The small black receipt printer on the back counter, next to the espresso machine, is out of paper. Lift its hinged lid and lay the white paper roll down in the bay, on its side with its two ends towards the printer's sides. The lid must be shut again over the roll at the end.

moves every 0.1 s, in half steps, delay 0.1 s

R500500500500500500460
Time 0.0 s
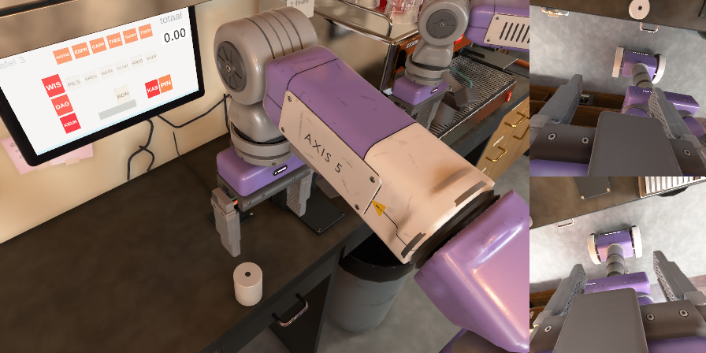C544 R567613396500600500579500562094e635561365 L500596327500600500579500562094e546559272

R493510502505500504460 L496514505504504501500
R484526508511502508460 L493536512513512502500
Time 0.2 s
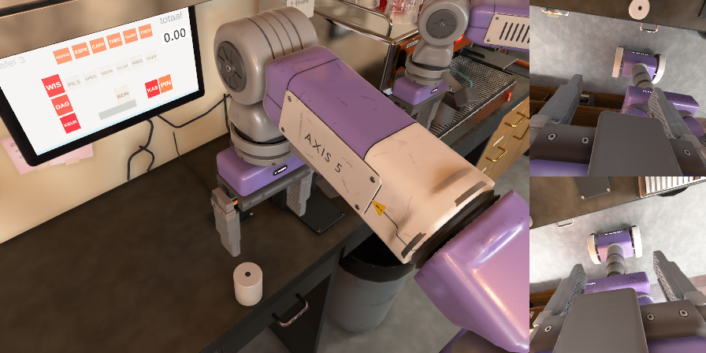C544 R567613396500600500579500562094e635561365 L500596327500600500579500562094e546559272

R475538514517504510500 L491554518521518505500
R468546516520504513460 L489564522525522506500
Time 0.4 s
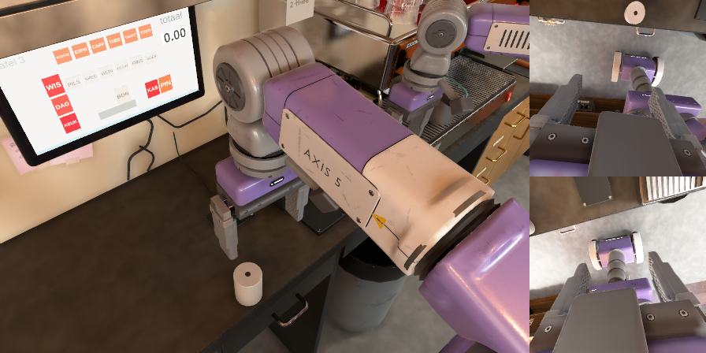C544 R565617397496600506579500561075e635561364 L499601329499600506582497557094e546559270

R464552518523504517460 L487570525528524506500
R463554520524504518460 L485572526528524506500
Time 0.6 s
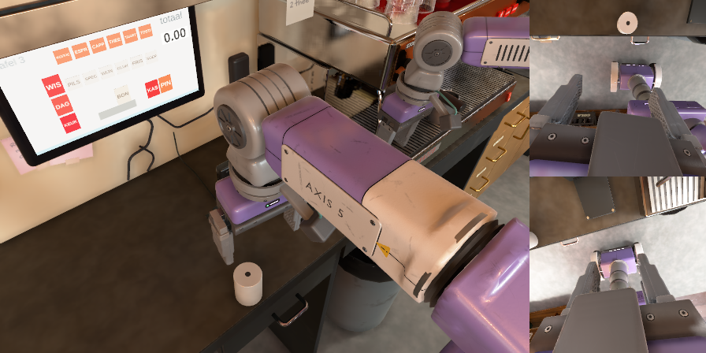C544 R561622399492599514580499560054e635560364 L498609331498599516587494549094e548559267

R463554520525504516460 L488570526528522506500
R463554520525504516465 L488570526528524506500
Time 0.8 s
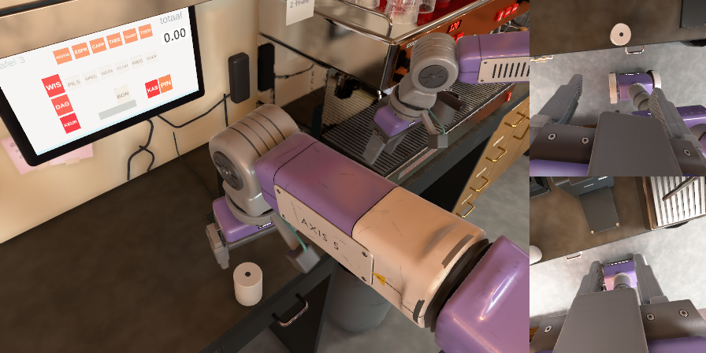C544 R557628401486596523581498558037e635560363 L497617334498596527591491541094e549559265

R463554520525504516500 L488570526530524507500
R463554520524504518500 L488570526530524507500
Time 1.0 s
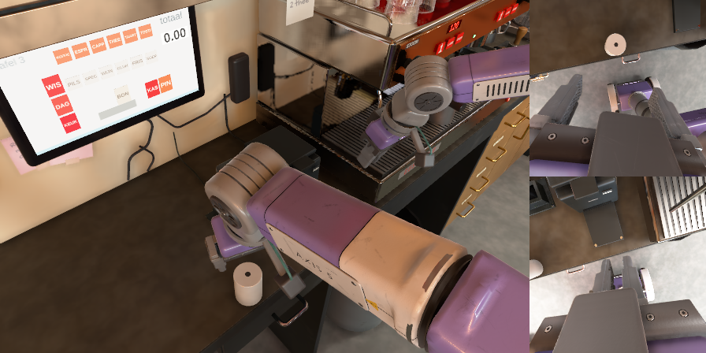C544 R553634403481593532582498557010e634560363 L495624337498593537594489531094e549559264

R464554518524504518500 L488568526528524506500
R466554519525504516500 L489568524528524506500
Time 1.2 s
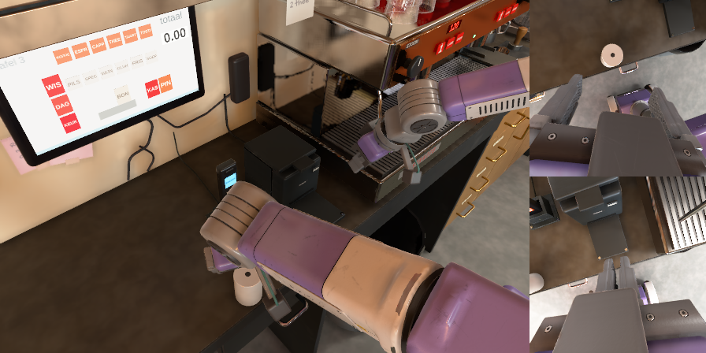C544 R549640405475588541583498555009e631561363 L494632340500588547597489521094e548559264

R463552520525504516500 L489568524528524506500
R464552518525504516500 L488570523528524506500
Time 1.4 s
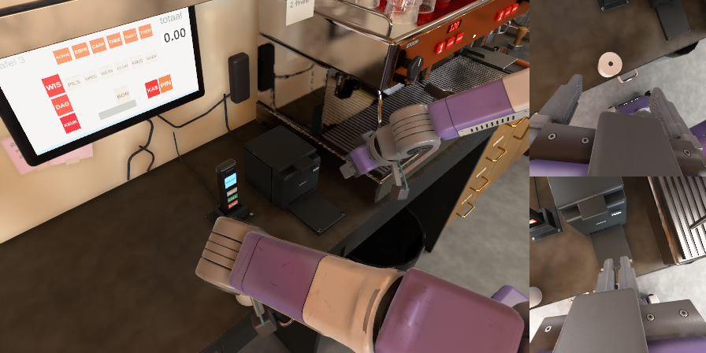C544 R544647408470581551584498553009e624562363 L493641343504582558599489509094e543560268

R465550521525504516500 L489570524528524506500
R463548523524504518500 L491568523528524509500
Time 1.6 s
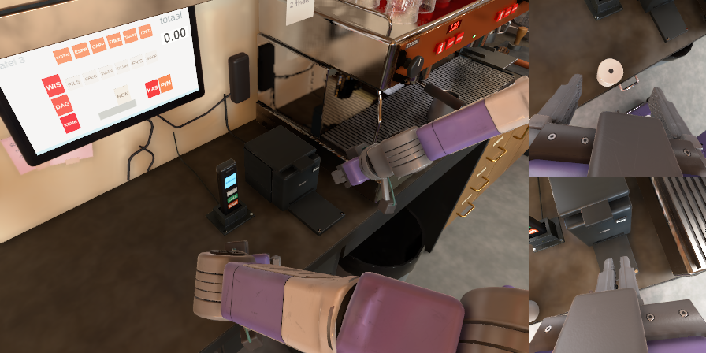C544 R541652409467575557585498553009e621563362 L492647345507577563599490502094e540561269

R465544524524504518500 L493564527528524509500
R467538525523504517500 L497562530530524507500
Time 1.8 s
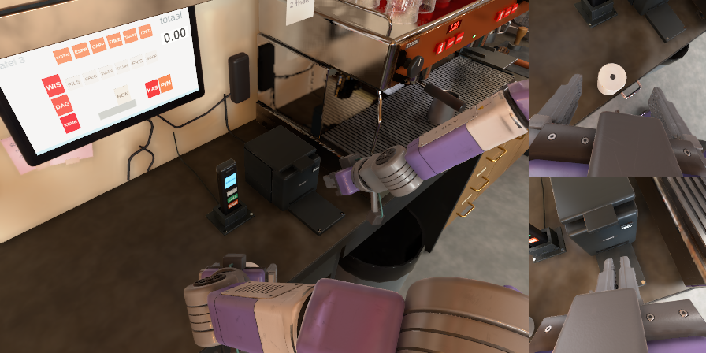C544 R537657412463568563586499551009e614565361 L491655348511570570599493492094e534564273

R471530526519504514500 L500552530525522506500
R477522525516502512500 L504538528519516504500
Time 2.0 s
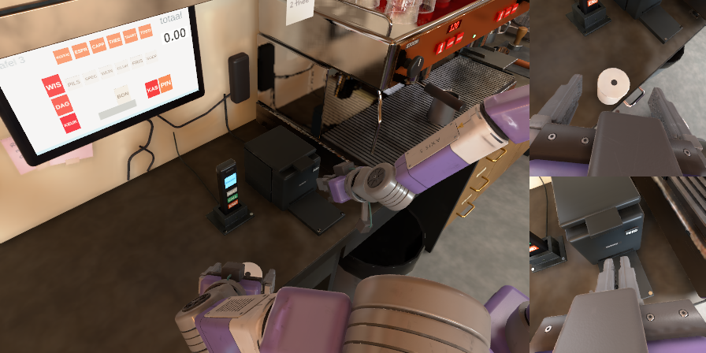C544 R534661415461561569587499550009e607568362 L491661351516563576598496483094e527569277

R485512516510502507500 L506520522512510504500
L504508508
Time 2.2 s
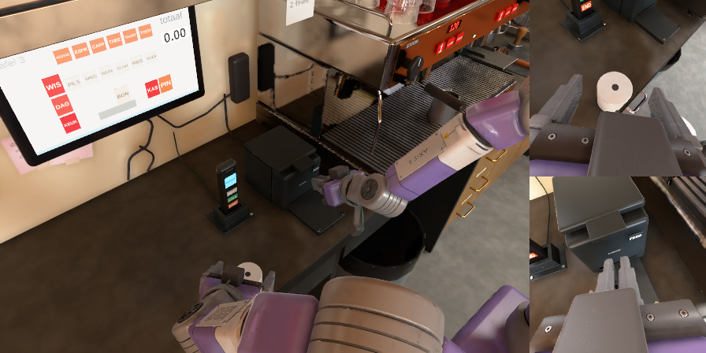C544 R532663417459556572587500549009e602572363 L491665354519558579597499477094e521573279

R500498500502500501500
hold
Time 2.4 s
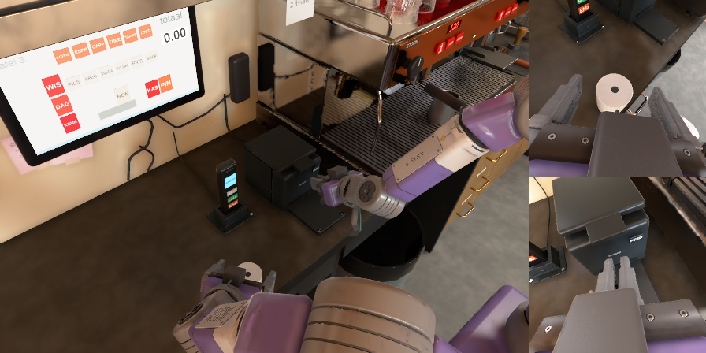C544 R531663418459555573587500549009e601573364 L491665355519558579597500476094e520575280

R500500500
hold
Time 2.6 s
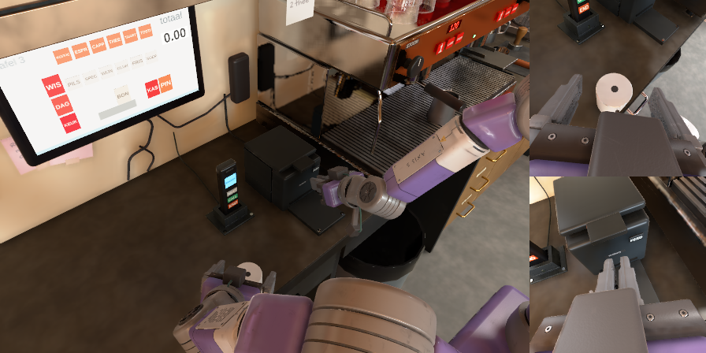C544 R531663417459554573587500549009e601573364 L491665354519558579597500476094e520575279

R492500511 L500512503
R479502525 L501534508
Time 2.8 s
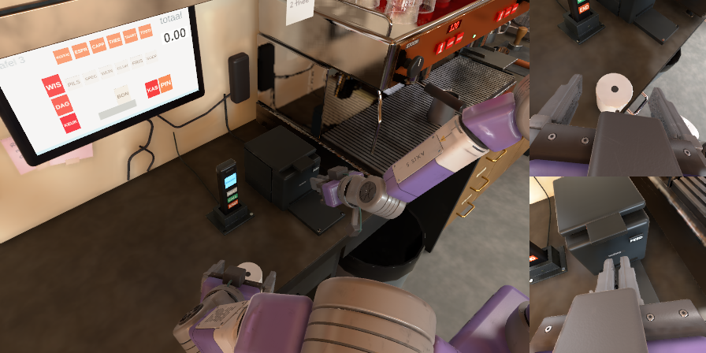C544 R531663418459554573587500549009e601573364 L492666355519558579597500476094e519575280

R476500529 L500554513
R478490523 L499566514500500500460
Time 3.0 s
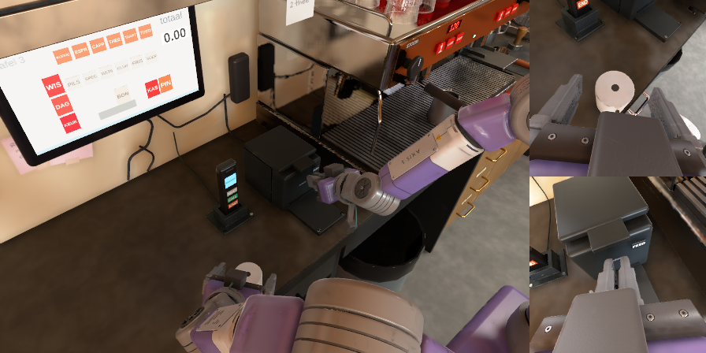C544 R529663421459554573587500549009e600574365 L492670356519558579597500476094e518576281

R488480513 L500562510500500500460
R495472506500498500500 L502546507500500500460
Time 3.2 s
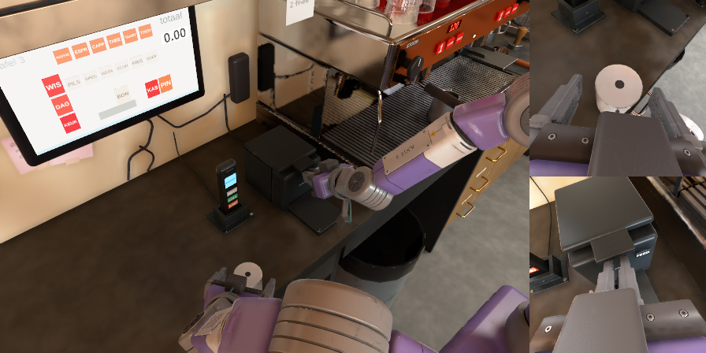C544 R526662423459555573587500549009e599575365 L492677357520558579597500476094e514581283

R494458508 L502526504
R490442513504496505500 L500508500500500500460
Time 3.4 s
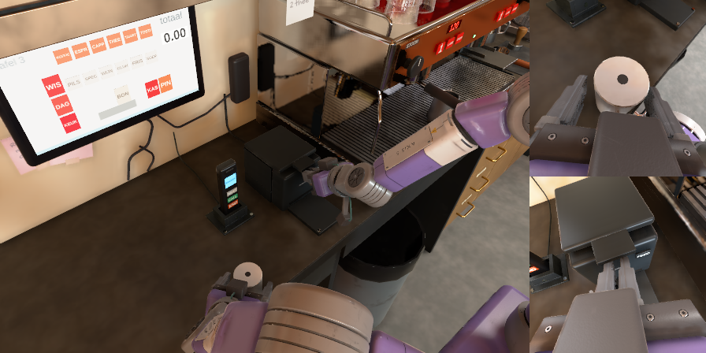C544 R526661423459556572587499550009e600575365 L492682358520558579597500476075e511584284

R485442516502494501500 L500500500500500500460
R477432528502492501500 L499500502500500500490
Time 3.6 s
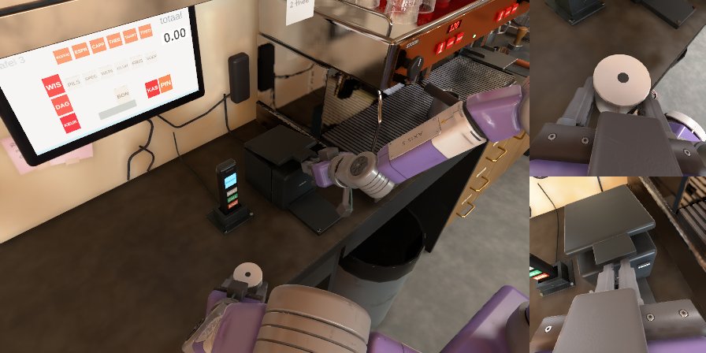C544 R525654424457555572586500551009e603572365 L492682358520557579597500476059e510585284

R467420538502490501500 L500500500500500500490
R462416544500490500500 L500500500500500500490
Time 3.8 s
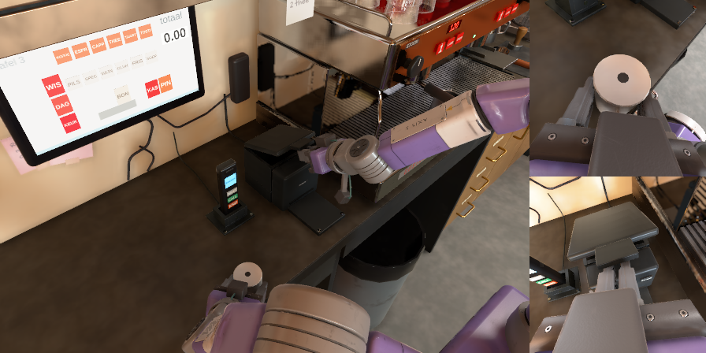C544 R522646428455554571584500554009e605571364 L492682358520557579597500476059e510585284

R456420549500488500500
R450430558502488501500
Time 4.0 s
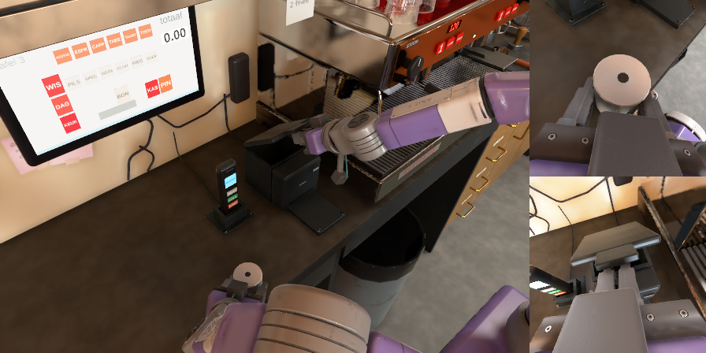C544 R517635434451554568581500558009e607570366 L492682358520558579597500476059e510585284

R446442562502488501500
R445454564502488501500
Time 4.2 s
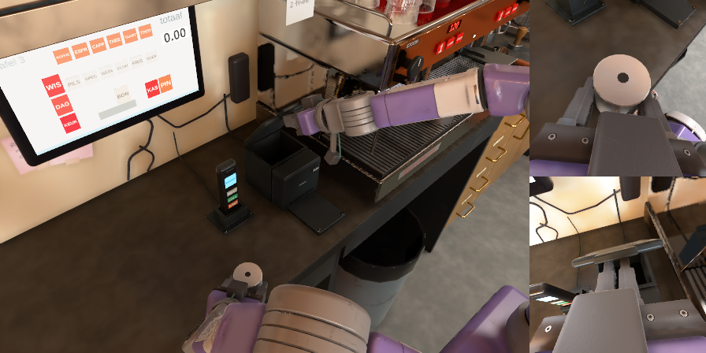C544 R512630439449553567580500561009e606572367 L492682358520558579597500476059e510585284

R453468557503490500500
R463482543503492500500
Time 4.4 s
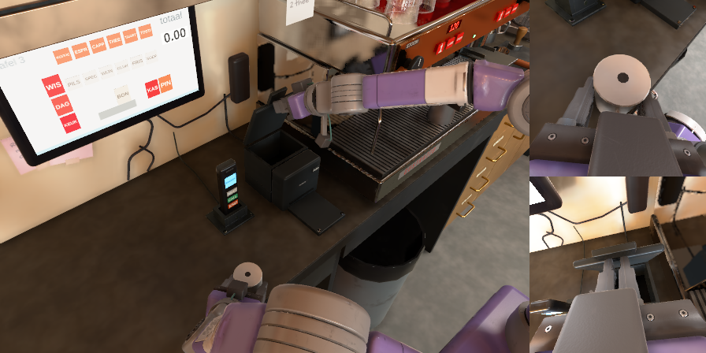C544 R506625447445553565577500564009e603579375 L492682358520558579597500476059e510585284

R479490525
R493496510
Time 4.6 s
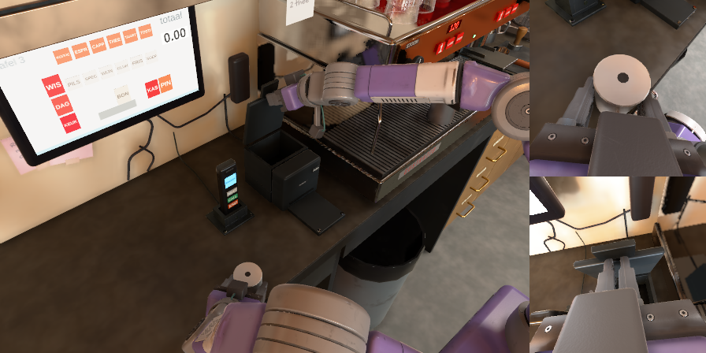C544 R503624450444553564575500566009e602581377 L492682358520558579597500476059e510585284

R497498500
R498500499500500500500
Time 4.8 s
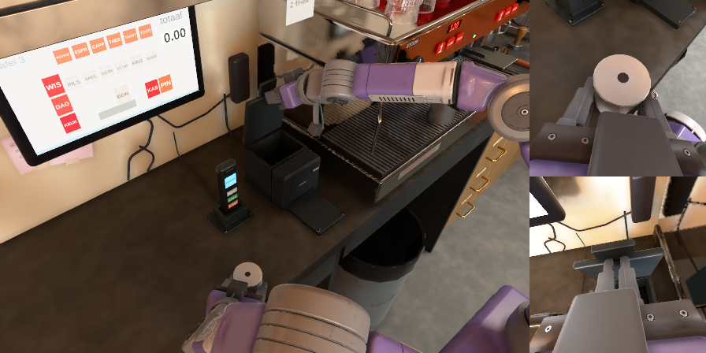C544 R503624451444553564575500566009e601583378 L492682358520558579597500476058e510585284

hold
R500500500500500500540
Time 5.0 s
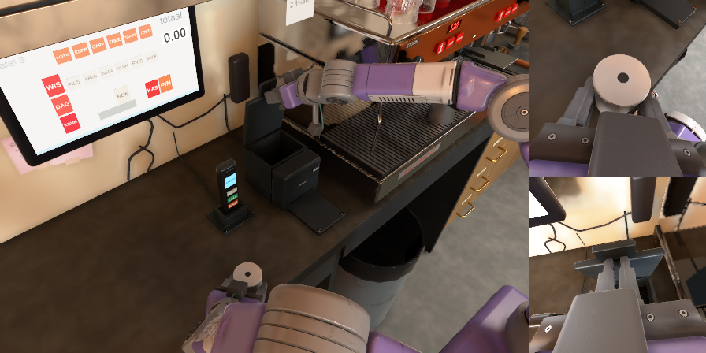C544 R503623450444553564575500566009e601583378 L492682358520558579597500476058e510585284

R506502492498500499540 L502494501503496492500
R514504478494500495540 L502482504507492480500
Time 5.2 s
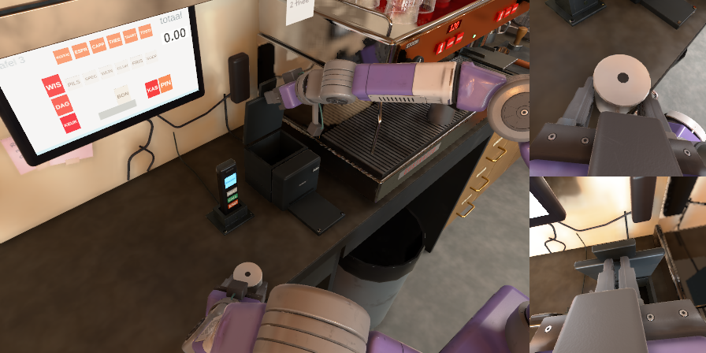C544 R503624450444553564575500566009e601583378 L492682358520557580597499476058e510585284

R520506463490500493540 L502472507510488473500
R524506453490500490540 L502470507510488470500
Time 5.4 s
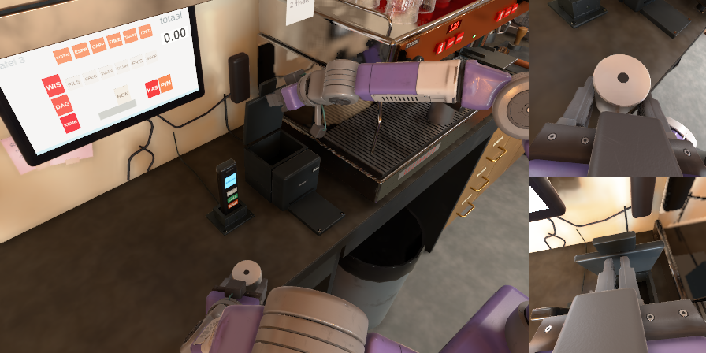C544 R505624447445556562575500566013e602581377 L492680359522553582598491480059e510586284

R528508446487500488540 L504472508511488468500
R530510440485500486540 L503474510511486468500
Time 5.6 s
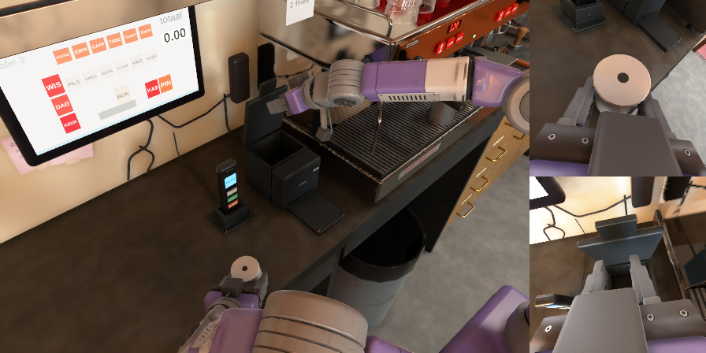C544 R507625442448561560575500566042e605578376 L492677359523547585597481484059e510586283

R526514435484500485540 L502476511511486468500
R520516430482500484531 L504478511511486468500
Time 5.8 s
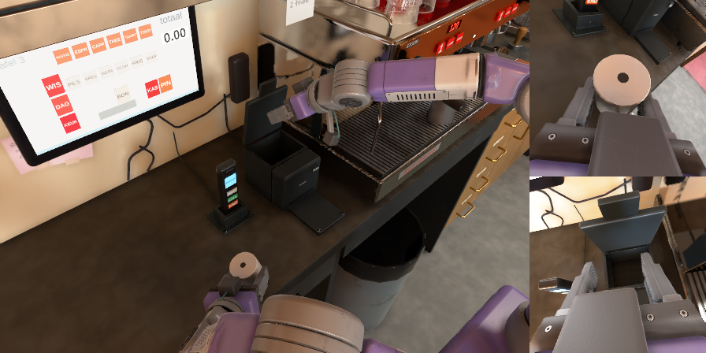C544 R511626435451566556575500566070e607575374 L493674361524541588595470488059e509587283

R510516426480500483500 L503480512511486468500
R502516427482500484500 L503480512509488467500
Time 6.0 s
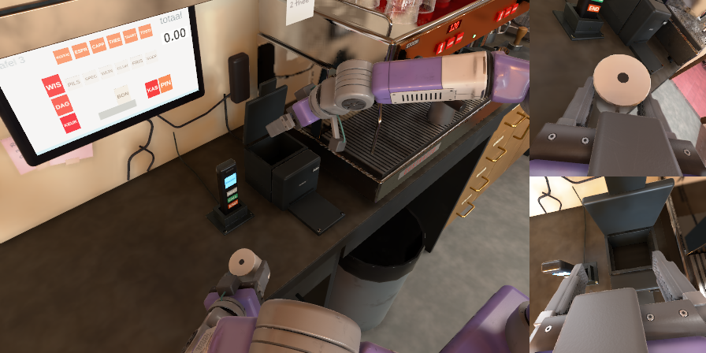C544 R513628427455573551575500566094e609574373 L493672362524534591591459492059e508588282

R494518428482500484500 L505482514509488467500
R489520427482500484500 L503484512511486468500
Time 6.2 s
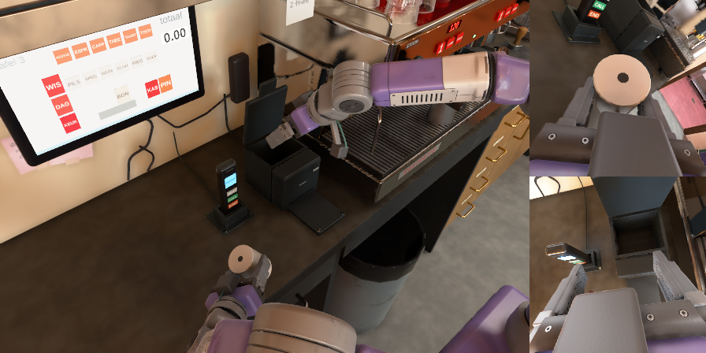C544 R512630419459579546575500566094e608573371 L493670363524528593585448494059e508589282

R482520427482500484500 L503486512511486468500
R477520431482500484500 L503486512511488468500
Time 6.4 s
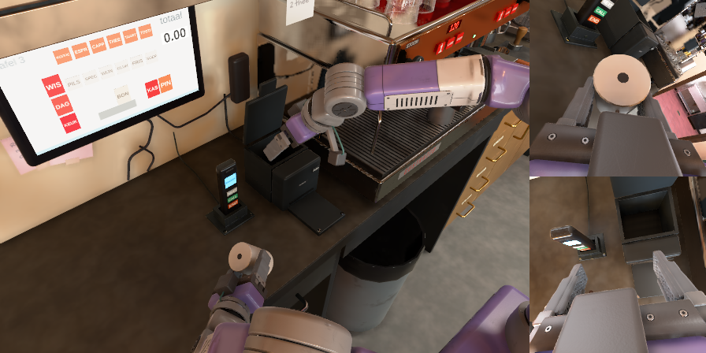C544 R511632412464584541575500566094e605574370 L494668365521522595579438496059e507590282

R473520433484500485500 L505488514511488468500
R474520434484500485500 L505490514511486468500
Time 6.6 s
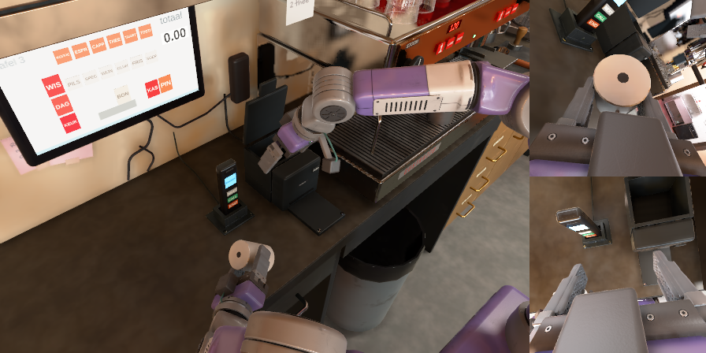C544 R508634404469589535575500566094e601576369 L494667366519516597571429497059e506591281

R473518433484500485500 L504490515511486468500
R473518433484500485500 L504492515511486468500
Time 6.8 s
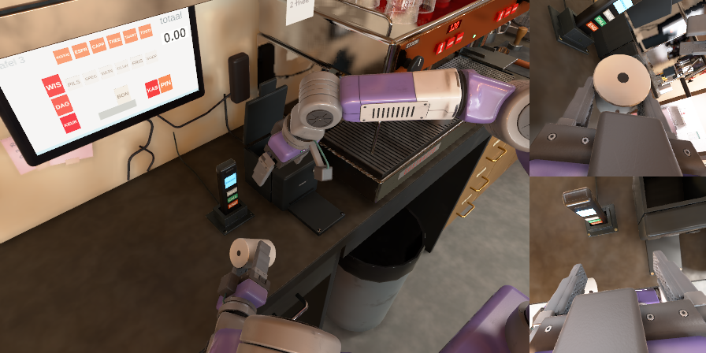C544 R505636395476593528575500566094e593581366 L495665368515508599559420498059e504594281

R473520433484500485500 L504494515511488468500
R473520433484500485500 L504494515511488468500
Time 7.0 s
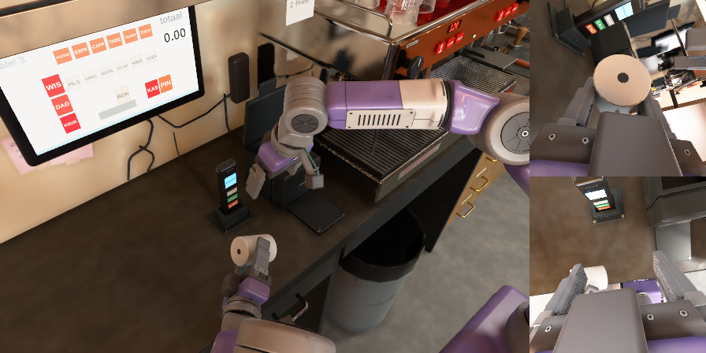C544 R502638389480595524575500566094e590583365 L495665369511504599552415498059e504595282

R475526439484500485500 L504494515510486470500
R481536451485500486500 L505496514508486469500
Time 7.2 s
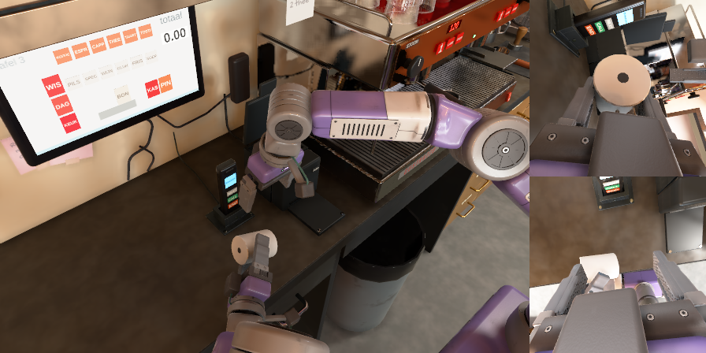C544 R499640382485597517575500566094e584588362 L495664371507499600542409496059e503597282

R487540463484500488500 L505496516511488468500
R492538474486500489500 L505496516511488468500
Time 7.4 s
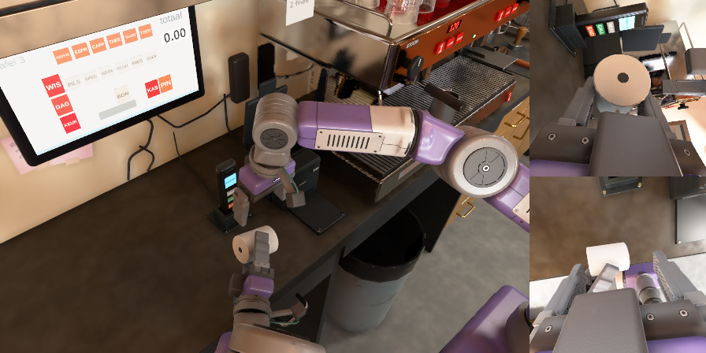C544 R498644377490599512575500566094e578594359 L496664373501495600531405495058e502599282

R495536484489500492500 L504498515510488470500
R499530492493500492500 L503498512509488474500
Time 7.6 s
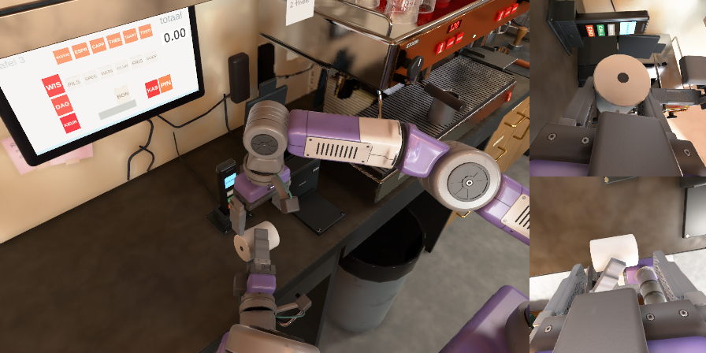C544 R497649375494600507575500566094e574600357 L496664374496491600519402492058e501601283

R501520498 L503498510506492482500
R500510500498500499500
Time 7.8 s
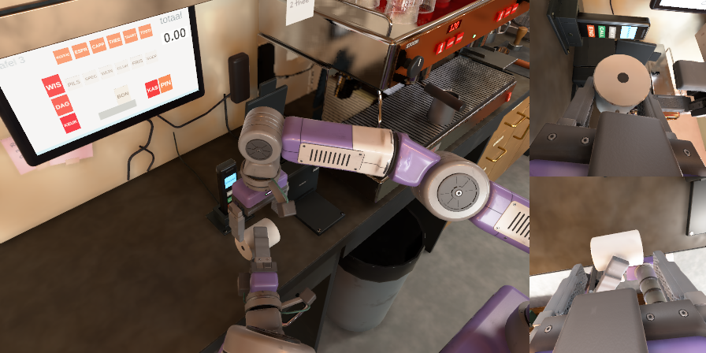C544 R497652374496600504575500566094e572605356 L497664376491489599511401490058e500603284

hold
hold
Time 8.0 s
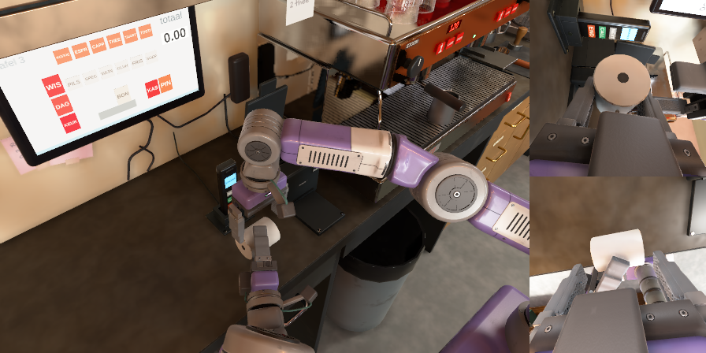C544 R497652374497600504575500566094e571605356 L497664376490489599509401490058e500603284

R500502500
R500520500
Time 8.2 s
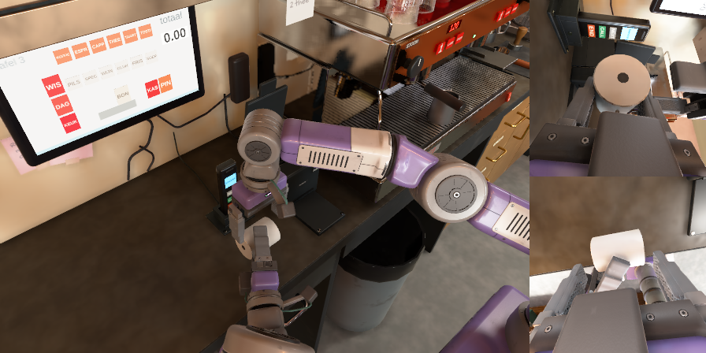C544 R497652374497600504575500566094e571606356 L497664376490489599509401490058e500603284

R500540503501502498460
R500546503501502498460
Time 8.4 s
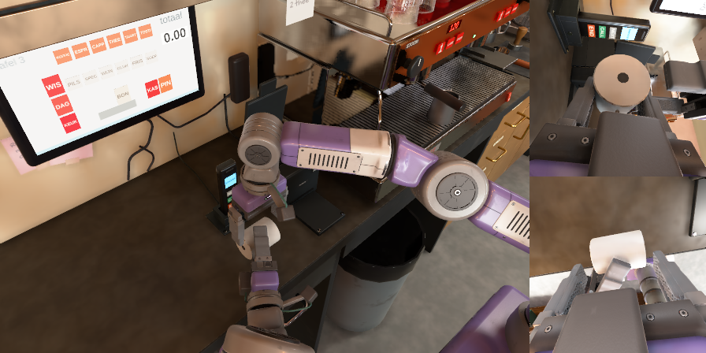C544 R497655374497600504575500566094e572605357 L497664376490489599509401490058e500603284

R499540502501500498460
R500522500
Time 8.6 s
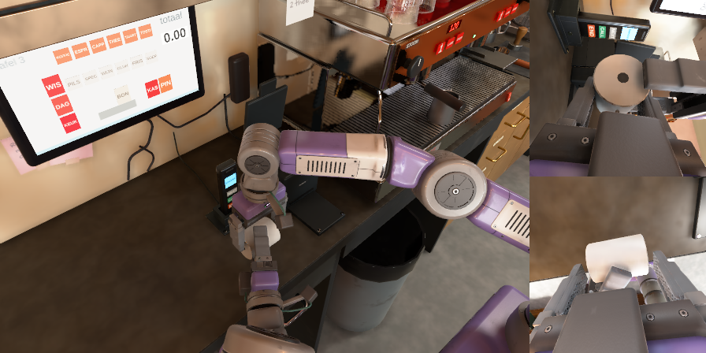C544 R497660374498600505576499565094e572606358 L497664376490489599509401490058e500603284

R501506498500500500460
R501500498500500500460
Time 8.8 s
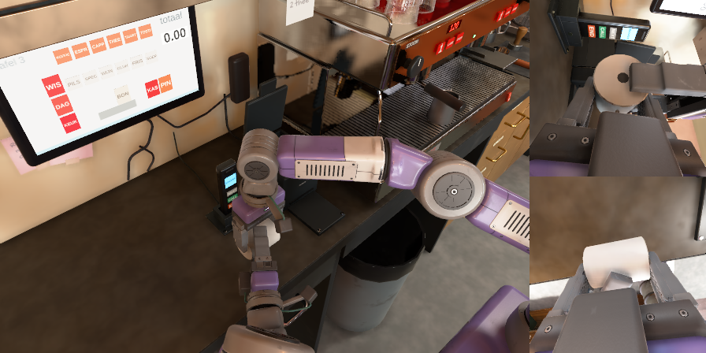C544 R497662374498600505576498565078e572606359 L497664376490489599509401490058e500603284

R500500500500500500490
R500500500500500500490
R500500500500500500490
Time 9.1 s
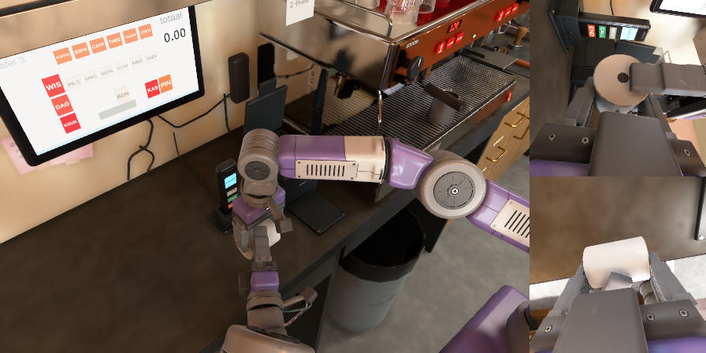C544 R497662374498600505576498565078e572606359 L497664376490489599509401490058e500603284

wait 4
L500500500500500500522
hold
hold
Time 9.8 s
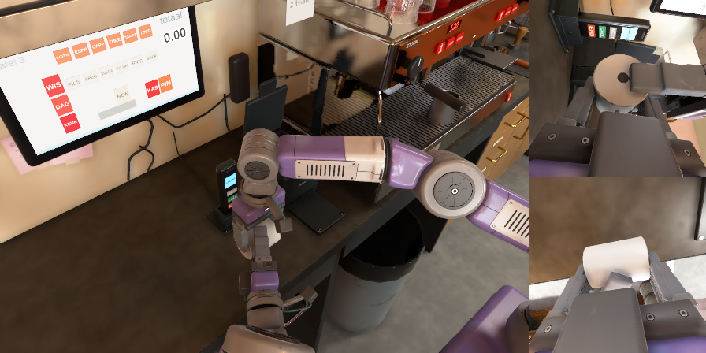C544 R497662374498600505576498565078e572606359 L497664376490489599509401490058e500603284

hold
hold
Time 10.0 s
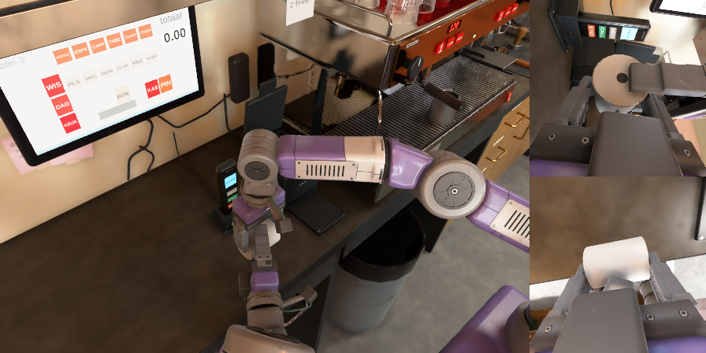C544 R497662374498600505576498565078e572606359 L497664376490489599509401490078e500603284

hold
R500498510502500504500 L501502488
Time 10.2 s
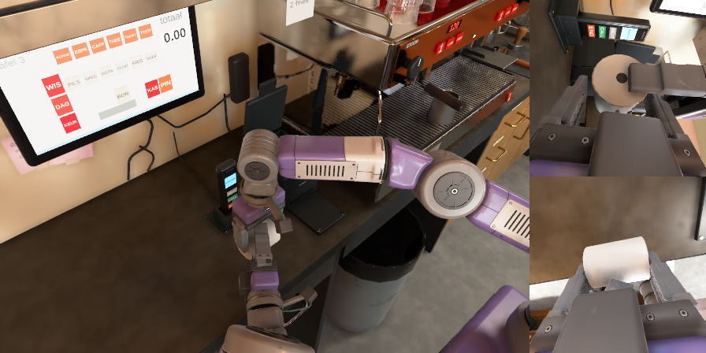C544 R497662374498600505576498565078e572606359 L497664376490489599509401490080e500603284

R502496531507500508500 L504504468
R510488550510500510500 L506504445
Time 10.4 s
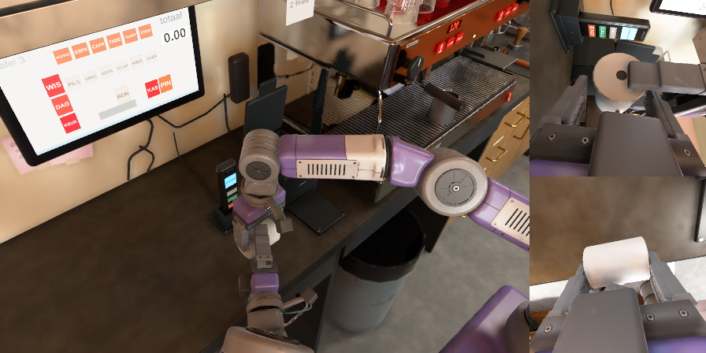C544 R497662376496600506576499565078e572605359 L497664374490489599509401490080e500603283

R523480559510500510500e540456540 L509504424
R536470566510500510500e554446545 L510502413
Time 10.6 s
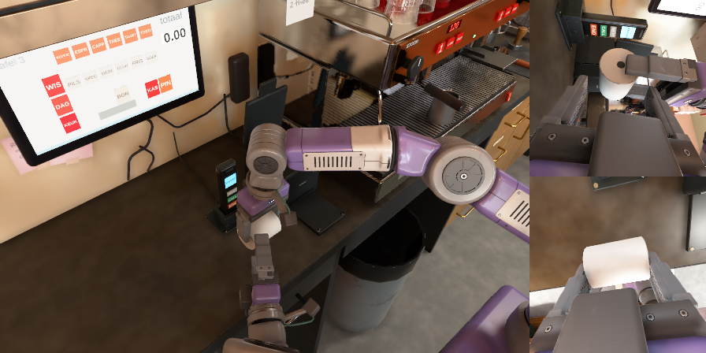C544 R498661382493599510576499565078e575601362 L497664367490489599509401490080e500603280

R546460576512500511500e565440543 L510496413
R553454584513500512500 L509492427
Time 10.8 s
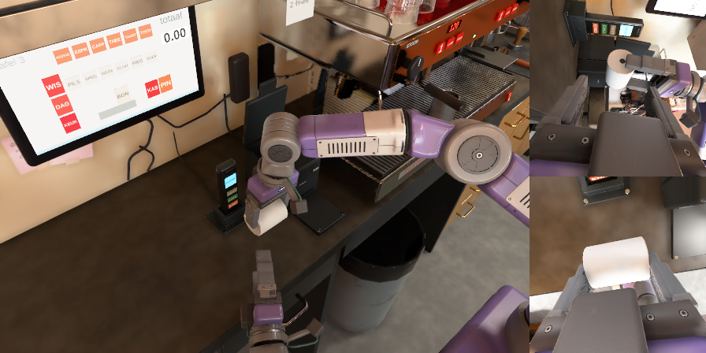C544 R502657389489598514576499565078e581596367 L499664358490489599509401490080e501601275

R555456588514500511500 L506492448
R547460592514500511500 L503494470
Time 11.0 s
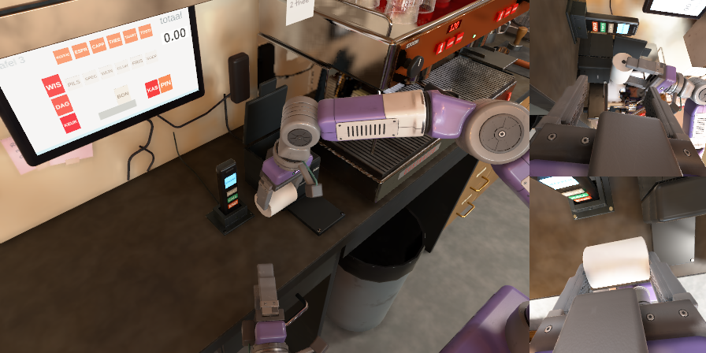C544 R508653399484597519576500565078e589589371 L499663350490489599509401490080e502599270

R533468599513500512500
R516480606513500512500
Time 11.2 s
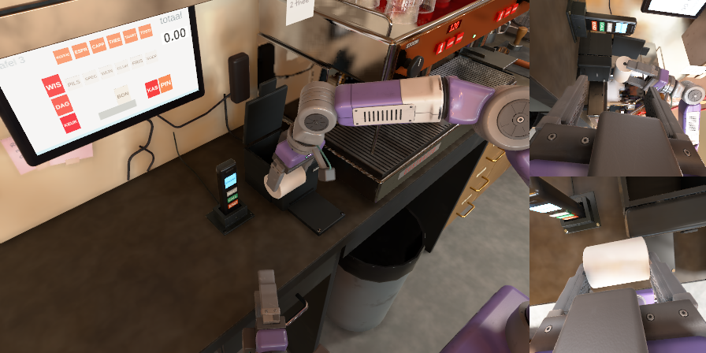C544 R514648412479594525576500565078e598584376 L500663347490489599509401490080e503598268

R499490609513500512500
R484500605513500512500 L500500500
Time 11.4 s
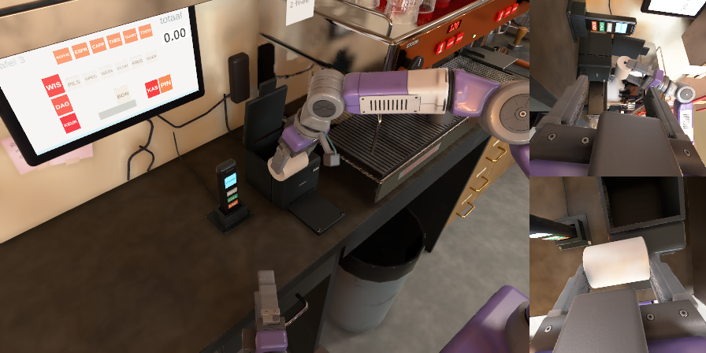C544 R514647421476593529576500565078e598584378 L500663348490489599509401490080e503598268

R475504601513500512500
R477506585513500510500
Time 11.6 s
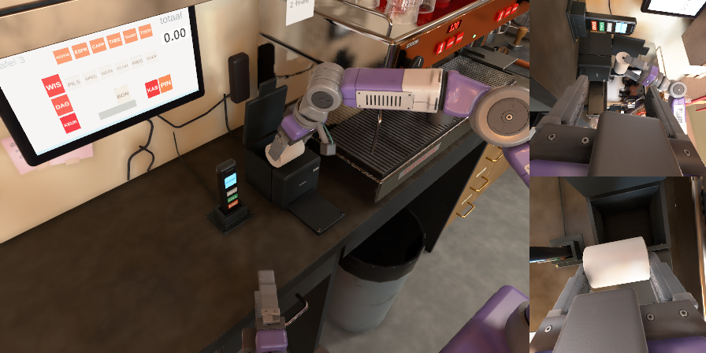C544 R511647435471589534576500565078e596591382 L500663348490489599509401490080e503598268

R482504561510500507500
R489502534
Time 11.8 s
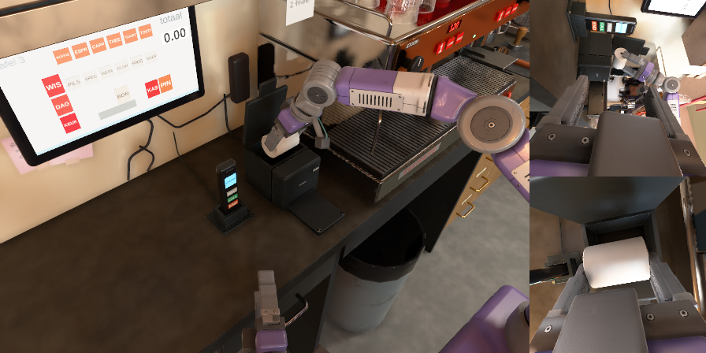C544 R510648442468587537576500566078e594596384 L500663348490489599509401490080e503598268

R496500512503500502500
R499498502
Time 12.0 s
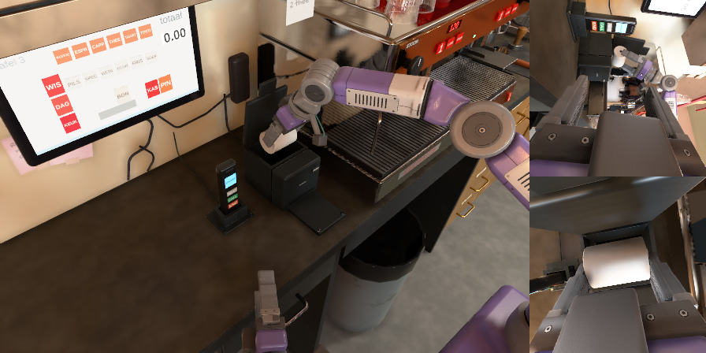C544 R509648444468587538575500566078e593598384 L500663348490489599509401490080e503598268

hold
hold
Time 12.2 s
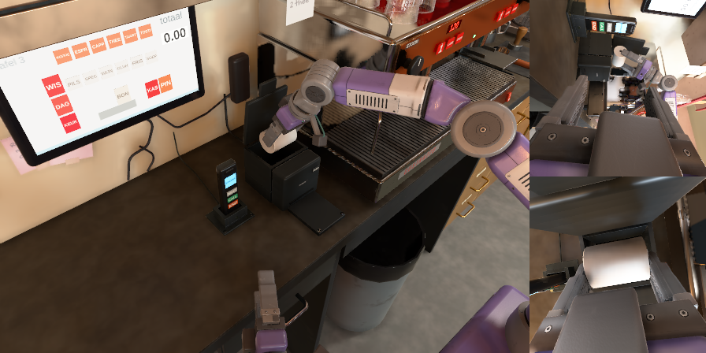C544 R509648444467586538576500566078e593597384 L500663348490489599509401490080e503598268

R499522502498500499500
R499546502497500498500
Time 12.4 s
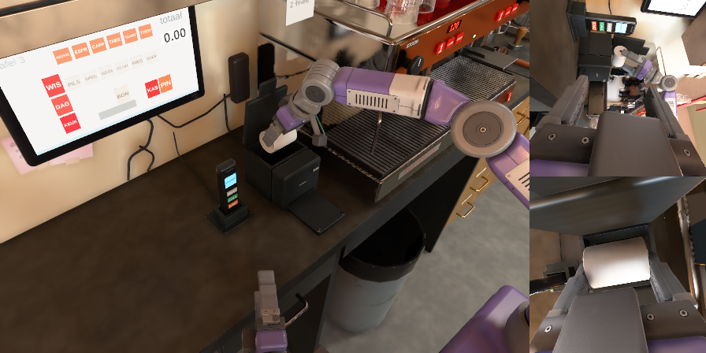C544 R509648444467587538576500566078e593597384 L500663348490489599509401490080e503598268

R496566505495500496500
R495572506495500496500
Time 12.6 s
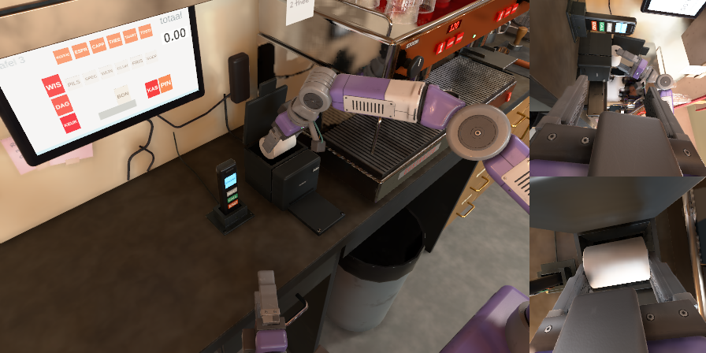C544 R509655444468587537576500566078e592599385 L500663348490489599509401490080e503598268

R495572506495498496500
R494560505495500496500
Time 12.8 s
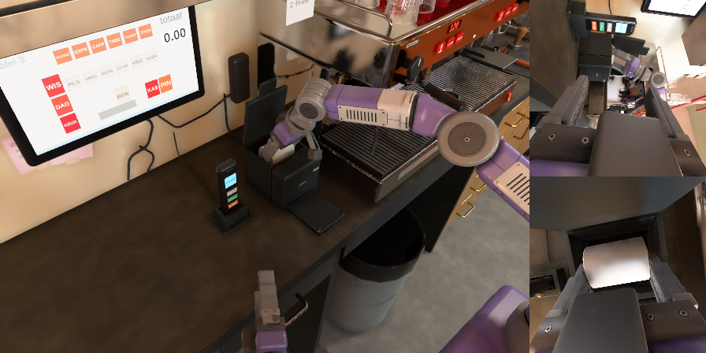C544 R508663445470589535575500566078e590604386 L500663348490489599509401490080e503598268

R495544504497500498500
R496530502498500499510
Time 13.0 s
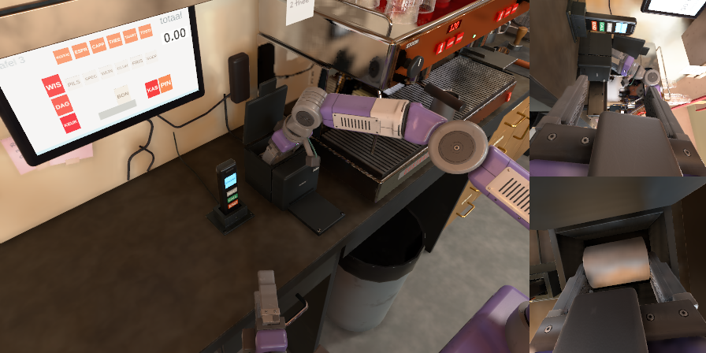C544 R507670445471590533575500566078e588611386 L500663348490489599509401490080e503598268

R499514502500500500505
R500506500
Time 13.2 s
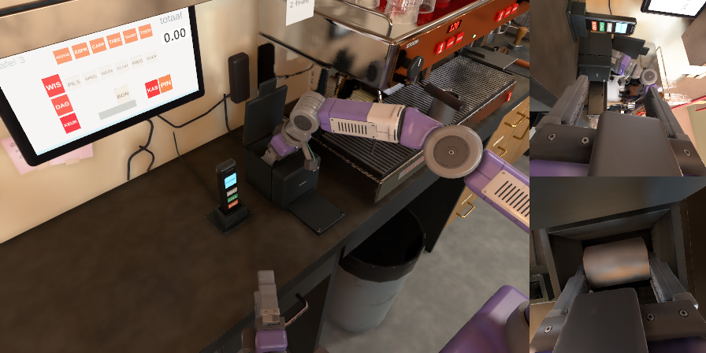C544 R507672446471590533575500566080e587612386 L500663348490489599509401490080e503598268

hold
hold
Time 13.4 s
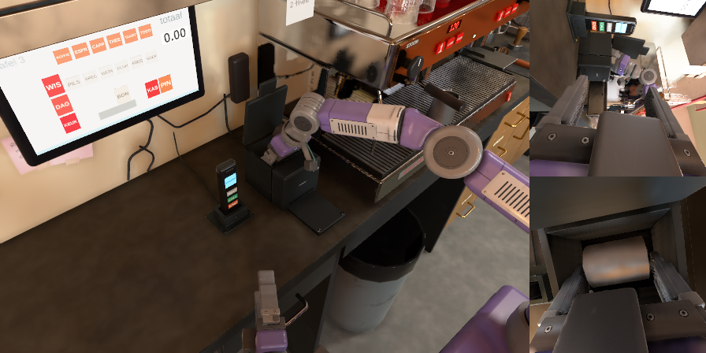C544 R507672446471590533575500566084e587612386 L500663348490489599509401490080e503598268

hold
hold
hold
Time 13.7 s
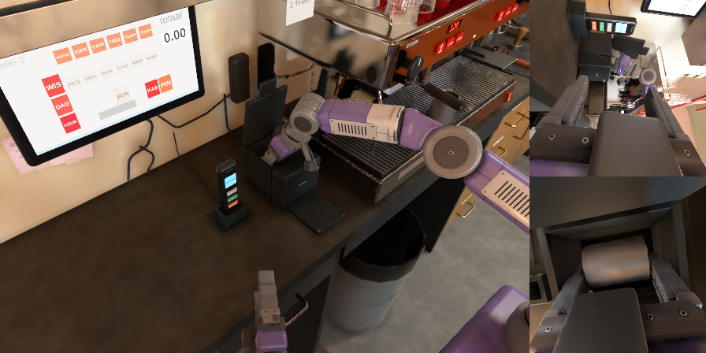C544 R507672446471590533575500566083e587612387 L500663348490489599509401490080e503598268

R505480494
R512458487
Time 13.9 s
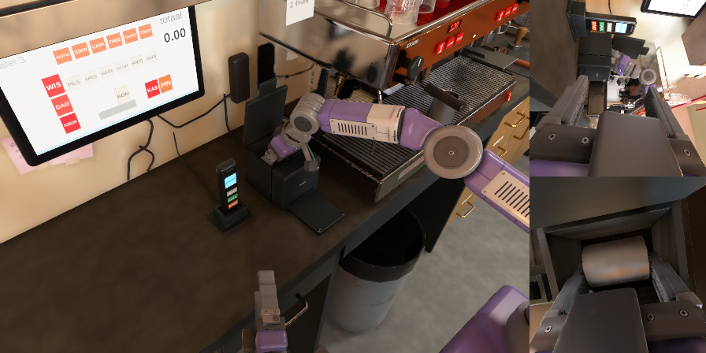C544 R507672446471590533575500566083e587612387 L500663348490489599509401490080e503598268

R516436482
R517426480503500502460e534438498
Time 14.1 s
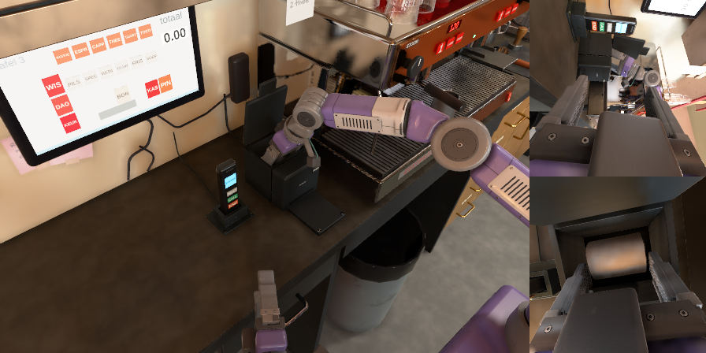C544 R509666444471590533575500566083e589608386 L500663348490489599509401490080e503598268

R507416490510500510460
R500412503520500517460
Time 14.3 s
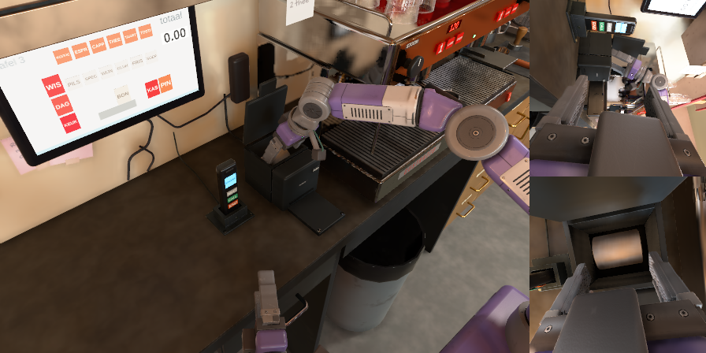C544 R510658442469589535575500566083e593601386 L500663348490489599509401490080e503598268

R494410508525500521500
R490408510526500522500
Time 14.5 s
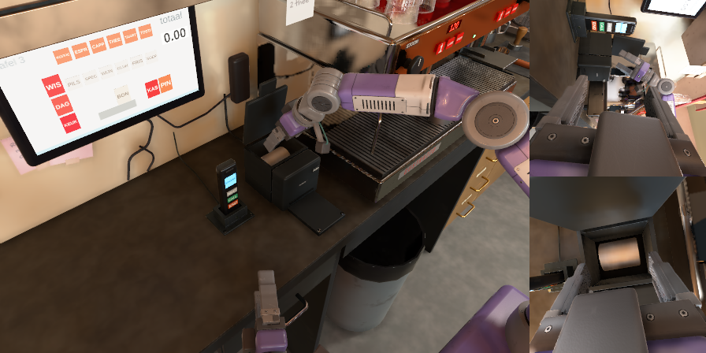C544 R510648443463583542575500566075e597593385 L500663348490489599509401490080e503598268

R486408512525500523460
R488408513527500525460
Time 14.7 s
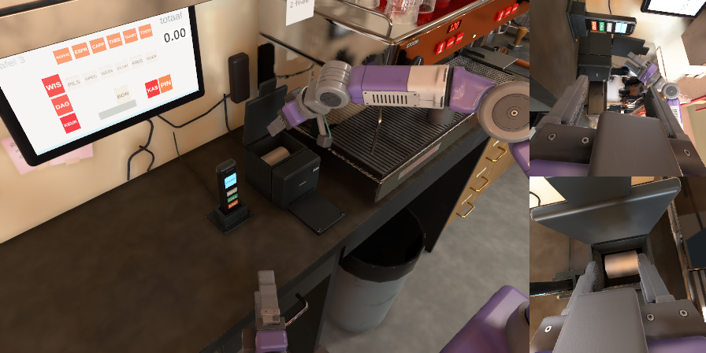C544 R509638444457575550575500566046e600587382 L500663348490489599509401490080e503598268

R490408513528500523467
R488408513526500522500
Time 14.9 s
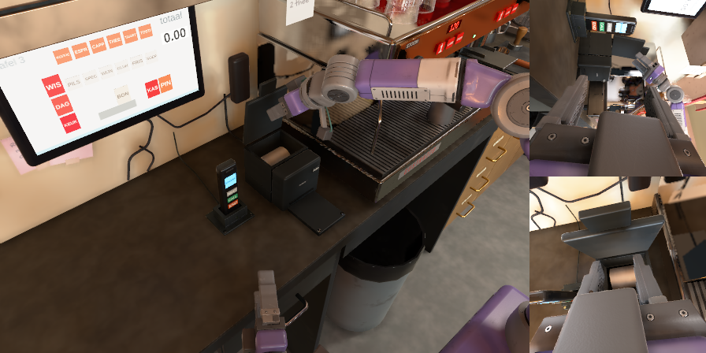C544 R508628445450565557575500566043e603582379 L500663348490489599509401490080e503598268

R479412522525500523500
R469424535523500519500
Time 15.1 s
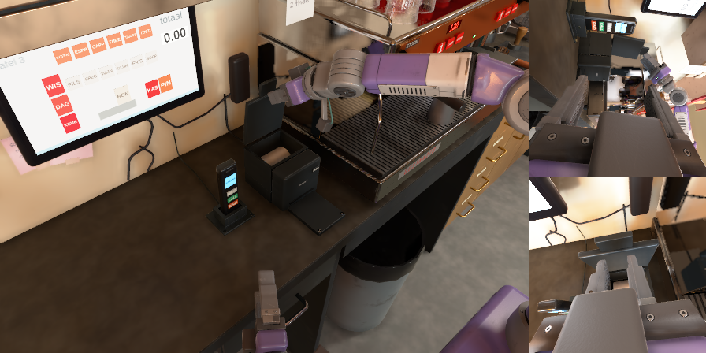C544 R506618447445555563575500566021e604579376 L500663347490489599509401490080e503598268

R456460549514500511500
R448496556
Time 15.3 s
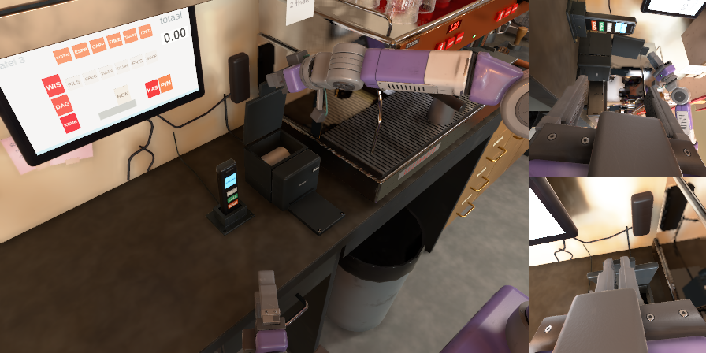C544 R502610451442547567575500566009e603579375 L500663347490489599509401490080e503598268

R460520547
R477524531
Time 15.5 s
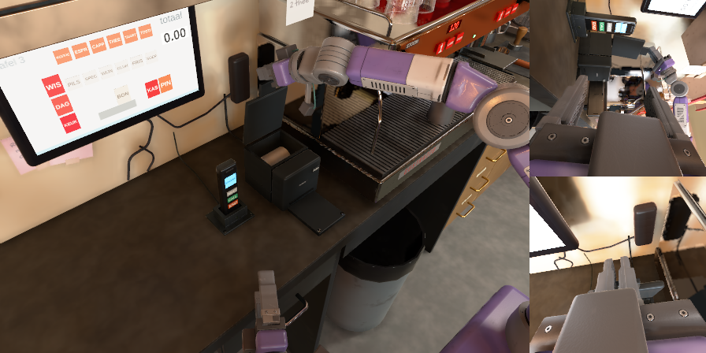C544 R497611457442546567575500566009e597587378 L500663348490489599509401490080e503598268

R490514513500500503500
hold
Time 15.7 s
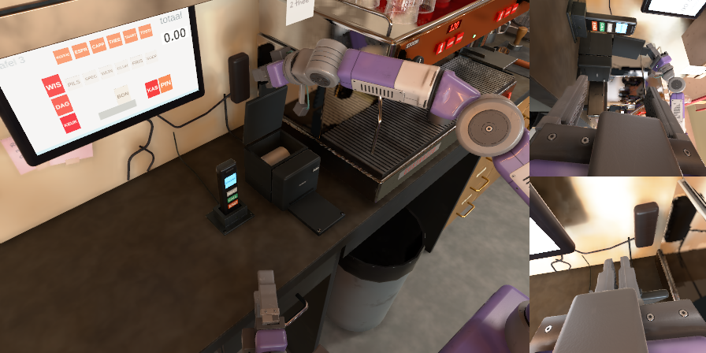C544 R495614460442546567575500566009e593593380 L500663348490489599509401490080e503598268

hold
hold
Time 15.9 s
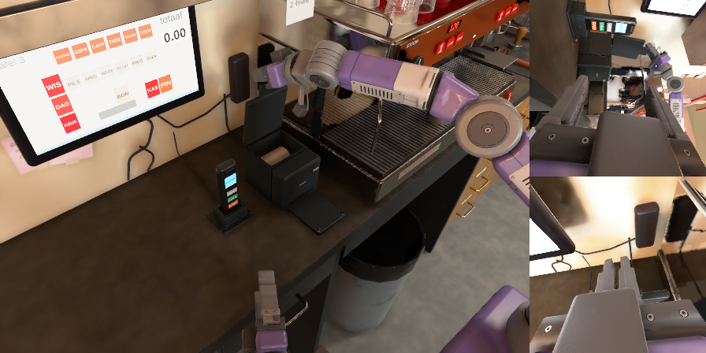C544 R495614460441545567575500566009e593594381 L500663348490489599509401490080e503598268

R513502482496500495500
R532504464492500491500
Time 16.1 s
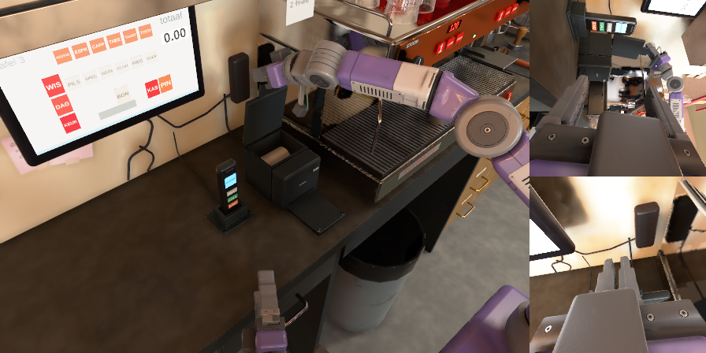C544 R495614459441546567575500566009e593593381 L500663348490489599509401490080e503598268

R550512442485500486500
R561524431477500481500
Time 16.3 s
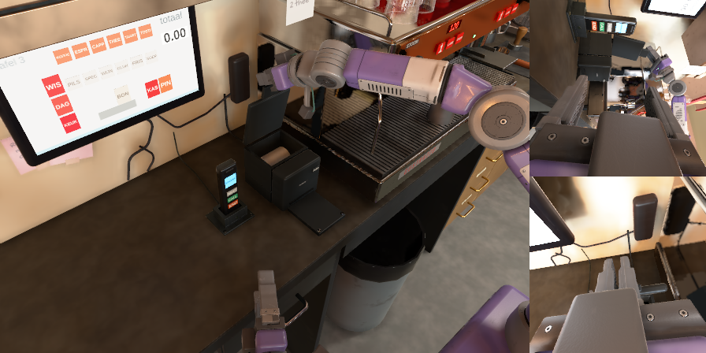C544 R501615453444552564575500566009e599584378 L500663348490489599509401490080e503598268

R562538429474500478500e551456495
R559550434473500475500
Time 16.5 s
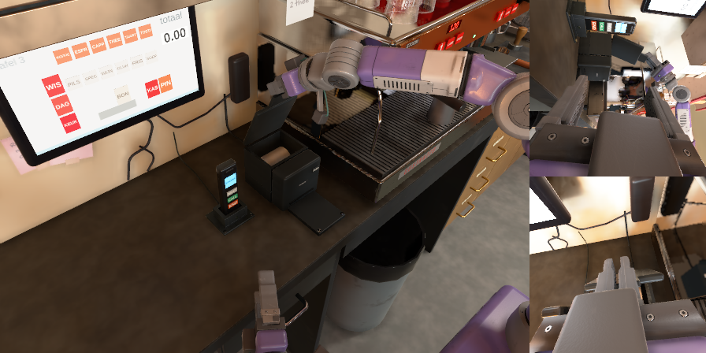C544 R506617447447560560575500566009e602581377 L500663348490489599509401490080e503598268

R553560442472500474500
R545566446471500476500
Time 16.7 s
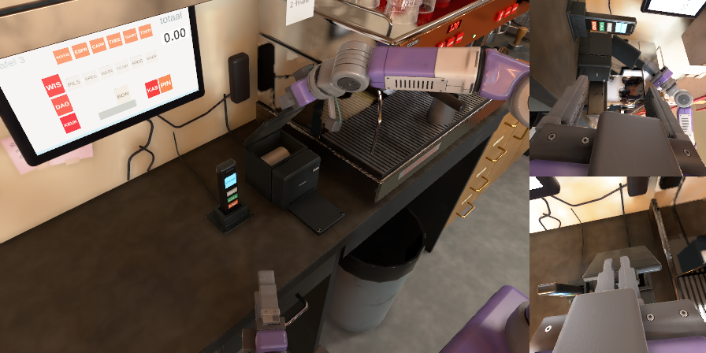C544 R512623440453570554575500566009e607578377 L500663348490489599509401490080e503598268

R539574454471500476500
R533578462472500474500
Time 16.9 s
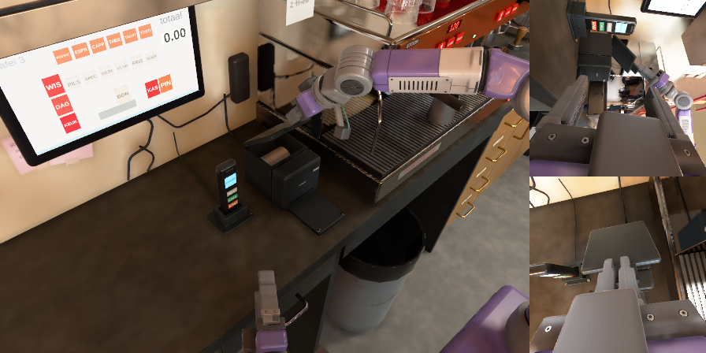C544 R518633433461581544575500566009e609577378 L500663348490489599509401490080e503598268

R526582472473500475500
R518578479477500481500
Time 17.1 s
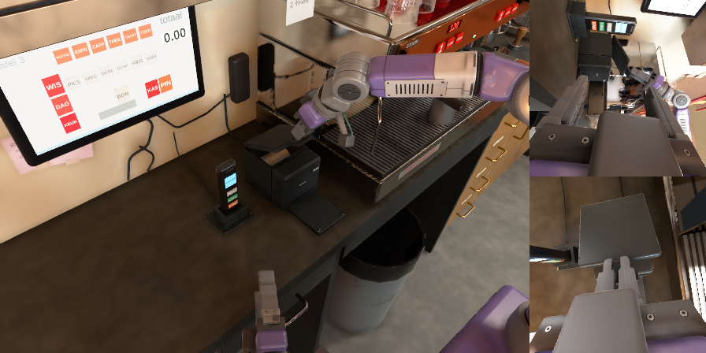C544 R521642430469588535575500566009e607580380 L500663348490489599509401490080e503598268

R511560486484500485500
R508542493488500489500
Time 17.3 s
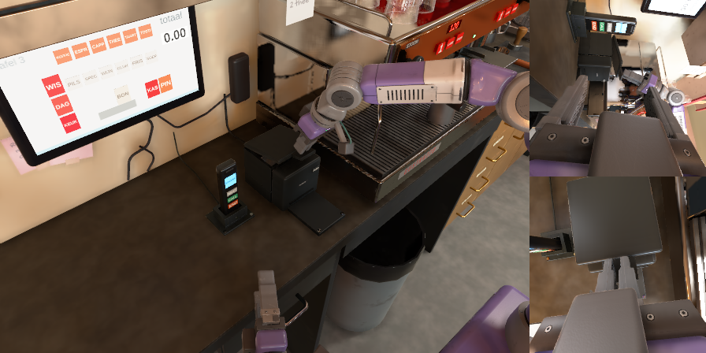C544 R522647428474592530575500566009e606582381 L500663348490489599509401490080e503598268

R502534497492500494500
R501532498494500495500
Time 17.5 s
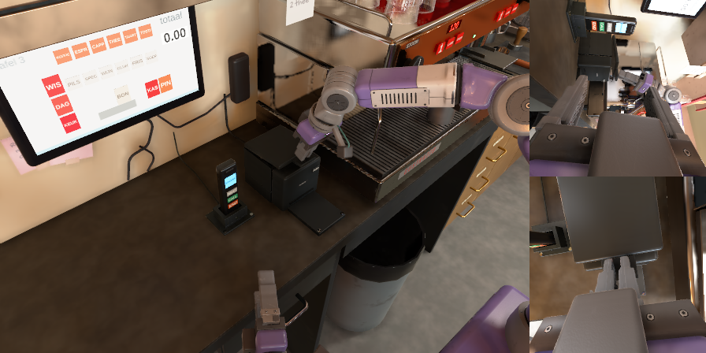C544 R523652428477594526575500566009e604585383 L500663348490489599509401490080e503598268

R501530498495500496500
R501534498495500496500
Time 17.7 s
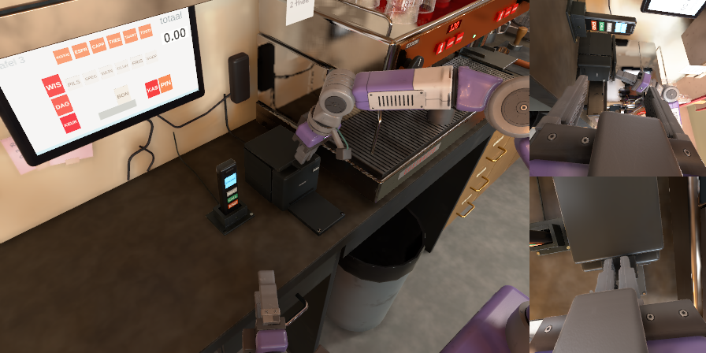C544 R523653428478594525575500566009e603586383 L500663347490489599509401490080e503598268

R501532498496500495500 L499502502
hold
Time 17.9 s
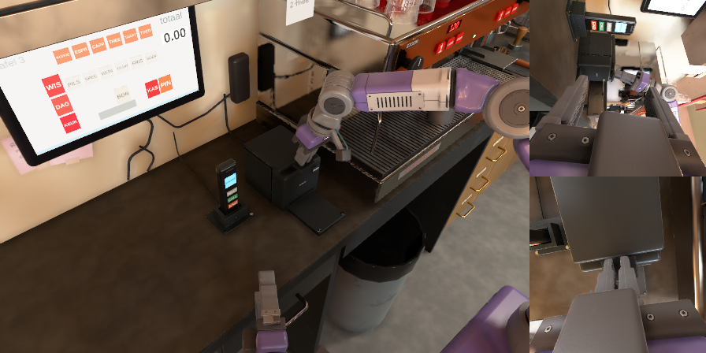C544 R523655428478595524575501566010e603587383 L500663347490489599509401490080e503598268

hold
hold
R501502498497500498540
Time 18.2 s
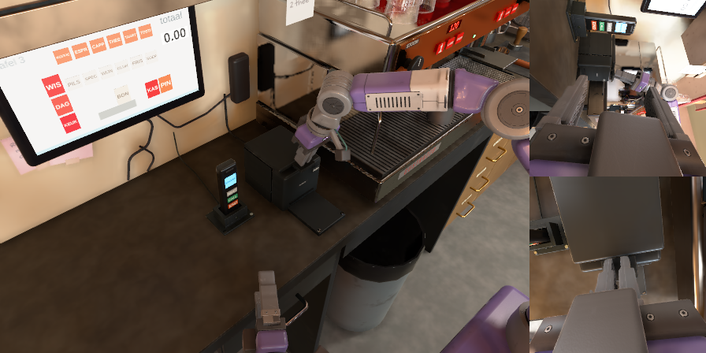C544 R523655428479595524575500566010e602587383 L500663347490489599509401490080e503598268

R502480497497500498540
R511448488500500500540
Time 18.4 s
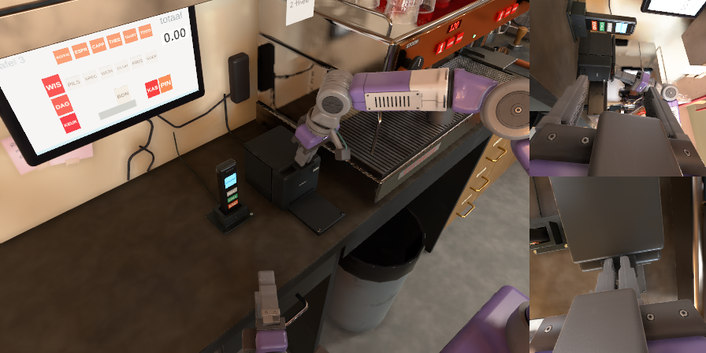C544 R523654428480595523575500566010e602587383 L500663348490489599509401490080e503598268

R523424475502500501540
R535430459500500500540
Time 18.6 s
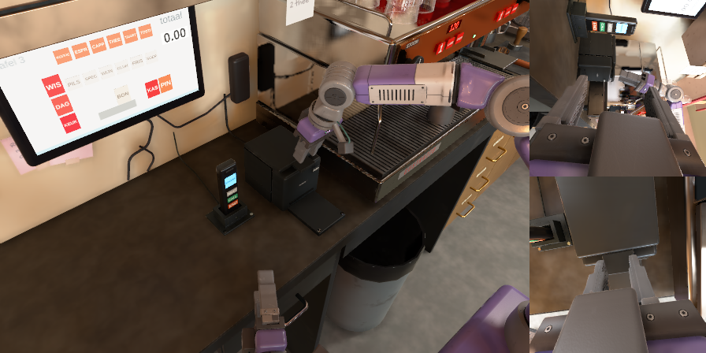C544 R524648426480595523575500566039e604585382 L500663348490489599509401490080e503598268

R539448454500500500540
R533466462500500500536
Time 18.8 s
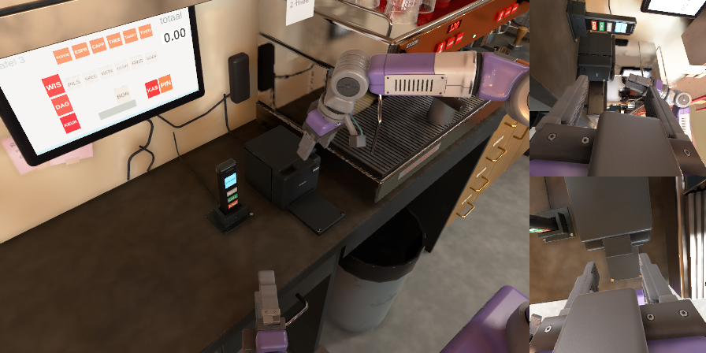C544 R529641421479595523575500566065e608579380 L500663348490489599509401490080e503598268

R525476473
R512488487
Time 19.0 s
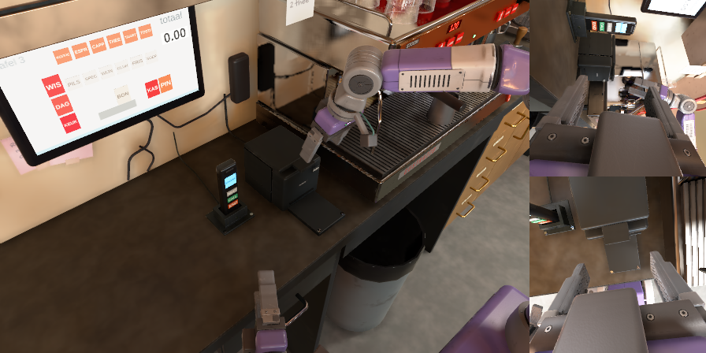C544 R532637417479595524575500566093e613574377 L500663348490489599509401490080e503598268

hold
hold
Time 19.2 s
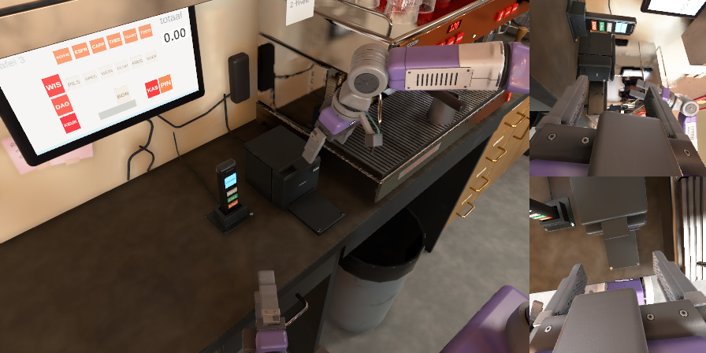C544 R533636416479595524575500566094e615573376 L500663348490489599509401490080e503598268

hold
R500500500
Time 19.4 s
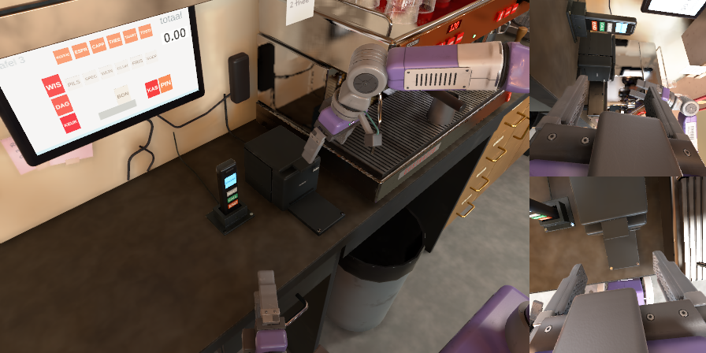C544 R533636416479595523575500566094e615573376 L500663348490489599509401490080e503598268

hold
hold
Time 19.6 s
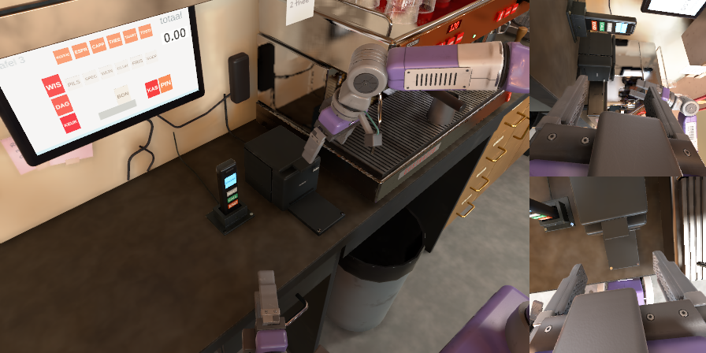C544 R533636416479595523575500566094e615573376 L500663348490489599509401490080e503598268

R500500500
hold
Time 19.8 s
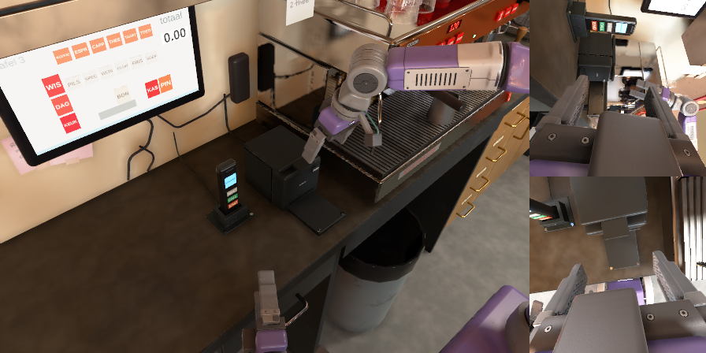C544 R533636416480595523575500566094e615573376 L500663348490489599509401490080e503598268

hold
hold
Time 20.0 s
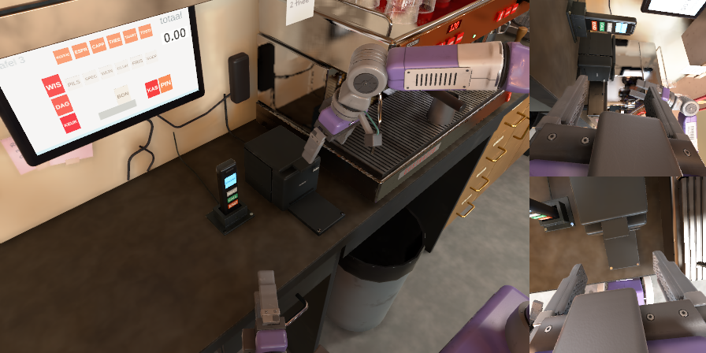C544 R533636416479595523575500566094e615573376 L500663348490489599509401490080e503598268

hold
hold
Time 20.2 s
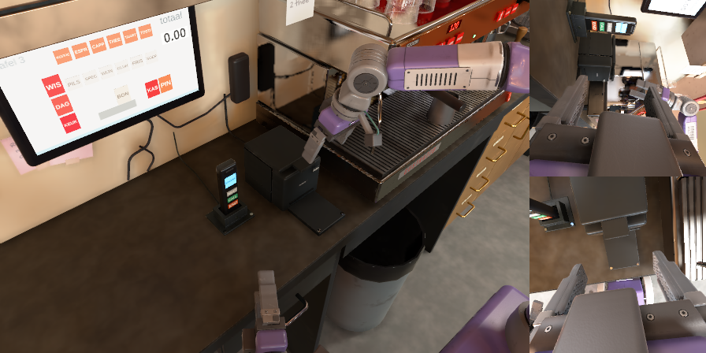C544 R533636416479595523575500566094e615573376 L500663348490489599509401490080e503598268

done
